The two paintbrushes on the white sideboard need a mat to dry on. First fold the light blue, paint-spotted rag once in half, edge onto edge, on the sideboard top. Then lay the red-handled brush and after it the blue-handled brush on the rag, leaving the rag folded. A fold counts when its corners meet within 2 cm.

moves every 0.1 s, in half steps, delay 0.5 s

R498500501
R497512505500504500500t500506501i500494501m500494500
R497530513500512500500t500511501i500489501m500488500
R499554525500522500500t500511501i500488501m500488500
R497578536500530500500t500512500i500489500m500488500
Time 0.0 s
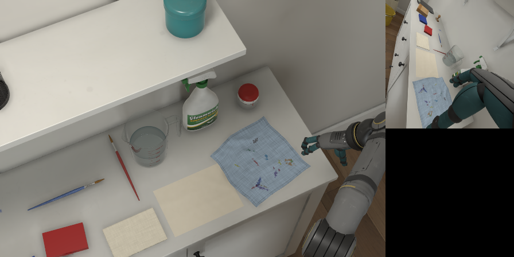C561 R581848420500600500406500534081t513490603i518589604m503590605e566798348

R498596544500538500500t500511500i500489500m500488500
R497610549500542500500t500512500i500490500m500488500
R497616551499546498500t500512500i500489500m500488500
R498620552499546498500t500501500i500499500m500499500
R498618552499546498500t500505499i500497499m500498499
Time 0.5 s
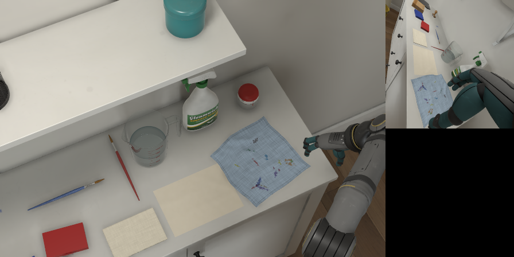C561 R581855423500600500409500542061t513502605i518575606m503576605e566798349

R500616552501546498500t500501500i500496500m500497500
R499608548502540499500t500504500i500495500m500495500
R500598544502528499500t500501500i500499500m500500501
R499582535502518499500t500506499i500497499m500499499
R498566530t500502500i500499500m500499500
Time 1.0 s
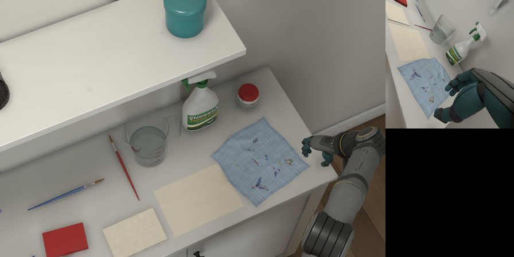C561 R581877433500600499425500566038t513514605i518565605m503564605e566803354

R498546521t500502500i500498500
R497526513t500505499i500496499m500497499
Rt500499500i500501500m500499500
Rt500499500
hold
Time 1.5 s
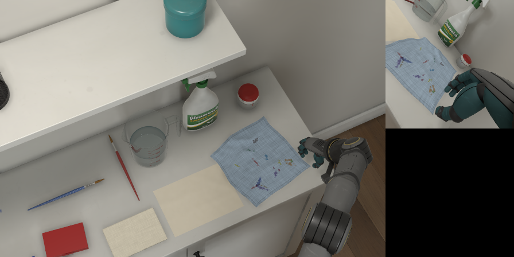C561 R581896441500600500439500579028t513519604i518559605m503561605e568810362

Ri500501500
hold
hold
hold
R498498499
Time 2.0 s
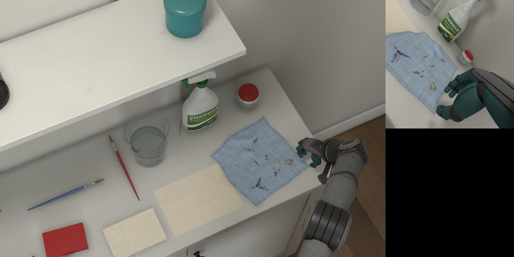C561 R581899443500600500439500579028t513520604i518560605m503559605e569812363

hold
hold
R496502501
R497520503498498501500
R497538505498496501500
R498550507498494501500
R500548506500494500500
R499536504
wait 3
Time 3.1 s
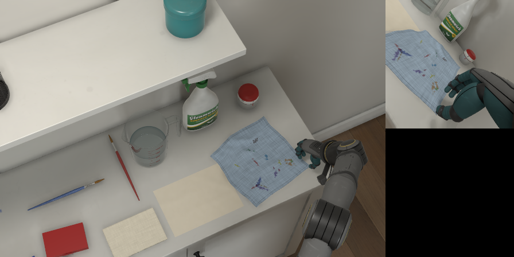C561 R580903443500600499438500578028t513520604i518560605m503559605e570815365

hold
hold
R498502501
R498504501
R498508501
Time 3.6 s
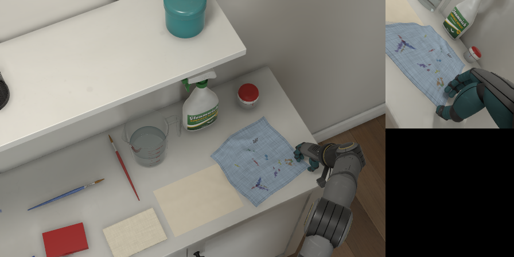C561 R580908444500600500437500577028t513520604i518560605m503559605e571818367

R498512499
R498514499
R498516499
R498516501
R498516501
R500516500m500501500
R499498498
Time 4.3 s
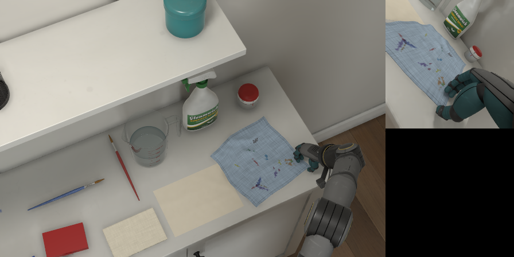C561 R580910444500600500437500577028t513520604i518560605m503559605e571819367

Rm500502501
Rt500499501i500500501
hold
R498500501m500501501
hold
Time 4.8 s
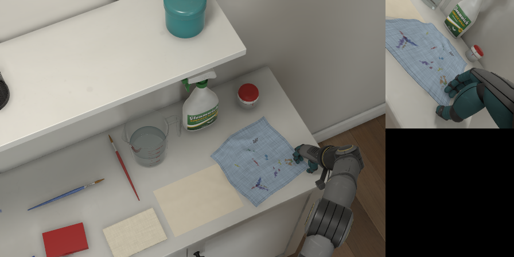C561 R580911444499600500436500577027t513520604i518559605m504559604e572819368

Rt500506500i500493500m500495501
R496502501m500495500
R495504504t500506500i500493500m500494500
R493504506t500506500i500493500m500494500
R492504508t500505500i500493500m500495500
R492504508t500506500i500492500m500495500
R492504508499500498500t500506500i500492499m500495500
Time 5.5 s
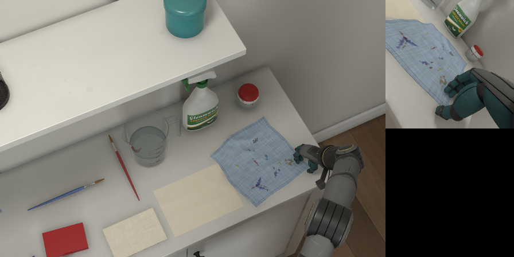C561 R580910444500600500437500577023t513521605i518557606m504557606e572819367

R492504508t500506499i500492498m500495500
R490504509t500506499i500493498m500495500
R490504509t500507499m500495500
R492504508t500502499m500495500
R493504506i499497499m500495500
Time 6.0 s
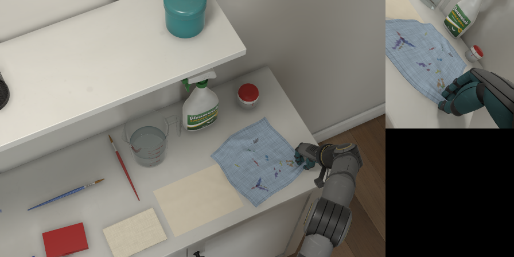C561 R579910445499600500437500577005t513530605i518546606m504549605e571820368

Rt501509498i499495498m500499499
Rt501513497i499494498m500499499
hold
hold
Ri499493497
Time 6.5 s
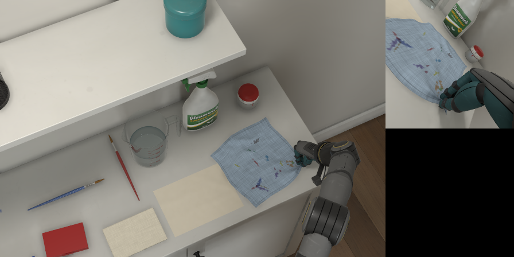C561 R578910447500600500437500577000t512530606i518541605m504541606e570820369

R496496501
R497482503
R492460508
R488438516502500499500
R480426524
R471424537504502499500
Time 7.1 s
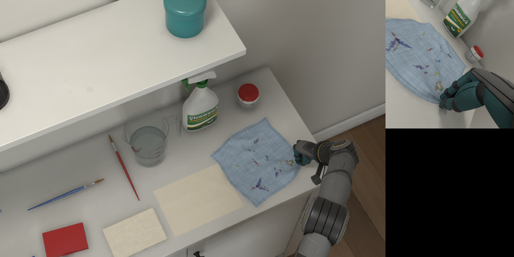C561 R578910447500600500437500577000t512532606i518541605m503542606e570820369

R463430547504502499500
R458440557504502499500
R454456558504502499500
R457472555
R466484543
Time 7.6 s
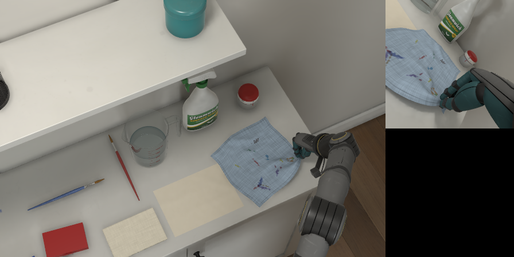C561 R575900450500600500437500577000t512532606i518541605m503542606e567817368

R478492527
R489496513502500499500
hold
hold
hold
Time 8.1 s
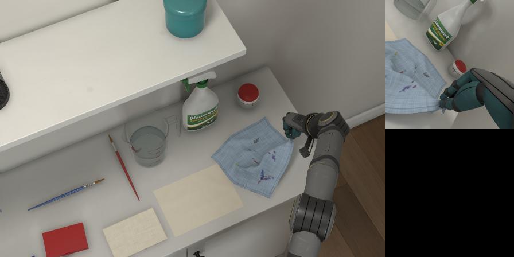C561 R568892461501600502438499578000t512532606i518541605m503542606e563819371

hold
R484506517502502499500
R471514537504502499500
R459534555506502498500
R454552565508502498500
R456570560508502498500
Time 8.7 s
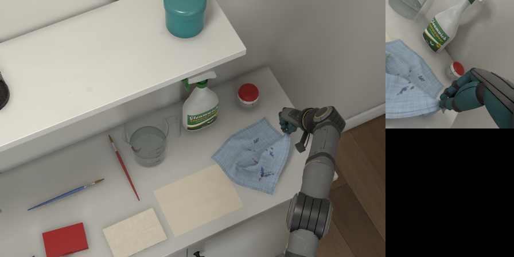C561 R567892462501600503438498578000t512532606i518541605m503542606e562820372

R464576549508504500500
R474572534
R483560521
R491540511502500499500
hold
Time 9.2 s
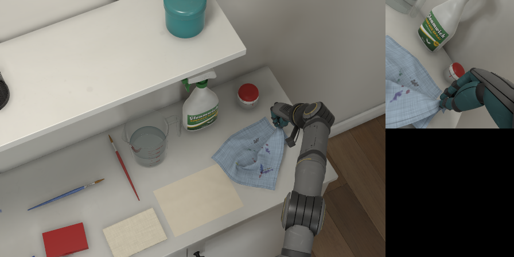C561 R560898472502600506439496579000t512532606i518541605m503542606e560830377

hold
hold
hold
R498498501i499494498
R495498504t501505498i499500500m500502499
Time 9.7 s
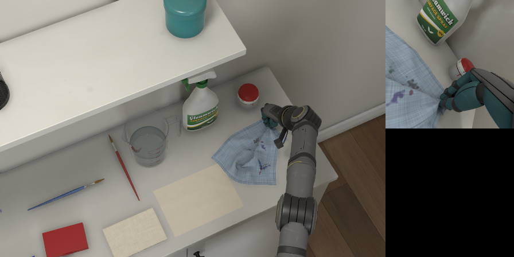C561 R557909476502600508439494579000t512532606i518541605m503542606e559841380

R493496506t501495499i500511501m500511500
R491492507t501488499i500518500m500513500
R491480505t501486499i500518499m500514500
R493464498t500491500i500511500m500509500
R494452477500498500500t500496500
R495446454500492500500
R497452437498480499500
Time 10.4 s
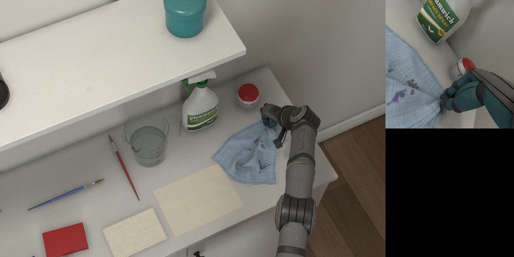C561 R556909477502600509439494579004t512531605i518546606m503548605e559842380

R498460426496468499500
R498472424496458499500
R499478421494454500500
R499484421494452500500
R499488421494452500500
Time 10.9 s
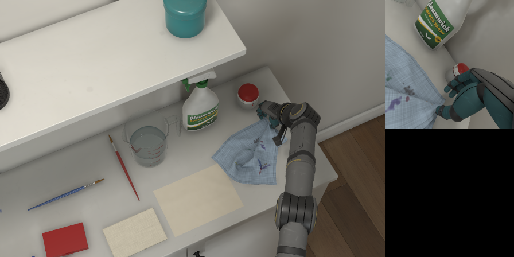C561 R555902474502600509438494578028t513519604i518560606m503559605e559831377

R499492421494452500500
R497498422494452500500
R497504422494452500500
R497510422494450500500
R498518424494452500500
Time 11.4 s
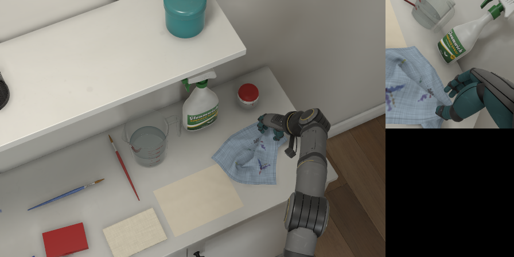C561 R555897459501600506419497559029t513519604i518560606m503560605e562821372

R496524426494454500500
R496528435496462499500
R498526447496474499500
R498520463
hold
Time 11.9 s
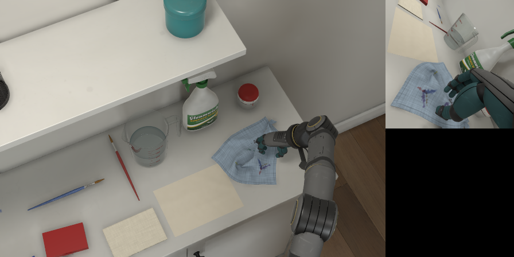C561 R555898444500600503405499530029t513519604i518560606m503560605e565817369

hold
R498500499500498500500
hold
hold
R505518503500496500500
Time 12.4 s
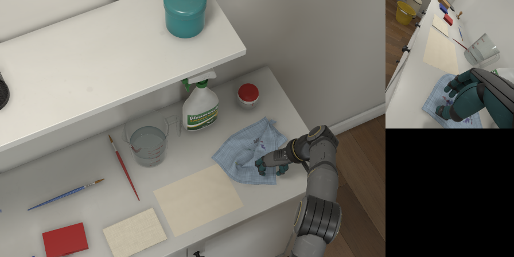C561 R555902433500600500400500510029t513519604i518560606m503560605e566816368

R512536507500494500500
R514546506500494500500
R510544506
R505530503
hold
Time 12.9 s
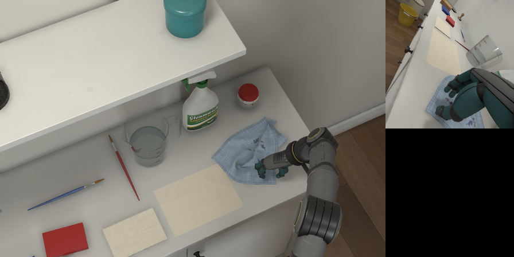C561 R555903433500600500400500509029t513519604i518560606m503560605e566816368

hold
hold
hold
R498502499t500503500i500495500m500497500
R496502499t500505500i500493500m500495500
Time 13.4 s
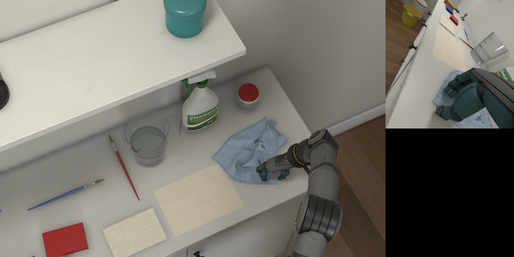C561 R557910434499600500400499506029t513519604i518560606m503560605e567822371

R492502500t500505500i500493500m500495500
R490502501t500505500i500493500m500494500
R487502499t500504500i500493499m500494500
R485502500t500504500i500492499m500494500
R485502500t500504500i500493500m500494500
R484502500t500505500m500494500
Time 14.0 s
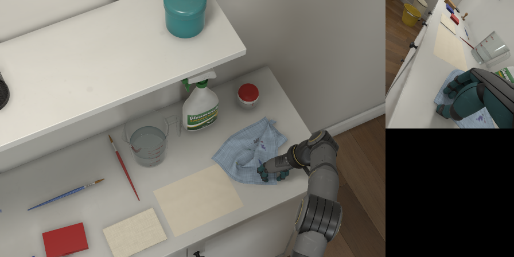C561 R557910434499600500400499506020t513523605i518554606m503555605e567822371

R485502500t500505500i500494499m500494500
R486502502t500505500i500495499m500494500
Rt500506500i500496499m500495500
R492502500t500507500m500496500
Rt500507498i499496498m500498499
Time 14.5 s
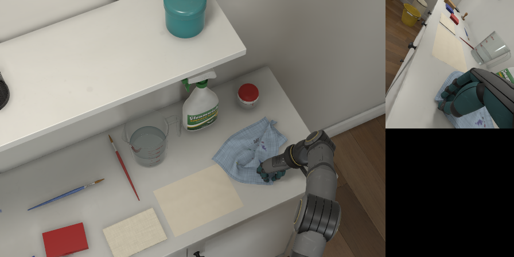C561 R555911434500600500400500506004t513529605i518544606m503546606e566822371

Rt501512496i498492497m501495498
Rt501512496
hold
R499500502
R500486506
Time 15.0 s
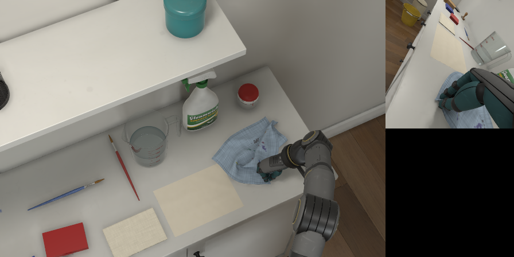C561 R553910434500600500400500506000t512531606i519541605m503540606e566821371

R499468513499502498500
R493450521500514500500
R485442527500528500500
R471444531500540500500
R462448533500546500500
R451458534500550500500
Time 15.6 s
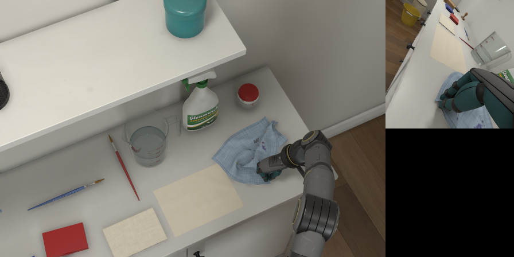C561 R553910434500600500400500506000t512530606i518540605m504540606e565821371

R443468534500550500500
R436482532500550500500
R434492531500550500500
R433504527500550500500
R432516523500550500500
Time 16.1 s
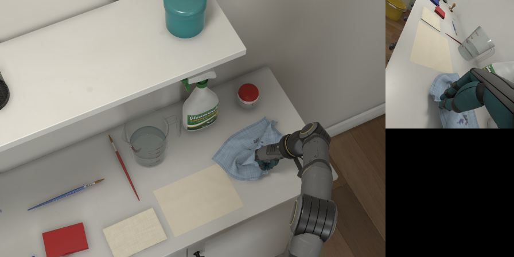C561 R549900440500600500403500526000t512530606i518540605m504540606e562815368

R433526521500550500500
R436534516500548500500
R441542510500542500500
R445550505500532500500
R455550502502520499500e475516513
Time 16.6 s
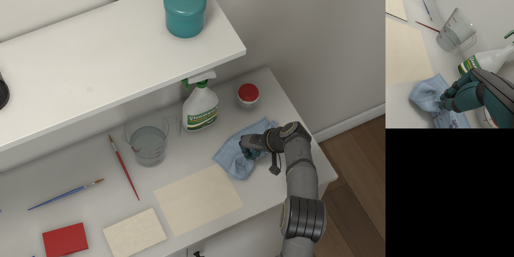C561 R537897446500600499418500557000t512530606i518540605m504539606e555811366

R466544497
R479530498
hold
R494506500500500500500
R498502499
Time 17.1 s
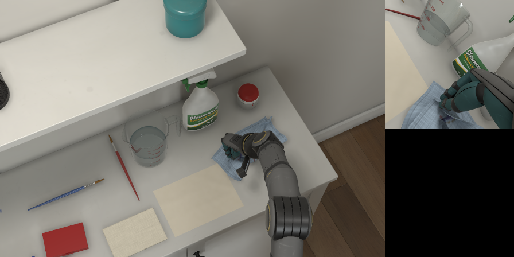C561 R526905448500600499437501577000t512530606i518540605m504539606e548812368

hold
hold
hold
R493494504
R487492506
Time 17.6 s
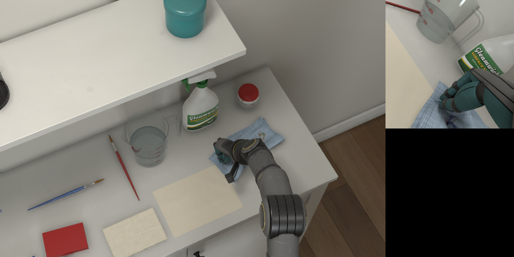C561 R522910448500600500439500579000t512530606i518540605m504539606e547813369

R482494509
R484500509
R488502508
hold
hold
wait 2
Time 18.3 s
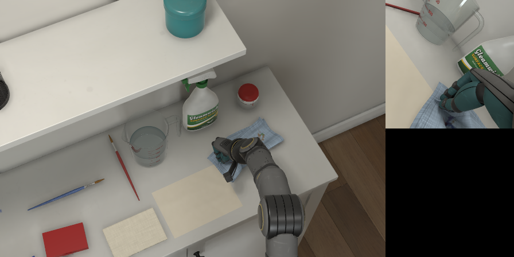C561 R521909449500600500439500579000t512530606i518540605m504539606e545813369

R497498503t501511497i500495498m500498498
R495498504t501505498i500502500m499504499
R493496506t501499498i500510501m499510499
R492494508t500496499m500512500
R494480508500496500500i500512499m500509500
R499470502500490500500i500506499
R512466492502478501500i500503500m500501500
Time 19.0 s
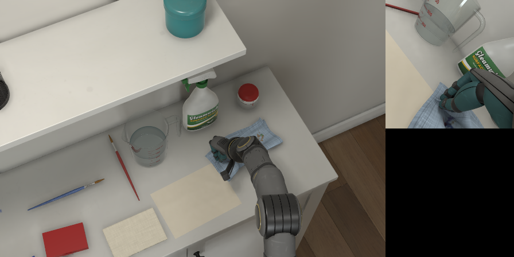C561 R519909450500600500439500579000t512531606i518540605m504540606e545814369

R528470480502468501500
R538484471503460503500i500499500
R542496465503456503500i500499500
R542514465503458503500
R536528471503462503500
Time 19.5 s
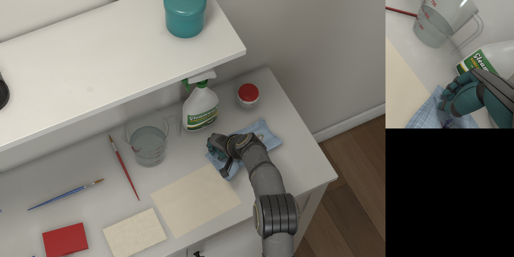C561 R519906451500600500437500577013t512527605i518552605m503552605e544813369

R525536479501474502500
R513536488
R505526495500494500500
R501516498
hold
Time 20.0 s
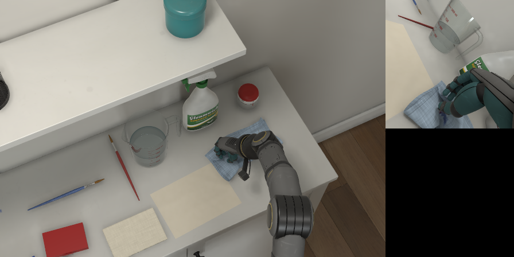C561 R526905445498600502419497559013t512527605i518552605m503552605e553813368

hold
Rt501500500
hold
hold
R496502501t500495500i500503500m500503500
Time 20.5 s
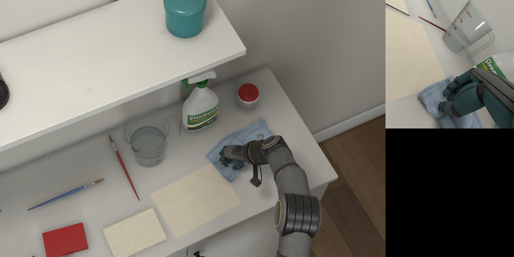C561 R528910443497600502414497551013t512527605i518552605m503552605e555816370

R493502504t500488500i500509500m500509500
R491502505t501481499i500514500m500514500
R491502505t501475499i500517500m500517500
R491502505501498502500t501471497i500518500m500517500
R491502505t501473497i500514500m500514500
R491502505t500480496i500509500
R491500505500500500500
R491500505t499503501
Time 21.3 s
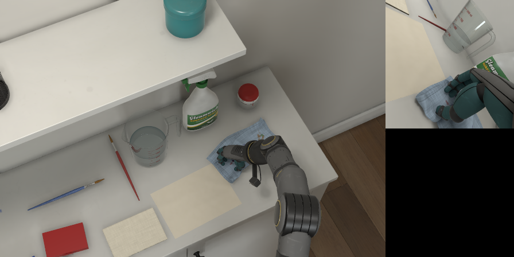C561 R527910444497600502414497551041t513512604i518565605m503566605e555816370

R491498505t499512504
R493498504t500513504
R491498505t500509502
R491500505t500507501
R491500505
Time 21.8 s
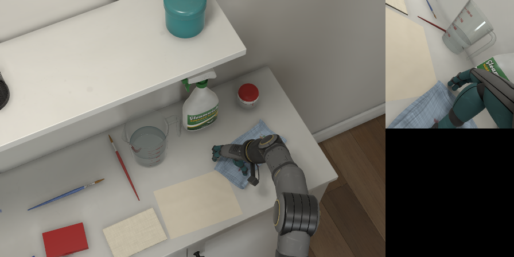C561 R526911445497600502414496550081t513485601i518580606m503579605e554817371

R491500505t500504501
R491500505
R491500505
R491500505t500502500
R491500505
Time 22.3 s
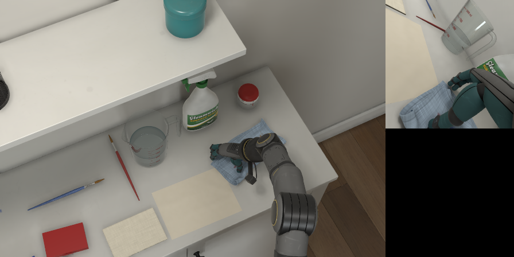C561 R525910446497600502414497551069t513499604i518580606m503579605e553818372

R491498505
R493484504t500501500
R497468503500502500500
R500454506500512500500t500499500
R503448510498526499500t500498500
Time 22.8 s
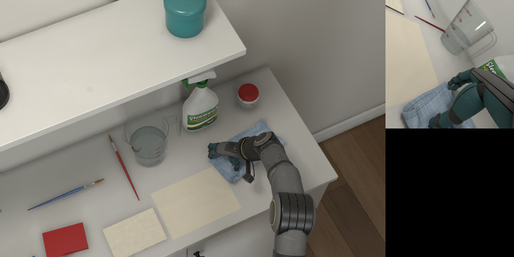C561 R523910446497600502414497551067t513500605i518580606m503579605e553818372

R506450515498538499500
R512454520497544497500
R513458523497548497500
R515464525497548497500
R509474518497536497500
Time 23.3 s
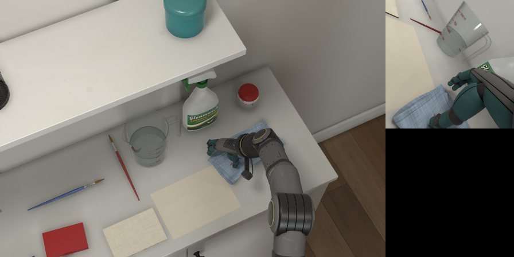C561 R523905448497600502416497555067t513500605i518580606m503579605e551815370

hold
hold
hold
R501498502
hold
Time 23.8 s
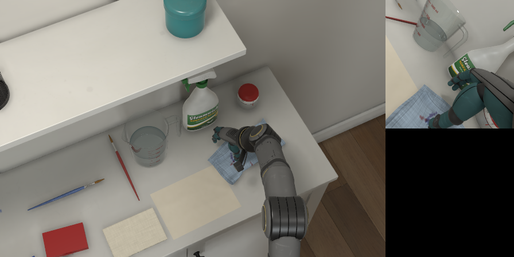C561 R525897451499600500436500577068t513499605i518580606m503579605e546810366

hold
R481502491509504502500t500502500i500498500m500497500
R460504482515510502500t500508500i500493500m500492500
R444506472521514502500t500511500i500489500m500488500
R437510468523516500500t500511500i500489500m500488500
R437516466522518498500t500510500i500489500m500488500
R438518463522518498500t500510500i500489500m500493500
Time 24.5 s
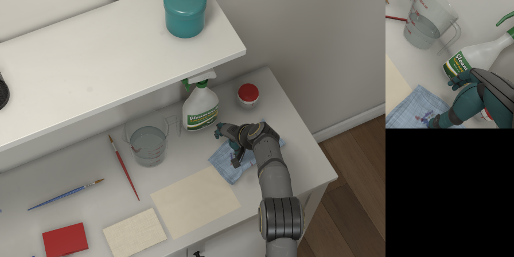C561 R526896452500600500439500579068t513499605i518580606m503579605e545809366

R438514463522518498500t500509500i500495500m500495500
R437502468525516499500t500503500i500495500m500496500
R427494470530518502500i500498500m500499500
R418500467532520504500t500504499i500495499m500498499
R418508467532520504500t500501500i500499500m500499500
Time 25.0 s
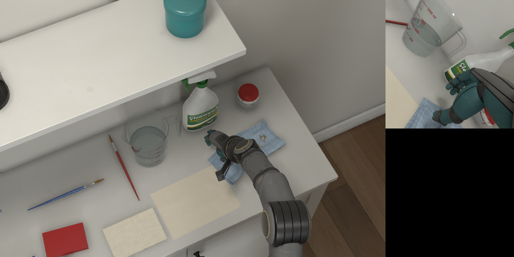C561 R515898448499599514447488584038t513513605i518565606m503563605e552806363

R424510467530518504500t500504499i500497499m500498500
R446508476521514502500t500501500i500501500m500500501
R467504484e486522518
R485502492506504500500t500499500e494512510
Rm500500499
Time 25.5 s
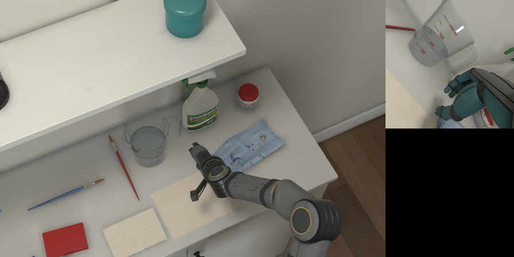C561 R503901441503596529457475587026t513520604i518557605m503558605e563816368

hold
hold
R512498507493488498500t500498500i500502500m500502500
R527498513486474495500i500503500m500503500
R540496518479464493500t500498500
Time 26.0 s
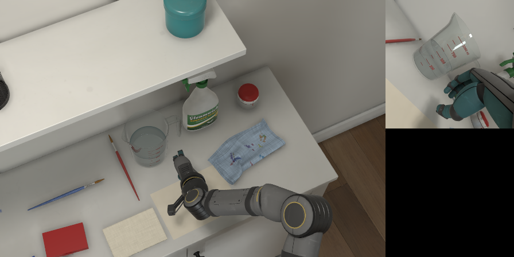C561 R494902438504592540464464586025t513521604i518558605m503558606e561820372

R545496519477458492500
R545496519477458492500
R545496521477456492500
R545494521478456494500
R543492521478456494500
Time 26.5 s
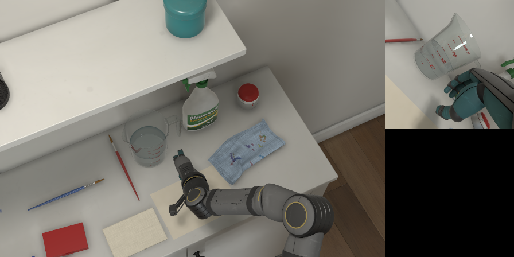C561 R496902439503593537458468585029t513519604i518560605m503560605e563818370

R543490521478458494500
R543490521478458494500e441492504
R543490519477458492500
R543492519477456492500
R542500517477456492500
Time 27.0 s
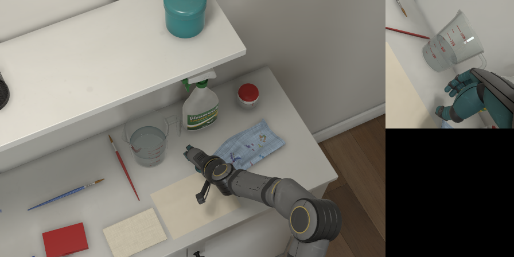C561 R505902442500597522434483573030t513518604i518561605m503561605e561811365

R540510518477460492500
R535532513483470492500
R524548510
R514554506495492497500
R507546502
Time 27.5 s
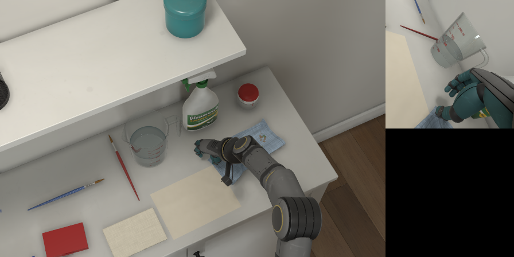C561 R513901446500600508415495553030t513518604i518561605m503561605e553813368

R502530501
R500516500
hold
hold
hold
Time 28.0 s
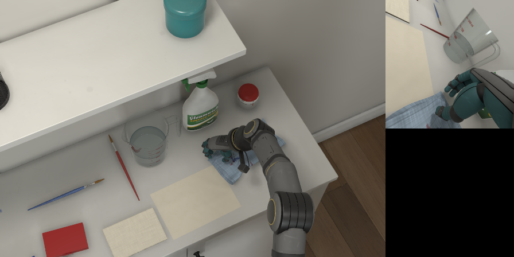C561 R519908448503600499408503538030t513518604i518561605m503561605e553822374

hold
R504502499501500504500t500497500i500504500m500503500
R507502496502500506500t500491500i500510500m500509500
R509502495t500491500i500512500
R507502496i500511500m500508500
R505502496i500508500m500505501
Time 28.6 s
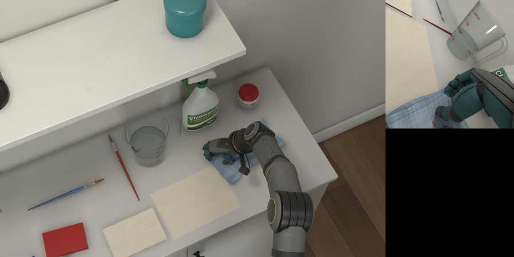C561 R519910448503600499408503538030t513518604i518560605m503561605e553823375

R505502496t500497501m500504501
Ri499502500
Rt500498500i500497500
Rt501500500i500499500m500501500
R500502500t501505500i500497501m500498500
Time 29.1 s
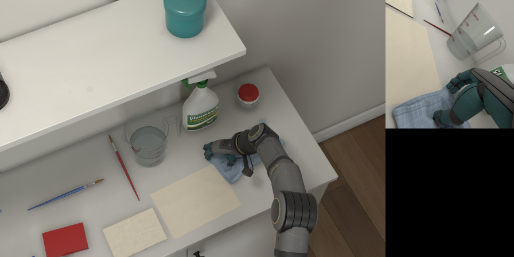C561 R521911447500600500408500538049t512510604i518573605m503570605e555823374

Rt501507499i500496500m500497499
Rm500497500
Rt500505499i500496500m500497500
Ri500497500m500497500
Rt500501500i500498500
Rm500498500
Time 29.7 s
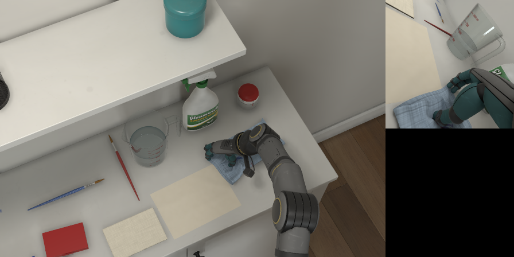C561 R521910447500600500408500538046t513512605i518572606m503570605e555822374

hold
hold
R496502501t500501500i500498500m500498500
R492502502t500507500i500495500m500497500
R490502503502500499500t501513498i500491499m500495499
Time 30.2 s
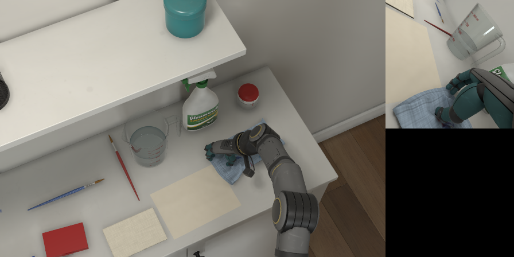C561 R521911447500600500408500538039t513517604i517569605m503566605e555823374

R488502503t501515497i500490499m500494499
R488502503501500502500t501512497i500490498m500494499
R489502505t500508498i500493499m500494500
R491500505t500506499i500494499m500495500
R491500505m500496500
R490500503t500504499i500496499m500496499
R492500502502502499500t500504499i500496500m500496500
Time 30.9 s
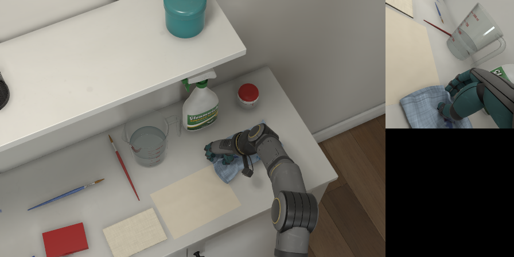C561 R520911448500600500408500538018t514529602i517559604m503560604e555823374

R494500502t500504499
Ri500497500m500497500
Rt500501500i500498500
Rt499499501i500500501m500499500
Rt499497502i500501501m500500501
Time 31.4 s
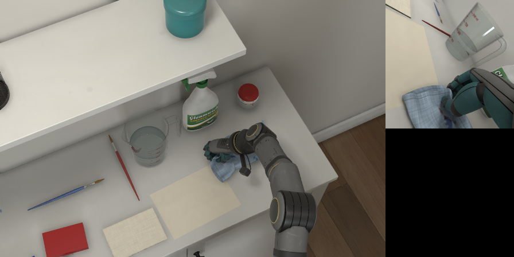C561 R518911448499600500408499538003t514537600i517551603m504553603e554824375

Rt499496502i500502501
hold
Rt500497501
Ri500502500
R498500501
R494500502t500494501i500504501m500504501
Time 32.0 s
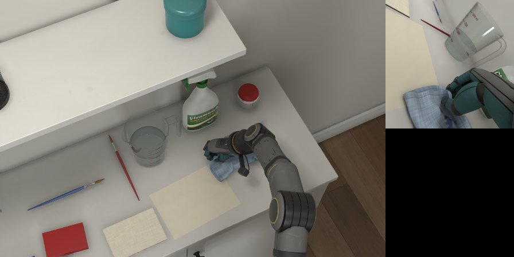C561 R518911449499600501408499539004t513533603i517550605m504550604e554823375

R490500503t500488502i500507501m500508501
R488502503t500486502i500509501m500511501
R490500503t500487501i500508500m500509500
R494494502t499489500i500504500m500505500
R496482501t499491500
R496466501501500502500
R489454497505502503500t500500499
R466452491514508505500t500503500
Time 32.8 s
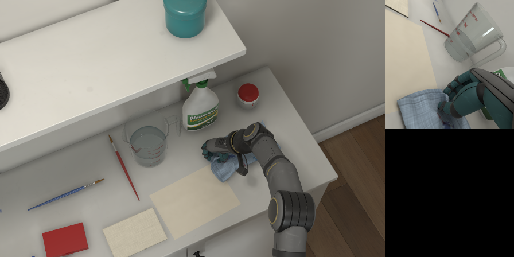C561 R517910449499600501408499539023t513523605i517559605m503558605e553824375

R439460484525516508500
R417474477532522510500
R410490473536524509500
R416504473531522508500
R432512477526518505500
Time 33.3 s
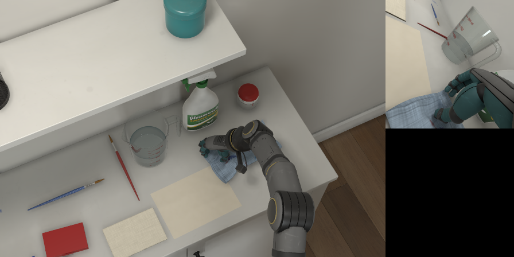C561 R516906449498600502408498540034t512515604i518561605m503561605e553820373

R457510487518514503500
hold
R491498498
hold
hold
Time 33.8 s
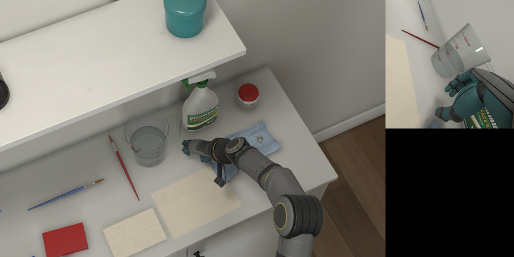C561 R500902446494597523415483550032t512517605i518561605m503561605e558815369

hold
R509504510507510504500
R520504521514520506500
R529500531522530511500
R535494538526534512500e601616503
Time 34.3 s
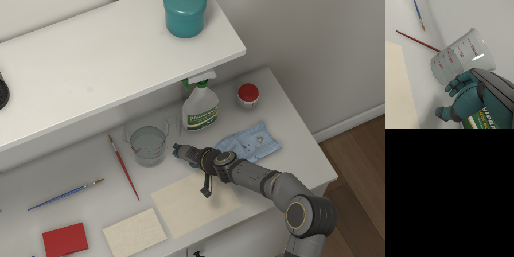C561 R497903445494596529417479553032t512517605i518561605m503561605e562818370

R536492540528536513500
R536492540527536513500
R527494530519528509500
R515496519512516505500
hold
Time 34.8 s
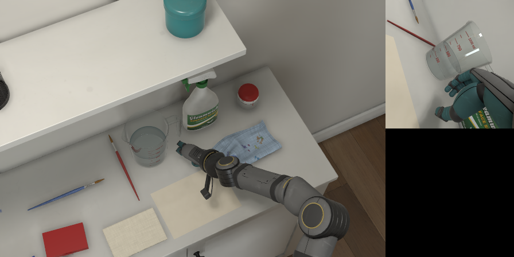C561 R500904449494593537425471560032t512517605i518561605m503561605e575829371

hold
hold
hold
R505498496493488498500t500497500i500503500m500503500
R515496494488476493500t500492500i500508500m500508500
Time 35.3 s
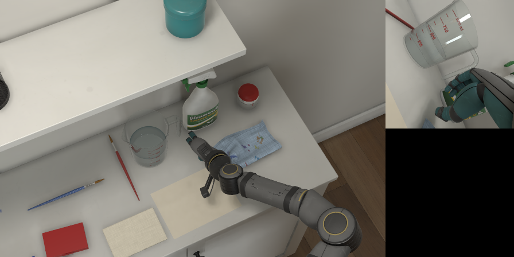C561 R505903454496587549438460567032t512517605i518561605m503561605e583843371

R521494492483466490500t500488500i500512500m500512500
R525494491480462489500i500509500m500509500
R525492491478460487500
R528488494478460487500
R528484496478462489500
R529484494478462489500
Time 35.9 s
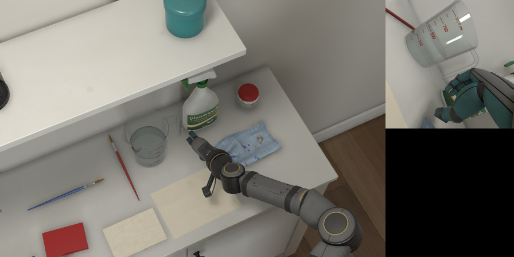C561 R506903454495589546433463564042t512512605i518567605m503567605e582837370

R529490492478462489500
R526494491478460487500
R526498491478460487500
R526500489477460486500
R526504489477460486500
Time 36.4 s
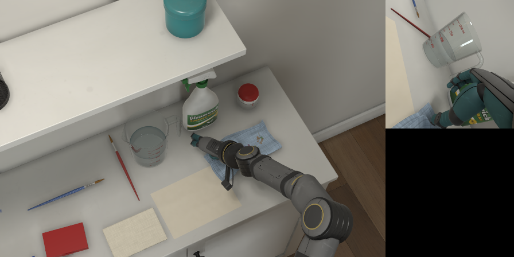C561 R511902452492595531415477548056t512505605i518573605m503574605e567819369

R525504491477460486500
R525506491478460487500
R523506492478462487500
R519506493483472490500
hold
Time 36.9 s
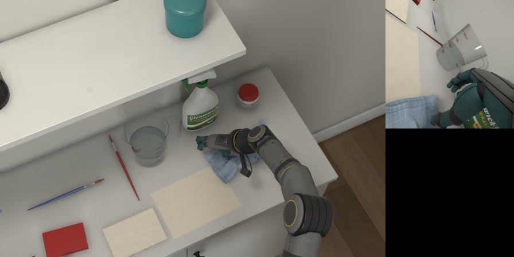C561 R516901450493599515404489526056t512505605i518573605m503574605e560820372

hold
hold
hold
hold
R498498499500516500500
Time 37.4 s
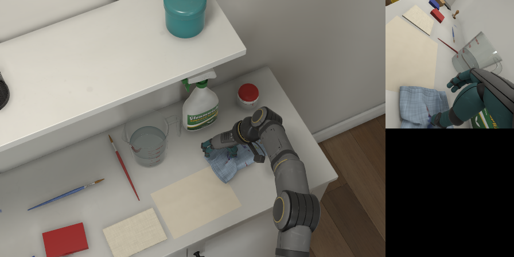C561 R521903448499600501400499503057t512505605i518573605m503574605e556829377

R498498499502536499500
R498498499502566499500
R500498500502592499500
R499500498500616500500
R501500498500632500500
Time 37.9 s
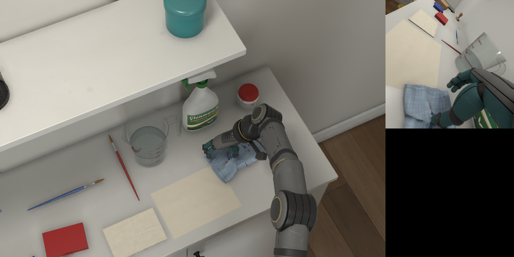C561 R521903448500600500400500503057t512505605i518573605m503574605e556829377

R501500498500638500500
R503502497499638498500
R504500499499634498500
R502498499502628499500e314492450
R501492504504618499500
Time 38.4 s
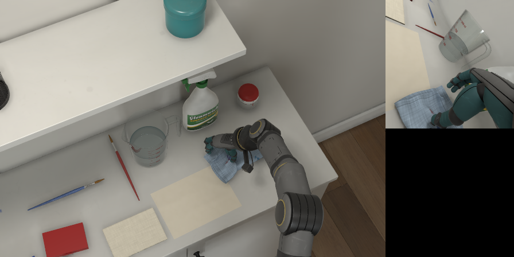C561 R521903448500600500419500558057t512505605i518573605m503574605e555815369

R498486507506606498500e306554444
R492482508507590496500e332572447
R481482507507570496500
R472486506505554495500
R468492503503542497500
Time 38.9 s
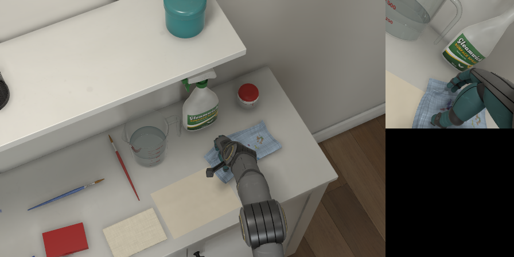C561 R522905446499600497493503600057t512505605i518573605m503574605e528808361

R467498501501538498500
R466500499501536498500
R473500499501530498500
R481500499
R491500498500510500500
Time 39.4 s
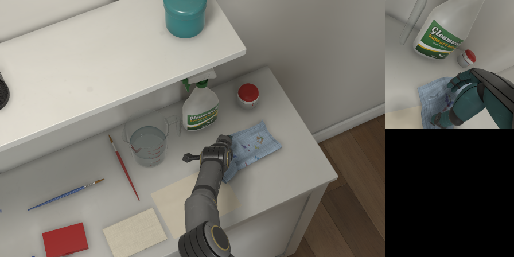C561 R519903448499600499541501591057t512505605i518573605m503574605e503821353

hold
R498500501
hold
hold
R497496505488506510500
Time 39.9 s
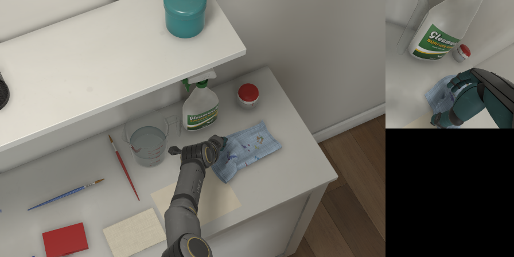C561 R515903447500600500556500583057t512505605i518573605m503574605e497829350

R492494510476510519500
R491494513468514526500
R491498513462516529500
R494508510462518529500
R499516504464516529500
R500520494475512521500
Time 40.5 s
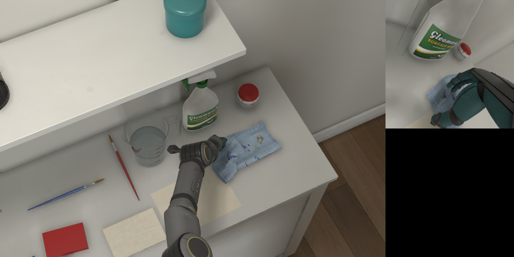C561 R514903448497600496558506581057t512505605i518573605m503574605e499829353

R502520485
R500516484
hold
hold
hold
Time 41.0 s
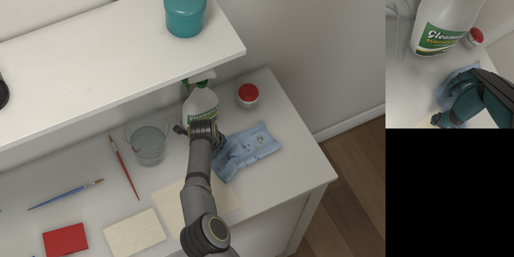C561 R512904449477594474563534570057t512505605i518573605m503574605e509831364

R500500500
hold
hold
hold
hold
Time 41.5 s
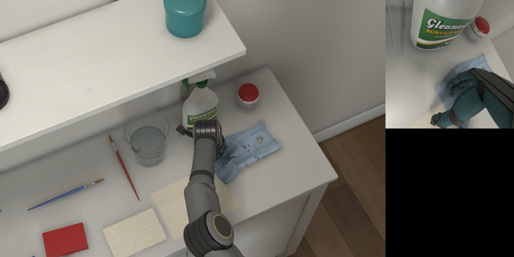C561 R512906447475593472563538568057t512505605i518573605m503574605e509831364

R501500502
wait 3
R496500495
R493500491
R491498490
R489498491
R485496492
R483494492
R484490494
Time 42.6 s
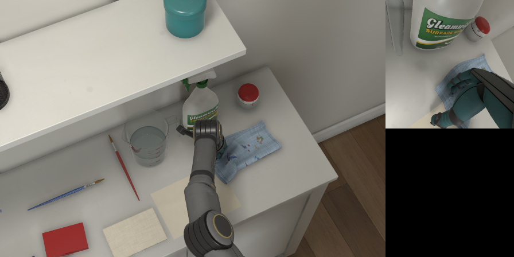C561 R512907446475593472563538568057t512505605i518573605m503574605e509831364

R486488494
R488484493
R492482492
R495478489
R499478488
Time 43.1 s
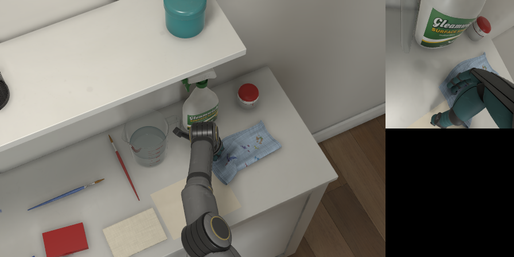C561 R509906445475593472563538568057t512505605i518573605m503574605e507830363

R499482490
hold
hold
hold
hold
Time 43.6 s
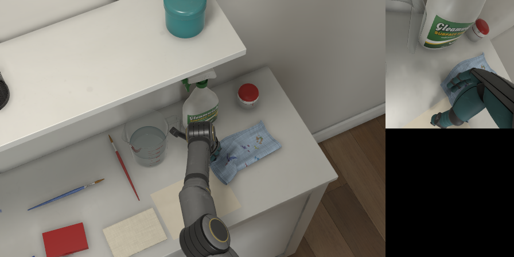C561 R508903443475593472563538568057t512505605i518573605m503574605e507827361

R508494514
R516492527
R522496535
R522502533
R515504525
hold
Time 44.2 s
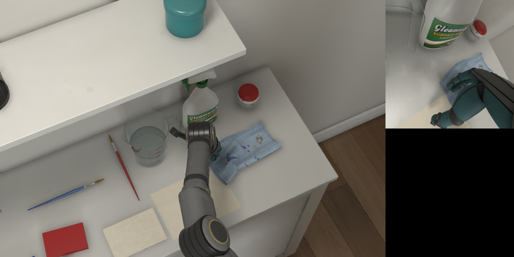C561 R508901442475593472563538568057t512505605i518573605m503574605e507826360

R504500505
hold
hold
hold
R499510502
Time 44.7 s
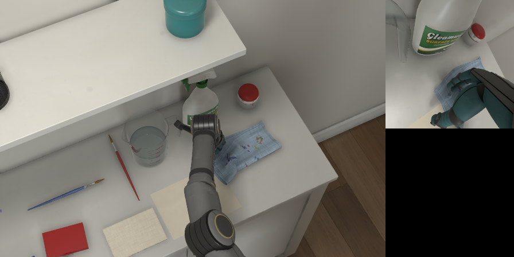C561 R512901448475593472563538568057t512505605i518573605m503574605e510830365

R497520503
R496530501
R496530495
R504522484
R510510476
R513500473
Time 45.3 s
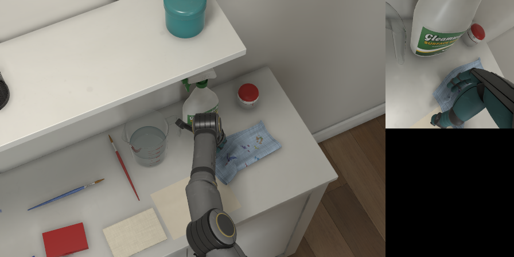C561 R512902448475593472563538568057t512505605i518573605m503574605e510830366

R514496475e486482481
R510494483
hold
hold
hold
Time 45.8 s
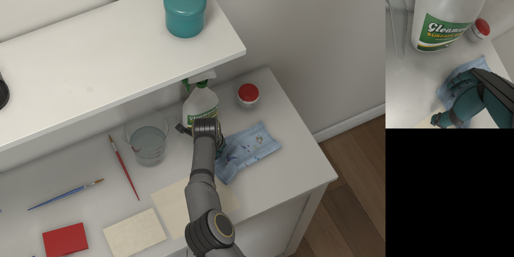C561 R512906447475593472563538568057t512505605i518573605m503574605e509830364

hold
R496500495
R492500492
R490500486
R489500484
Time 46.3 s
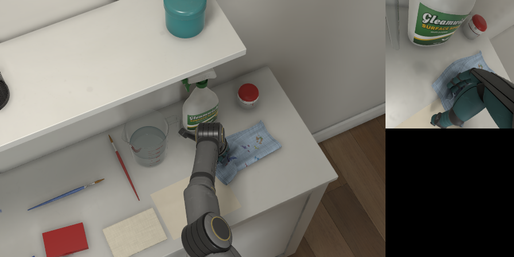C561 R514905444475593472563538568057t512505605i518573605m503574605e508828362

R491500484
R495498483
hold
hold
hold
R499500498
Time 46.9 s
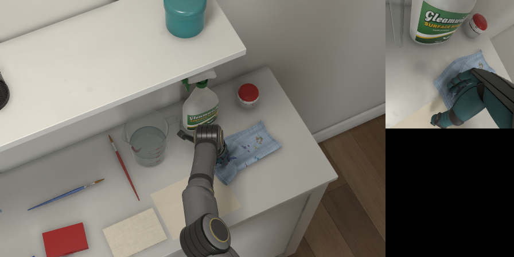C561 R513906442475593472563538568057t512505605i518573605m503574605e506827361

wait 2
R501498496505504505500
R504498491511506511500
R506498486514508515500
R506500484515510519500
R506502484515510519500
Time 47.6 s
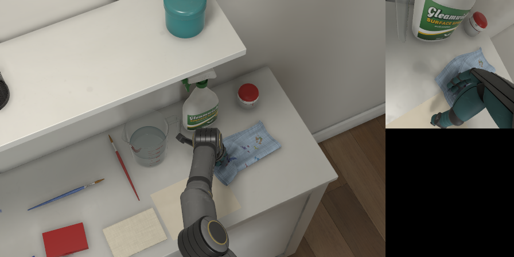C561 R512906440475593472563538568057t512505605i518573605m503574605e506826359

R506502484515510517500
R505502486
R503504489
hold
R501500498
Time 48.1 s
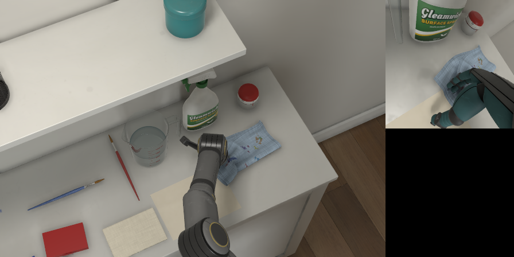C561 R513905438466592480563538568057t512505605i518573605m503574605e507820356

R499490498
R500480500
R500468508494496493500
R501460518486490485500
R503464541480488479500
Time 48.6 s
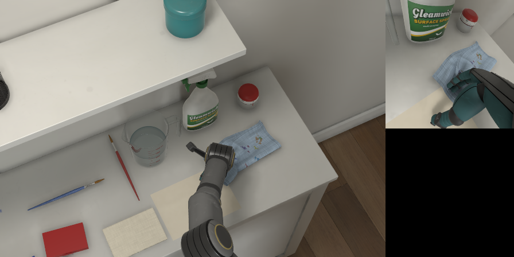C561 R513906436460591487563538568057t512505605i518573605m503574605e508817354

R505472557479486475500
R505484548482490480500
hold
hold
R501498504
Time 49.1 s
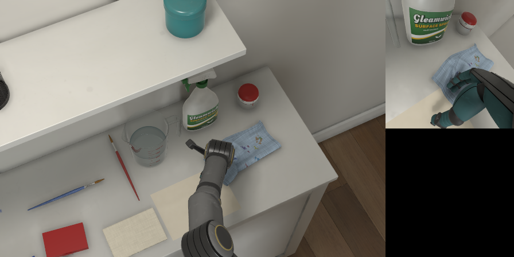C561 R514901438464592482562538568057t512505605i518573605m503574605e508818355

hold
hold
R500500485
R504502470
R506504455
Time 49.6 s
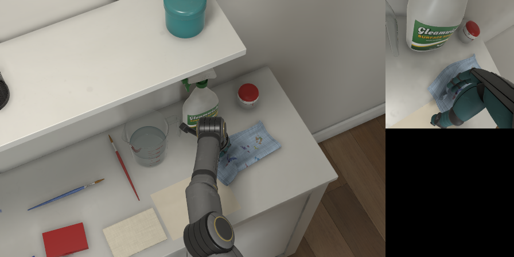C561 R515899444475593472563538568057t512505605i518573605m503574605e509825362

R508510452
R505520459
R499528475500500500500
R489526499
R478520518
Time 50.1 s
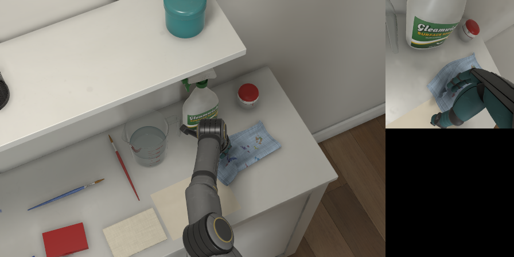C561 R515899441475593472563538568057t512505605i518573605m503574605e508823359

R472516533
R468516536
R473520528502500501500
R479522520
R487516512
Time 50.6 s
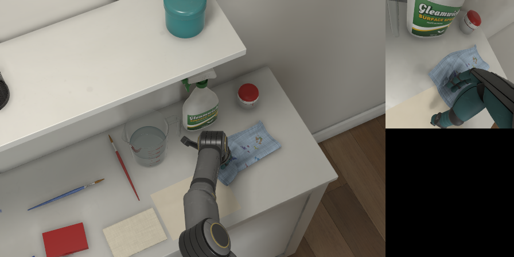C561 R515903437475593472563538568057t512505605i518573605m503574605e506822357

hold
R497504503500500500500
R498500501
R500488500
R501476504
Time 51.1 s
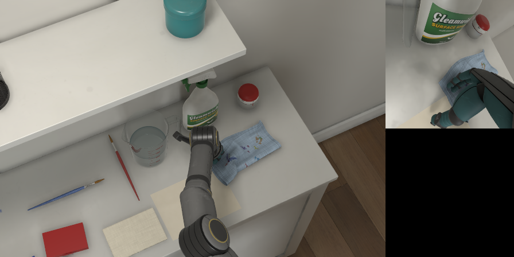C561 R510907442475593473563537569057t512505605i518573605m503574605e506828361

R509462516
R516456529
R521458538
R518466536
R514476527
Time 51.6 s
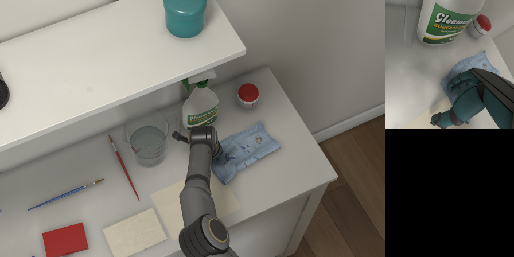C561 R509906443475593473563537569056t512505605i517573605m503574605e507828361

hold
hold
hold
hold
R511500501509492493500t500502500i500498500m500497500
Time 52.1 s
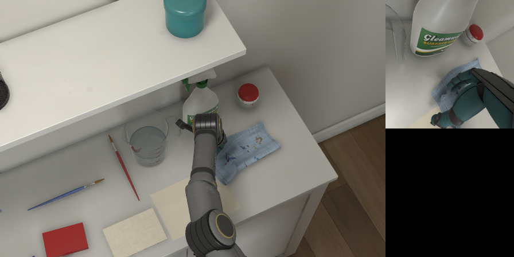C561 R512899449475593473563537569057t512505605i517573605m503574605e511828365

R523500500518484489500t500508500i500492500m500492500e476486473
R533500499524476483500t500512500i500488500m500488500e471476464
R537498498528472480500t500511500i500488500m500488500
R539498500530472479500t500510500i500488500m500488500
R539500500530472479500t500510500m500490500
R539500500530472479500t500510500i500494500m500494500
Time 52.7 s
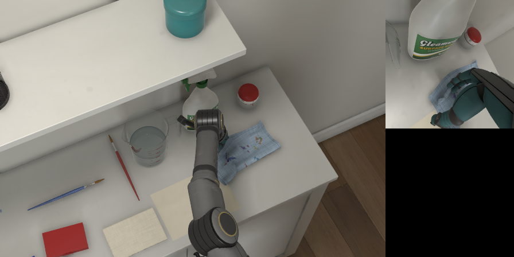C561 R514898450476594474562535570054t512506605i517572605m503572605e510828364

R539500500528466480500t500504500i500496500m500496500
R529504498522444488500t500500499i500498500m500499500
R518506499513418494500t501505499i500495499m500497499
R508504498506398498500t500502500i500499500m500499500
R500494500504386499500
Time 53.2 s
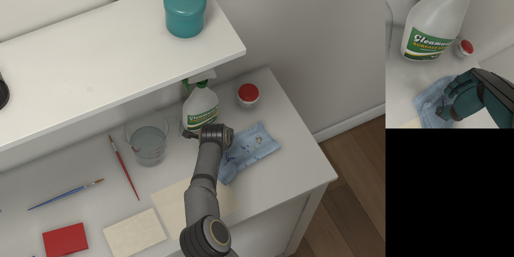C561 R521899450491599489551514585021t512522605i517555606m503554606e506822357

R495484504506386500500m500501500e686462534
R496478507507390502500e661490528
R496480507505404503500
R500486506503422503500
R499492504503448503500
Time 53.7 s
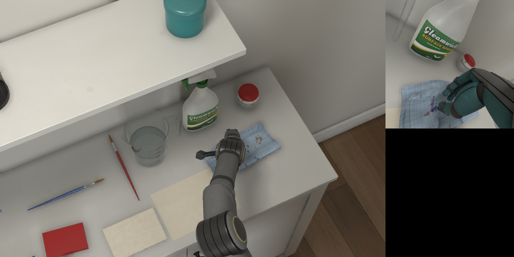C561 R527901450499600497509503600012t513527604i517551605m503551605e526809361

hold
R500498500501488502500
hold
hold
hold
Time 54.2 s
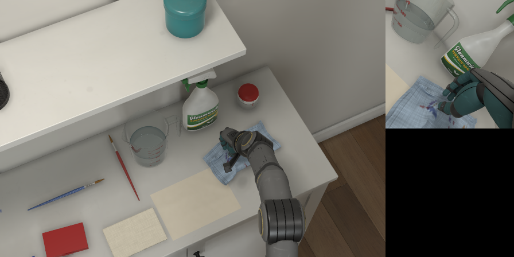C561 R526899451501600499447501585013t513526605i517551606m503552605e548809365

R496506495500484500500
R495512489501470502500
R494518485501458502500
R493520483501454502500
R493520483502454501500
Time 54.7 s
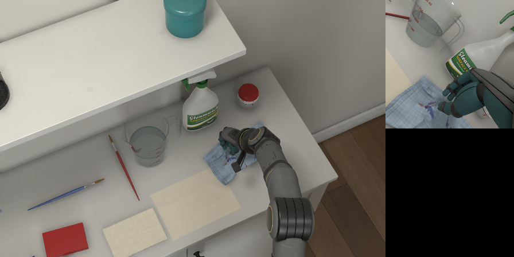C561 R526899451500600500440500580013t513526605i517551606m503552605e550810366

R494522485502452501500
R494522487502452501500
R495524489501452502500
R495524491501452502500
R496526493501454502500
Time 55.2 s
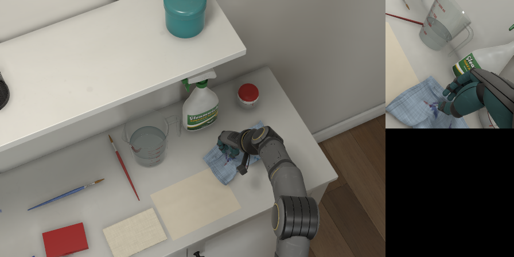C561 R525901449499600500424499565013t513526605i517551606m503552605e555813368

R498528494500466500500
R497530497500480500500
R498524499
hold
hold
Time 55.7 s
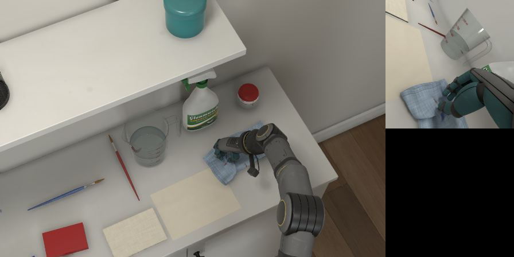C561 R525906446498600501408498538013t513526605i517551606m503552605e558820372

hold
hold
R496502499t500495500i500506500m500506500
R494502502t500488500i500511500m500513500
R492502502t501480499i500516500m500519500
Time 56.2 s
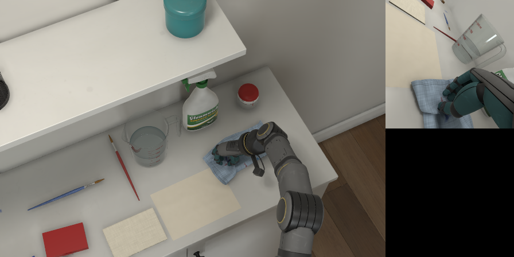C561 R524910446498600501404498527013t513526605i517551606m503552605e558824375

R490502503t501476498i500515500m500516500
R490502503t501478498m500511500
R490502503t500484498i500506500m500507500
R490500503i500505500m500502500
R490500503t500504501i500497499m500498500
R490500503t500515502i500492499m500495500
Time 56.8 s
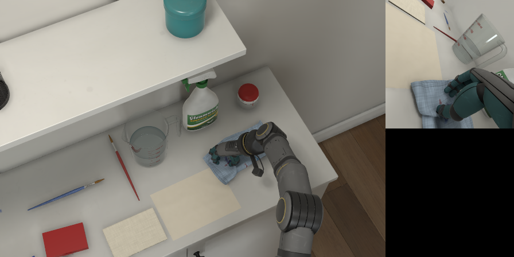C561 R524910446498600501404498527038t513515604i517564606m503566605e558824375

R490500503t500521501i500489499m500493500
R490500503t501519499i500491499m500494499
R488502503t500511499m500495499
R488502503i500496500m500494500
R490500503
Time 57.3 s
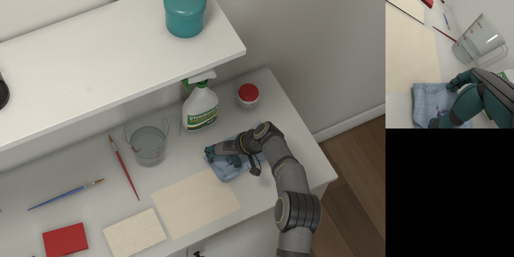C561 R522910446498600500404498527057t513501603i517568605m503572605e557825375

R492500502t500499501
R496502501m500497500
hold
Rm500498500
hold
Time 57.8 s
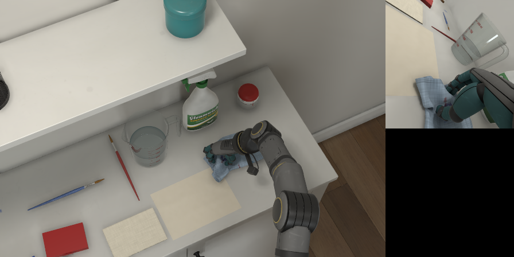C561 R520910447498600500404498527028t513520603i517556604m503563604e556825375

R498500501t500499500i500500501
R498488501
R498476501501502502500m500499500
R500468500500512500500i500499500
R500466500500524500500
R501470502499534498500t500496500i500509500m500506500
R500472506499540498500t500491500i500515500m500512500
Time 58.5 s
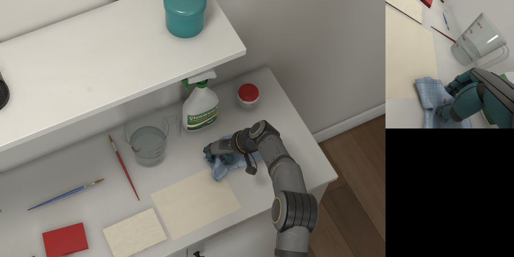C561 R520910447498600500404498527026t513519604i517555605m503559605e555825375

R500476508499544498500t500490500i500515500m500512500
R501478510499544498500
R499480513499546498500
R500482515499542498500
R501486512499532498500
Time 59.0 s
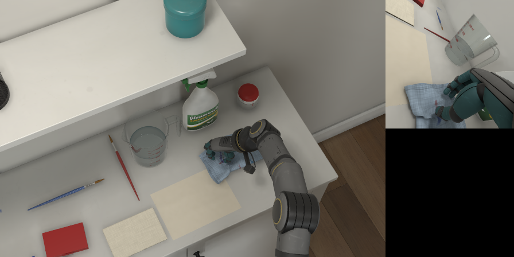C561 R520905447498600501408498538032t513516604i517560605m503561605e555819372

hold
hold
R498498501
hold
hold
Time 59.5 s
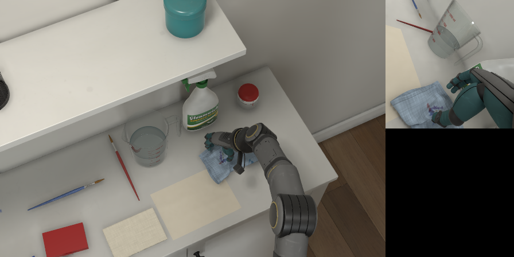C561 R520901450499600500423499563052t513508604i517571605m503571605e551813369

hold
hold
hold
R498500499
hold
hold
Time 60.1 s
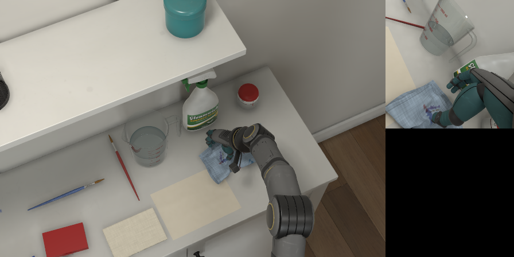C561 R520900450500600500426500567052t513507604i517571605m503571605e551813368

hold
R477500486502500499500
R455500471508500498500
R423500453512500497500
R401502440517502493500
R383502429519502493500
R375502424521502492500
R380502425521502494500
R390502431519500495500
R407502441515500496500
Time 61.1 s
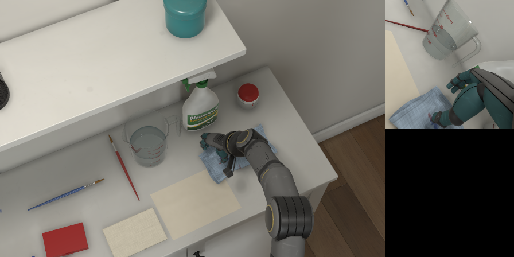C561 R513900446501600504426498568052t513507604i517571605m503571605e548809365

R425502452512500497500
R450500468508500498500
hold
R488500493
hold
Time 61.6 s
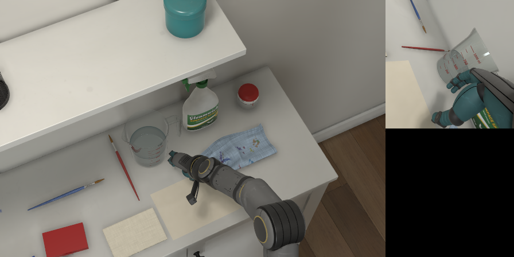C561 R491901433505598518427492568052t513507604i517571605m503571605e542804360

hold
hold
hold
Rt500498500i500503500m500496499
Rt500492501i499508501m500483492
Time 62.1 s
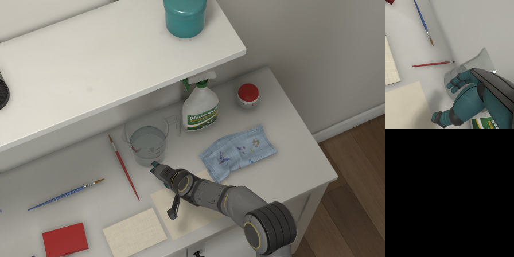C561 R483901428506597522427490567052t513507604i517571605m503571605e538804359

Rt500487500i497511500m501471477
Rt500486499i496513498m502472465
Rt500490498i497509498m502484471
Rm501494485
Rm500498494
Rm500499495
R498500499502498499500t500507501i500498501m500500496
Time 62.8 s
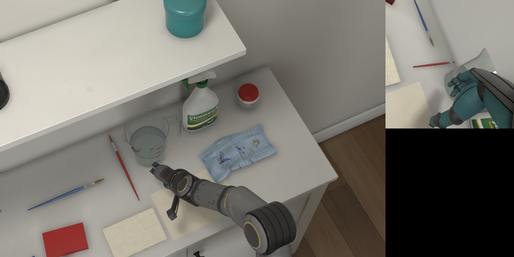C561 R483901428506597522427490567054t513497605i515581606m503547589e538804359

R487500489508488498500t500510498i499493501
R473498478513474496500t500514493i499489496
R463496471519464495500t500513487i500488491
R456494467521456494500t500511489i500488487
R452494468523454494500t500511493i500490490
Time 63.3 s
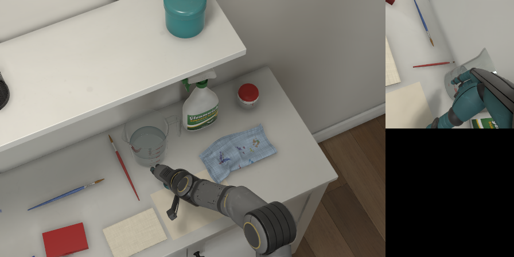C561 R483901428506597522427490567060t513490603i513589604m505536564e538804359

R450496470524454496500t501510497i501490495
R448498477524454496500t501511499i501491499
R448500483524454496500t501507500i501492500
R447502496524454496500t500499499i500499499m500500499
R450504506524454496500t499494500i500498500m500500499
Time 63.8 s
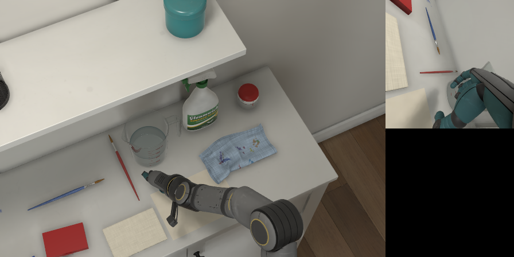C561 R477901424504594532415486551031t513510592i513570594m505536563e543806362

R453506517524454496500t500498500i501496500m500501500
R458508528524454496500t500502500m500500501
R467510538524454496500i500497500
R473514545523454494500t501504500
R478516548523454494500t500501500i500498500
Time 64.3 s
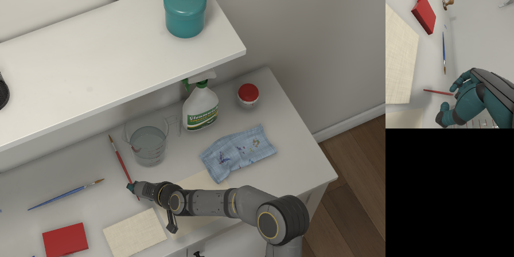C561 R467900421495588547403484520016t514520590i514560591m505536562e547811367

R480518549526456495500t500504499i501495498m500500498
R480522547526456495500t500501500i500499500m500500499
R484526546524458496500t500503499i500498499
R485534537517466495500t500500501i499503501m500500501
R491538529
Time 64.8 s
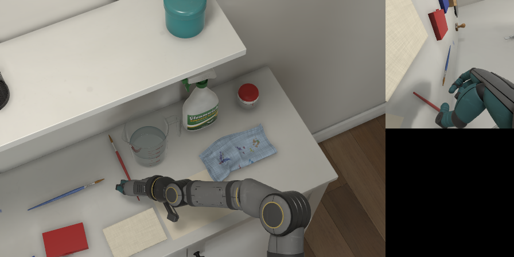C561 R459902427482580556402487487013t514521590i514555591m505537563e551824375

R494530516506490498500
R496518507i500501500
hold
hold
hold
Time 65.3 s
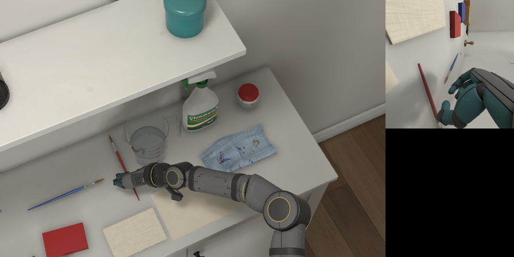C561 R455907436468573561409494460009t514524590i515554591m505536562e553842381

hold
R500504500500498500500
R502508499500494500500
R502512499e504516501
R502514499e501514502
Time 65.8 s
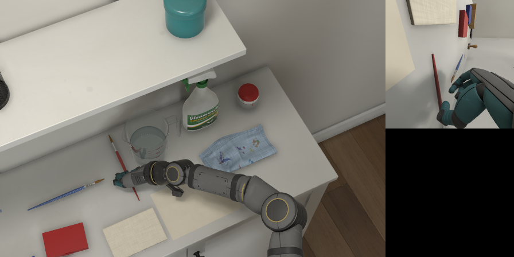C561 R455910437467572561410495457011t514523591i515556591m505536562e553845381

R500514500e498508501
R500516500e496508501
R500516500
R500516500
R500516500
R498498501t501500500
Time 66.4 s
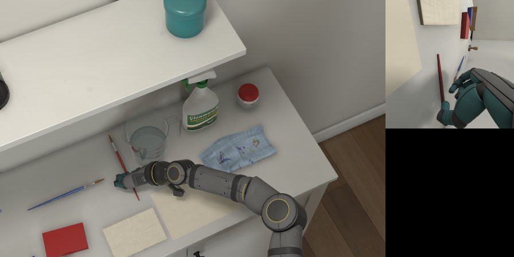C561 R455912437465572560411495455011t514523591i515556591m505536562e553847382

Rt502500501
Rt503499501
hold
hold
R499500498
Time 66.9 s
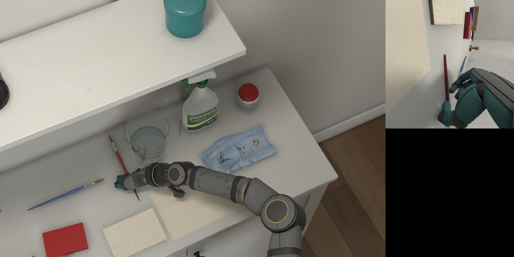C561 R455913437465571561411495455010t513524590i514556591m505536562e553848382

Rt500505500i500495500
R499502498
R500504500i500495500
Ri500495500
R500502500i501495500
Rt501501500i501495500
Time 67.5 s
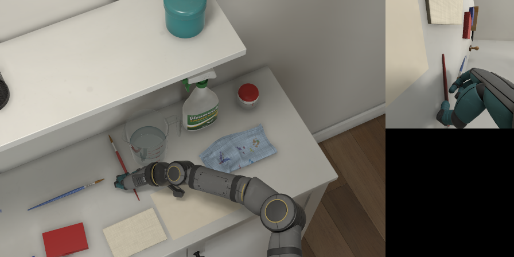C561 R455913437465572560411495455009t514524590i515555591m505536562e553848382

Rt501502500i501495500
Rt500503500i500495500
Rt500504500i500495499
Rt500501500
Rt501501499i501498499m500500499
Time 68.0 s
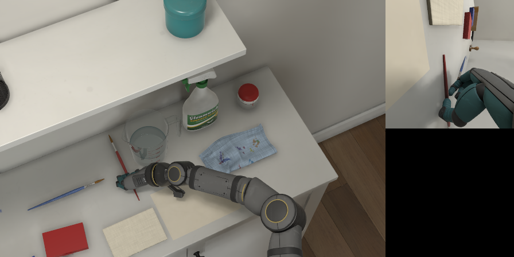C561 R455913437465572560411495455002t514528590i516548592m505536562e553848382

R501500498m500500498
R504492493t501502499i501497499m500500497
R511490478t500502499i500497499
R519490464
R526494451
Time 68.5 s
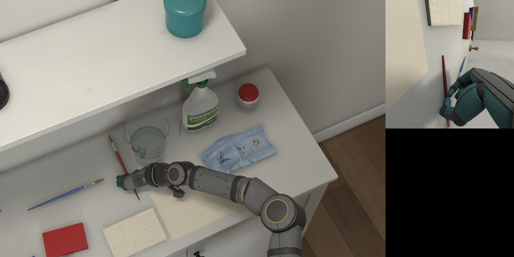C561 R455913437465572560411495455000t514530591i516545592m505536562e553848382

R528498444
R525500447
R521504455
R516504469
R509504481
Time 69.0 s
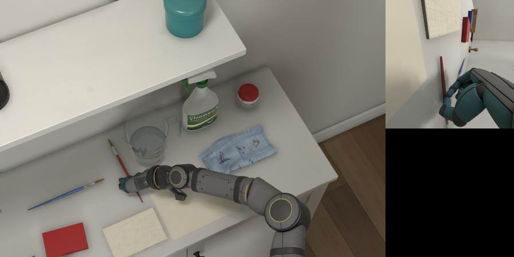C561 R457912432465572560411495455000t515530590i516544592m505536559e557844381

R504504491t501503499m500500499
hold
hold
hold
Rt500501499i500499499
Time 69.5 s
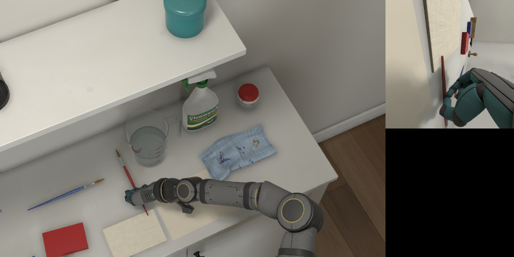C561 R461912424465572561411495455000t514530590i516544592m505536559e562841379

Rt500499500i500499500
Ri500501500
Rt500498500i500502500
Rt500497500i499503500
Rt500497500i499503500
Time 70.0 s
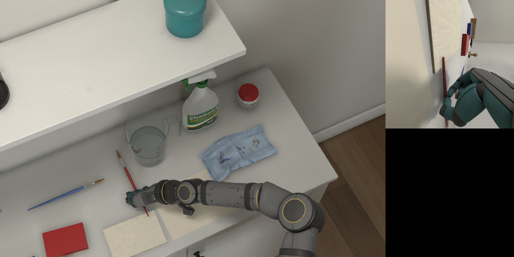C561 R462912424465572560411495455000t514530590i516544592m505536558e562840379

Rt500492501i499510500m500500502
Rt500495501
Rt500498500
Rm500500502
R495492505498500501500m500500502
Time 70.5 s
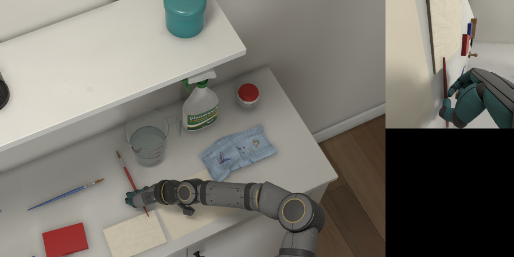C561 R461913424465572560411495455002t514527590i515547592m505536558e562841379

R490480517496500499500
R482476534493500498500
R475482551493500496500
R470492556491500496500
R471498554491500496500
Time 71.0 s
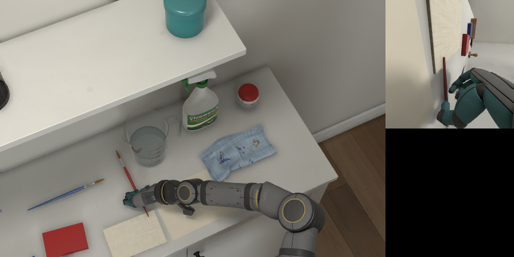C561 R461912424465572560411495455010t514523590i515556592m505536561e562841379

R478500541
R487500527
R493500512
hold
hold
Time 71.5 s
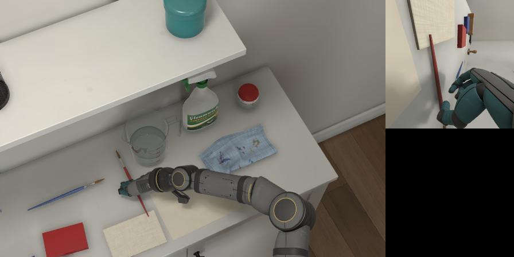C561 R457910432466576556411494455010t514523590i515556592m505536562e555842381

hold
hold
R500504500
R500510500501502498500
R500514500501504498500
R498514501
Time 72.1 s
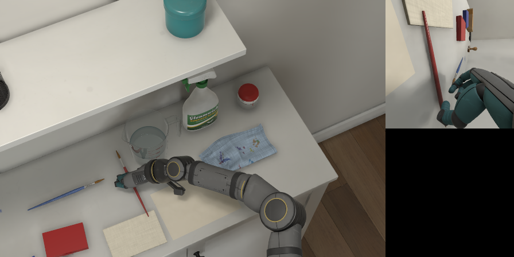C561 R455910436467577555411494455010t514523590i515556592m505536562e552844381

R500516500
R500516500
R500516500
R498516501
R500500500
R498498501t501500501i500499500
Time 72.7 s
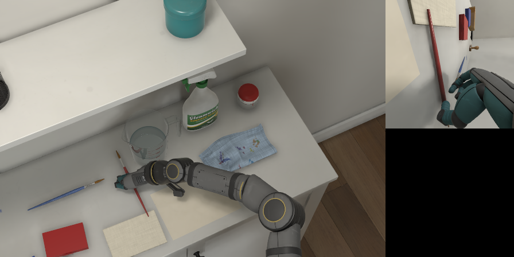C561 R455912436469577556410495456010t514523590i515556592m505536562e551844381

hold
Rt502499501
hold
hold
Rt501501501i500497500
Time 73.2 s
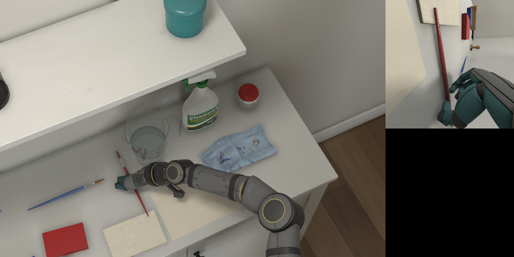C561 R456913436469576556410495456010t513524590i514556592m505536562e551845381

R499502498t501504500i501495500
R499504498t500504500i500495500
Rt500504500i500495500
Ri501495500
Ri501494500
Rt501502500i501494500
Rt501503500i501494499
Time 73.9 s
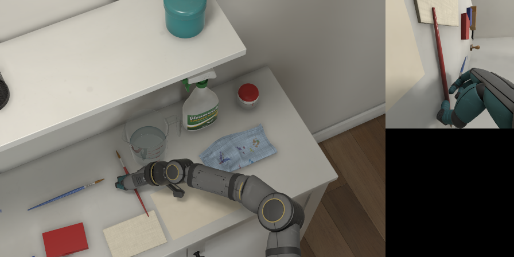C561 R456913436469576556410495456007t514525591i515552592m505536562e551845381

Rt500500499i500498498
Rt500501498i500498498m500500499
Rt500501499m500500498
Rt501502499
R500500500m500500498
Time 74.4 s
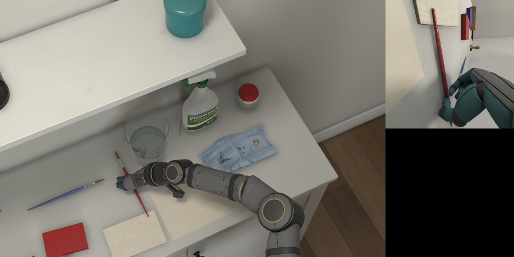C561 R455913435468576556410495456000t514528591i516547593m505536562e551845381

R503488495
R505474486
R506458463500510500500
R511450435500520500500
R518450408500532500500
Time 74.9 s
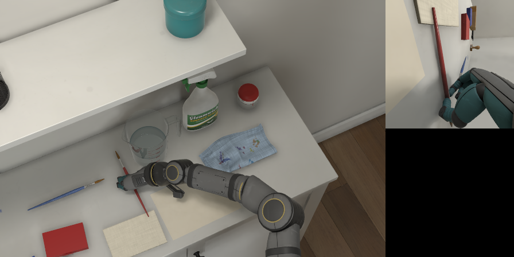C561 R455913436469576556410495456000t514528590i516546591m505536560e551845381

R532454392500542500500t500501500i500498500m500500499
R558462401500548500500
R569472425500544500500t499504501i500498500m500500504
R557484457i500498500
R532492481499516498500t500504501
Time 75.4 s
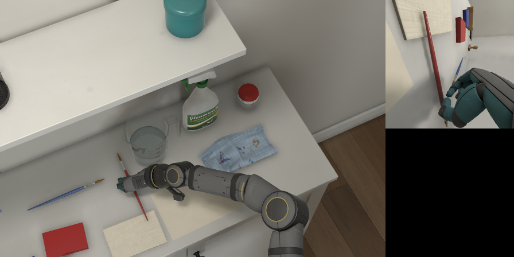C561 R457907430472576558408495461000t515530589i516545591m505536559e553832378

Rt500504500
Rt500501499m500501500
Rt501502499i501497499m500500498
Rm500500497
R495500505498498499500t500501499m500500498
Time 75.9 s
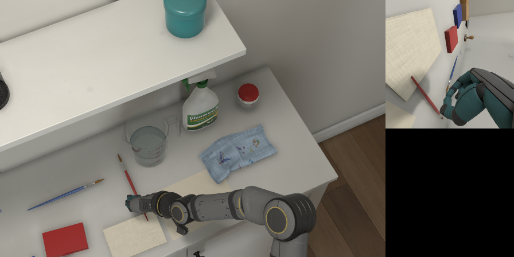C561 R467901414487576563401495486000t514533590i516543592m506536562e551811367

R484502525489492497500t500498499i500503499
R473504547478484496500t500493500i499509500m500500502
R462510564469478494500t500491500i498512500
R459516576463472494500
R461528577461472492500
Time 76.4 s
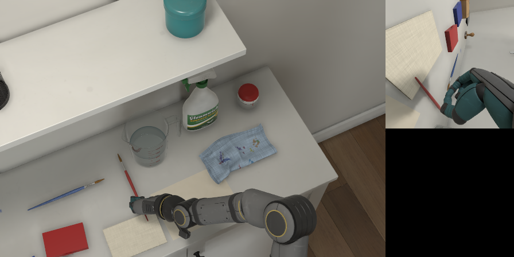C561 R467901414489576563401495488000t515534591i517543592m506536560e550810366

R466538572465474493500t500498500
R476544556474480495500
R484540540
R492528523
hold
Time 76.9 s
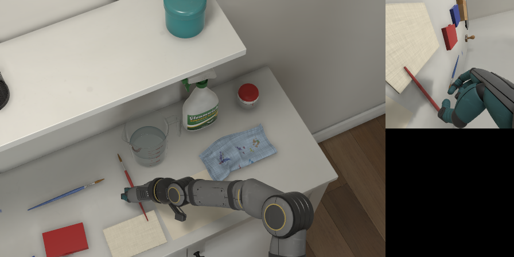C561 R461902423485586549403496477008t514525590i515554592m506536562e549823375

hold
hold
hold
hold
R498504501
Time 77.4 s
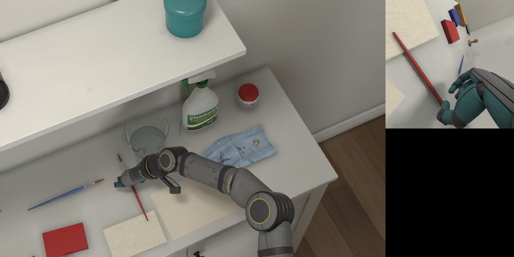C561 R457910432483593534406495467010t514524590i515555592m506536562e543836380

R498508501
R498512501499500498500
R498514501
R498514501
R500514500
R500514500
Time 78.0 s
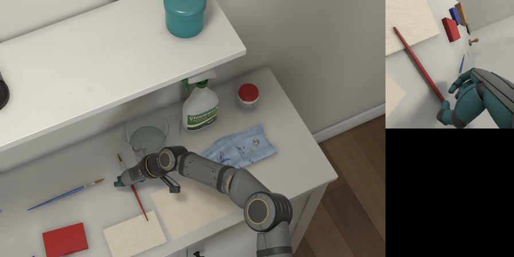C561 R457911432483592534406495467010t514524590i515555592m506536562e543837380

R499516498
R499516498
R500500500
Ri500501500
R498498501t501499501
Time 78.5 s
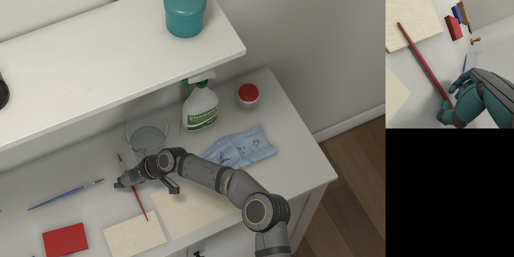C561 R457913432484593534406495467010t514524590i515555592m506536562e542839380

hold
hold
Rt500499501
R499500498t500501501i500498500
R499502498t500505500i500495500
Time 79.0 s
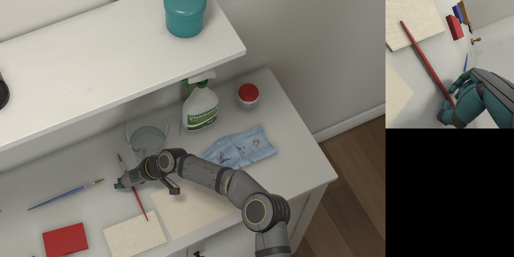C561 R457914432484593534406495467010t515524590i515556591m506536562e542839380

R499504498
Ri500495500
Ri501495500
hold
Rt500501500i500495500
Rt500502500i500496500
Rt500499500i500500501
Rt500500499i500499499m500500499
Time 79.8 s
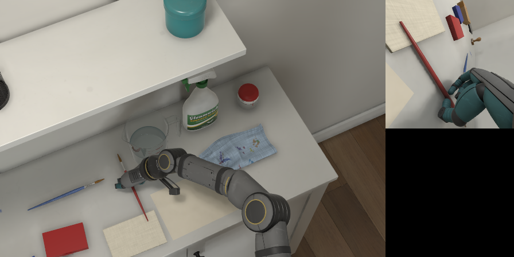C561 R457914432484593534406495467003t514528590i515551591m506536562e542839380

Rt501500499m500500498
Rt501502499i501498499
R500502500499498504500t501502500i500498500m500500498
R501502502496496509500m500500498
hold
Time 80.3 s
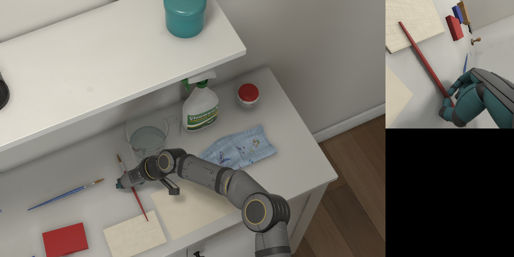C561 R457914432483593534406495467001t514528590i515547592m506536562e542839380

R501502502498498507500
R500498500
R500492500
R500484500
R500476500t500502500
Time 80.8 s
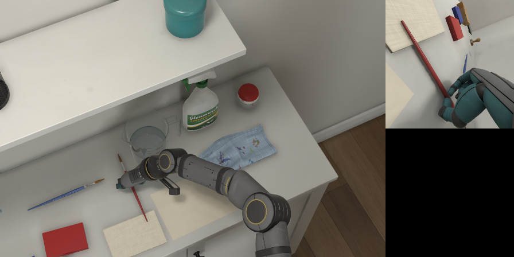C561 R457914432481593533406493466000t515529590i516546591m506537559e543841381

R503468489
R506462476500502500500
R510458447500512500500i501497499
R517458420500524500500
R531462400500538500500
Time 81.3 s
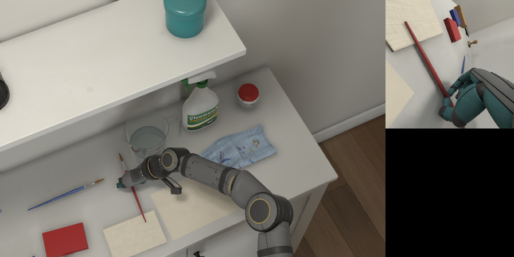C561 R457913432479592532407490466000t515529590i516546592m506536558e544840381

R548466395500546500500
R574474423498550501500
R598480463498552501500
R612488507498554499500
R614492539499554498500
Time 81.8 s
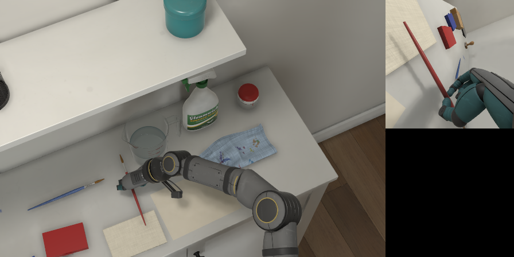C561 R458905424481592534404490472000t515529591i516546592m506536558e550826376

R612496560499554498500
R609498572499554498500
R608498576500552500500
R607498578500552500500
R607496580500554500500
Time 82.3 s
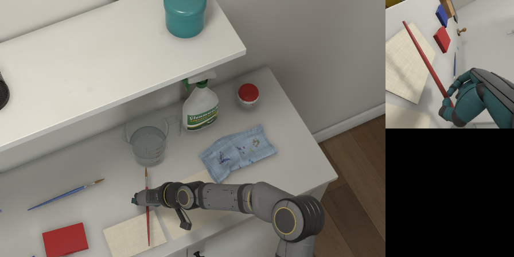C561 R474900415493592538401490506000t515529591i516546592m506536558e556809365

R606496583500554500500
R604496585501554498500
R603496586501554498500
R601498586501554498500
R599498589502552499500
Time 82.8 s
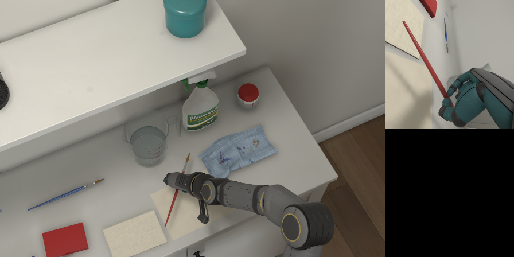C561 R496900429506592538409490540000t515529591i516546592m506536558e558805361

R597510587500552500500
R592524585500548500500
R575544569502536499500
R555560549
R533564530e521550540
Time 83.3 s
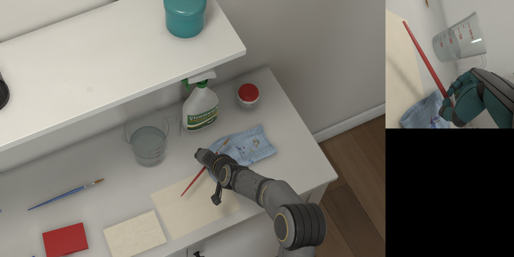C561 R517900445520592533429490570000t515529591i516546592m506536558e551805361

R518558514e523542531
R508538506e518528520
Re509516510
R500508500
hold
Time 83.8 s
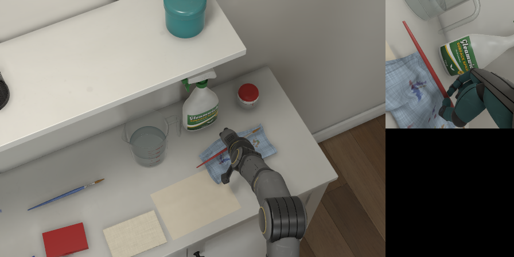C561 R532907459527592527449490585000t515529591i516546592m506536558e547813369

hold
hold
R498500501t500503499
Rt500501499i500500499
Rt500497500i499505500m500500502
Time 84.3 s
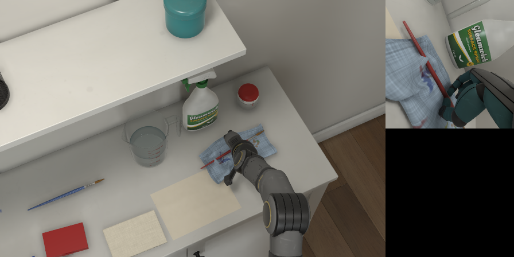C561 R534913460527592527449490586000t515529591i516546592m506536558e550817371

Rt500495500i499509500m500500504
Rt500495501i499508500
Rt500497500i499505500
hold
hold
hold
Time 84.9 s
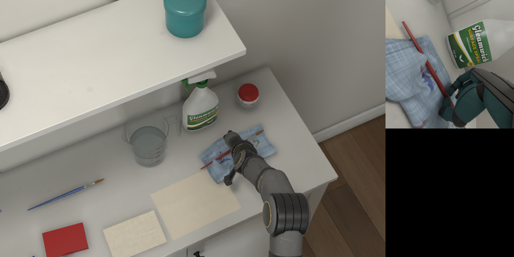C561 R534913460527592527449490586003t515528590i516549592m506536559e549817371

hold
hold
R499490498
R499478498
R498464501
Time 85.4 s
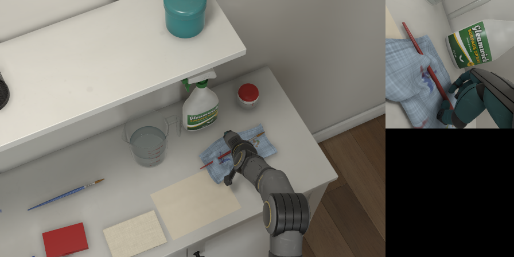C561 R534913460527592527449490585010t515524590i515556592m506536562e549817371

R498452501
R498446501
R500446500
R498460499
hold
hold
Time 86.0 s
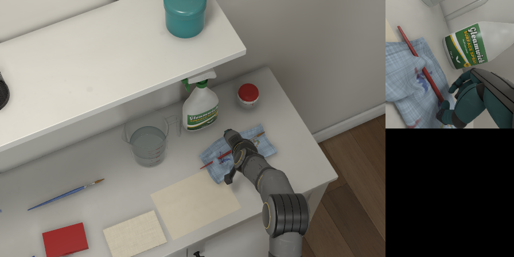C561 R534909460527592527449490585010t515524590i514556592m506536562e548814369

hold
hold
R490494480497500503500
R480490458495500505500
R466484429492502510500
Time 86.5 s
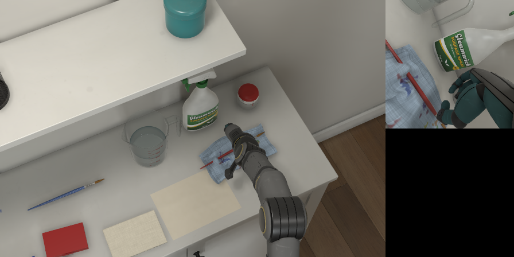C561 R533902460527592527449490585010t515524590i514556592m506536562e546810366

R454480407491502513500
R438476395488502516500
R426476390488502518500
R411480394486502518500
R397484404486502518500
R385488420486502518500
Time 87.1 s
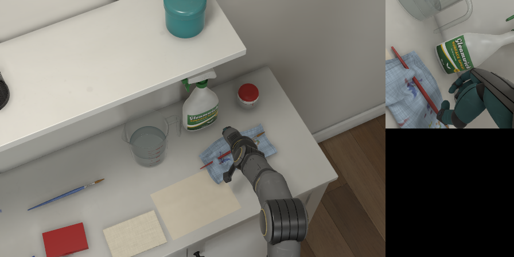C561 R530900453524594525450490586010t515524590i514556592m506536562e546805361

R374492435486502518500
R367496447486502518500
R363496455486502518500
R360498460487502520500
R357498463489502520500
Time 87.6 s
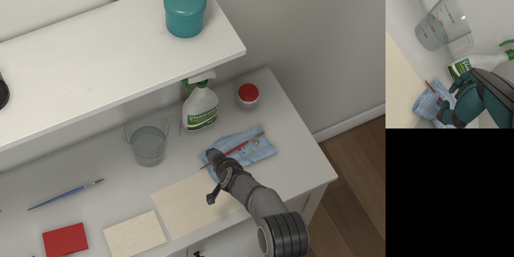C561 R514896433513598517452491587010t515524590i514556592m506536562e541797350

R355500470489502520500e399528466
R352502476488500518500e395538467
R351502487488500518500e397550472
R352504497488500518500e405562480
R353508509492500515500e406576484
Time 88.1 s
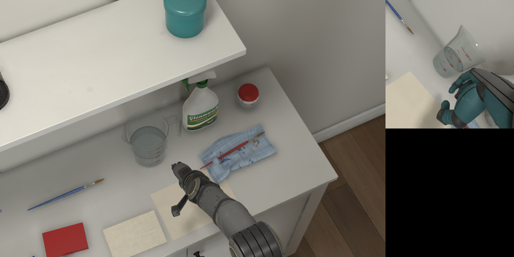C561 R489896423501600508455493589010t515524590i514556592m506536562e525798344

R353510518495500512500
R353512524498500507500
R354512526
R358518527
R366528525
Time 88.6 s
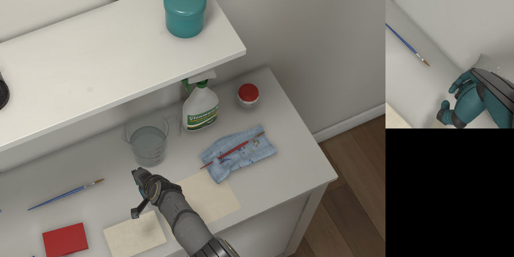C561 R461897419489599500456495590010t515524590i514556592m506536562e506808339

R387542519
R411554514
R442560510
R469556507
R487540504
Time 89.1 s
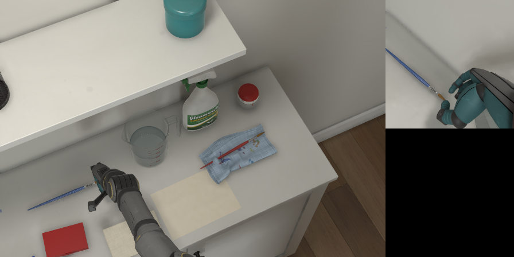C561 R433899424486599498457496590010t515524590i514556592m506536562e491830340

hold
hold
R501504502
hold
hold
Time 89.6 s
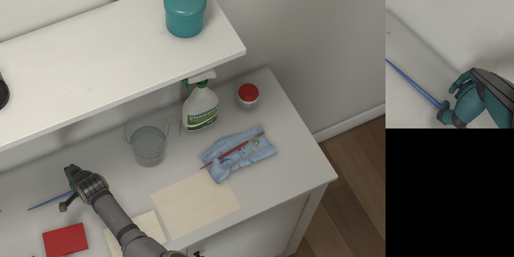C561 R418909426486599498456496590010t515524590i514556592m506536562e490848348

hold
R504502499500502500500
R507504496
R509506493500504500500
R511508493
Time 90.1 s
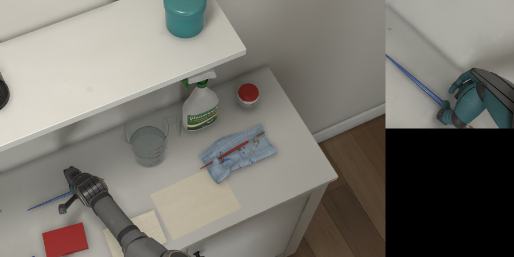C561 R418911426485599498457495590010t515524590i514556592m506536562e490849348

R507512496
R505514496
R502514499
R502514499
R500516500
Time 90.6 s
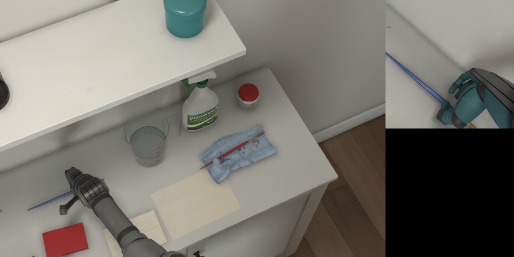C561 R419912426485599498458495591010t515524590i514556592m506536562e489848346

R500516500
R500500500
Rt500499501
hold
hold
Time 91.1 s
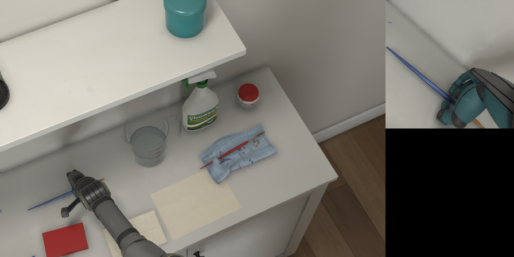C561 R419914425485599499458495591010t515524590i514556592m506536562e489849346

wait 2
Ri500499500
Rt500504501i501495500
R500502500
Rt500504500i500495500
R501504502i500495500
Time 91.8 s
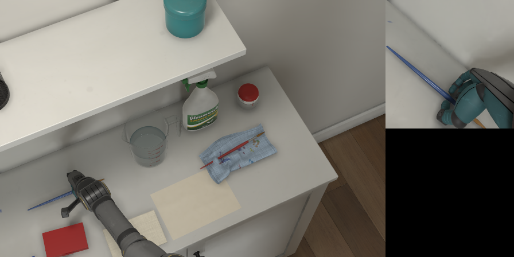C561 R419914425485599498458495591010t515524590i514556592m506536562e489849346

Rt500502500i500495500
Ri501495500
Rt500498500i500499499
Rt500500499i500498498m500500499
Rm500500498
Rt500501500i500498499m500500497
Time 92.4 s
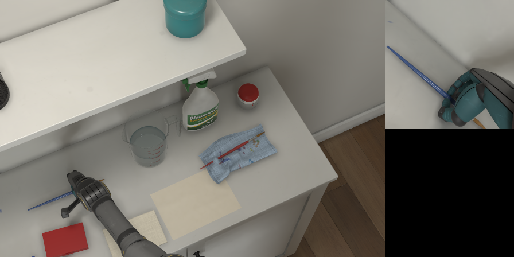C561 R419914425485599498458495591002t515528590i515548592m506536562e489849346

hold
R500498500m500500498
R500492500
R500484500
R500476500
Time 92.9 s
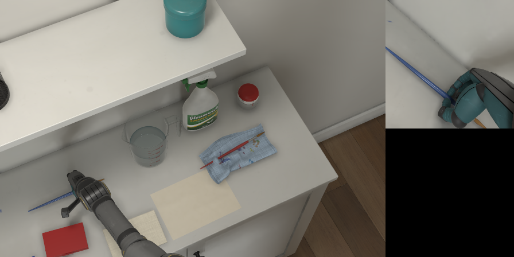C561 R419915425485599498458495591002t515528590i516546591m506537560e489849346

R505468495
R509460487t500502499i500498500
R523452469
R541446447
R573450442
R607460452
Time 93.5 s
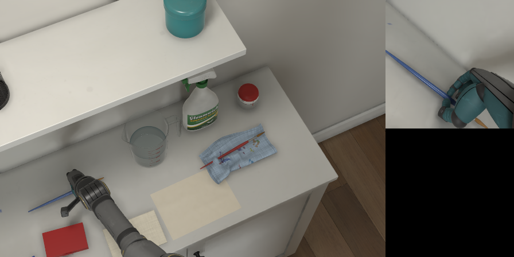C561 R419912425485599498458495591002t515527590i516546591m506537559e489847346

R632476476
R646488497499498498500
R651494514499496498500
R652496524499494498500
R651496529499494498500
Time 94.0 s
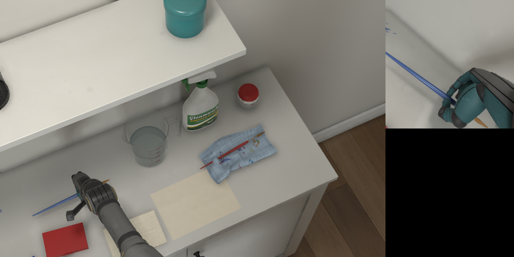C561 R429902418484599499459494591001t515528590i516546592m506537558e490828336

R652494531499492498500
R650494533
R647492538500492500500
R647492544500492500500
R647492551e617496532
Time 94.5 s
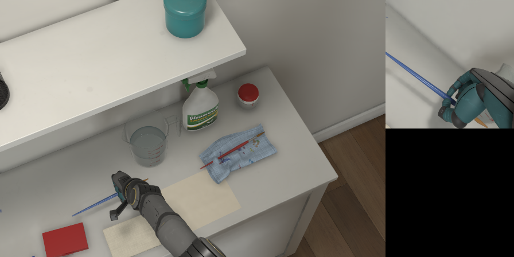C561 R457901420485599498457495590001t515528590i516546592m506537558e510808346

R646494555500494500500e595502521
R643496560500494500500e576508519
R642498564500494500500e561514518
R639498567500494500500e551518521
R639498569500494500500e546524525
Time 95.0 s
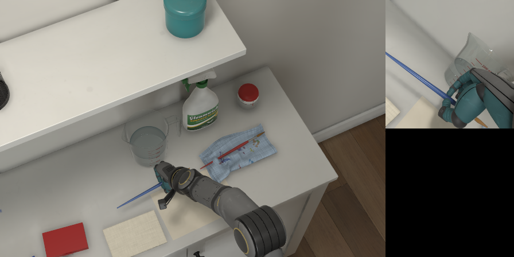C561 R486900427486599498453495588001t515528590i516546592m506537558e538803358

R638500570500494500500e543532528
R635508567
R627522562500496500500
R606540552
R580558540
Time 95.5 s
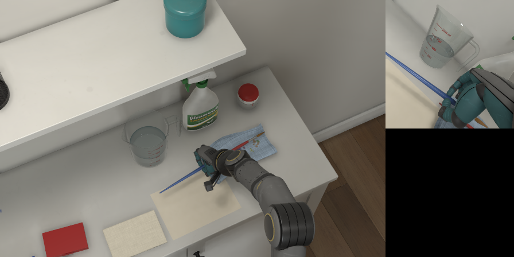C561 R513900440486599497449495586001t515528590i516546592m506537558e550805362

R551564525
R527560513
R512544505
R502526501
Rt500502500i500497499
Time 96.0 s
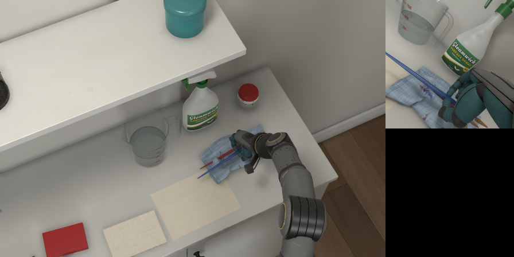C561 R536905451486599496447495584001t515528590i516546592m506537558e558815369

R498504501
hold
hold
Rt500503499
Rt500501499i500501499m499500501
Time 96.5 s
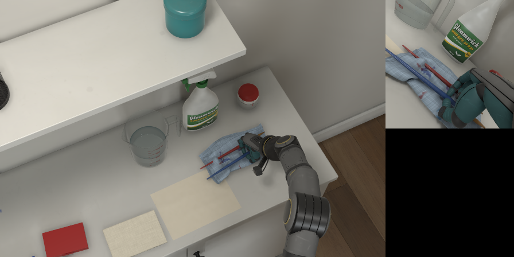C561 R539913453486599497447495585001t515528590i516546592m506537558e561821372

Rt500498500i499506499m499500502
Rt500496500i499509499
Rt500496500i499508500m500500502
Rm500500502
hold
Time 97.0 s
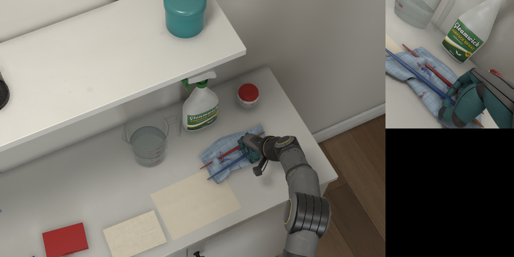C561 R539913453486599497447495585001t514528590i516546592m506536559e561821372

hold
hold
hold
R498496501
R498480501
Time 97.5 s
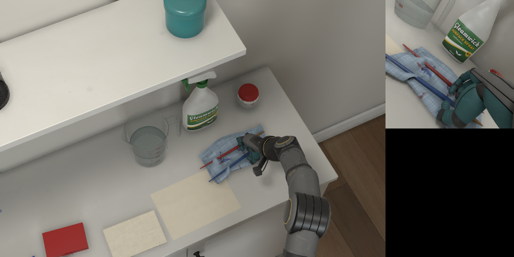C561 R539913453486599497447495585010t514524590i514555592m505536562e561821372

R502460499
R511430501
R526410503
R558404509
R588412511
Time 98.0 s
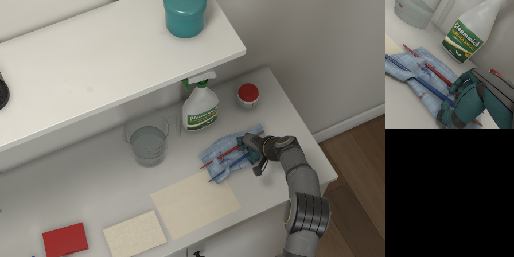C561 R539912453486599497447495585010t514523590i514555592m505536562e561820372

R608424514
R612436515
R599448512
R582460511
R554474506
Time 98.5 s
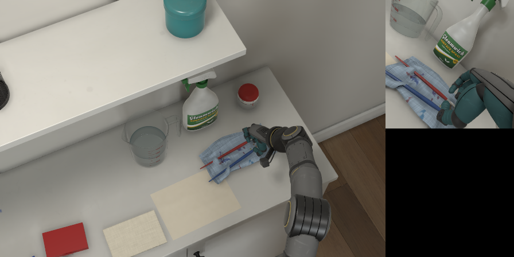C561 R546897454486599497447495585010t514523590i514555592m505536562e561814368

hold
hold
hold
hold
hold
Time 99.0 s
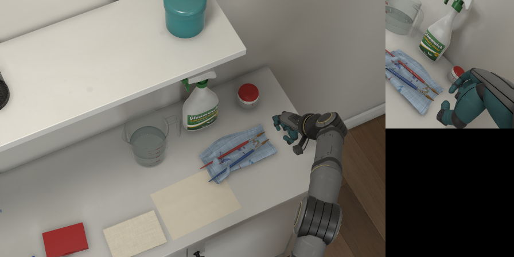C561 R565888457486599497447495584010t514523590i514555592m505536562e566816367

hold
hold
hold
hold
hold
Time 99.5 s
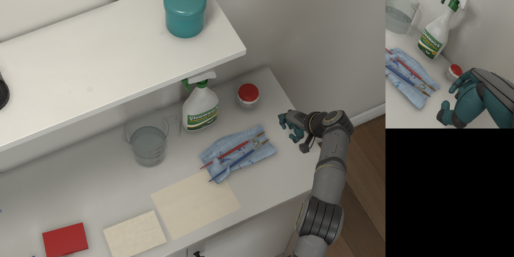C561 R566887457486599497447495585010t514523590i514555592m505536562e567817368

hold
hold
hold
hold
hold
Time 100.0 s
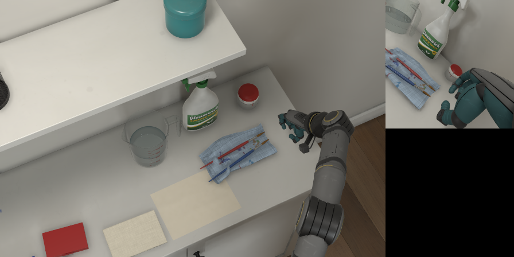C561 R566887457486599497447495585010t514523590i514555592m505536562e567816368

done
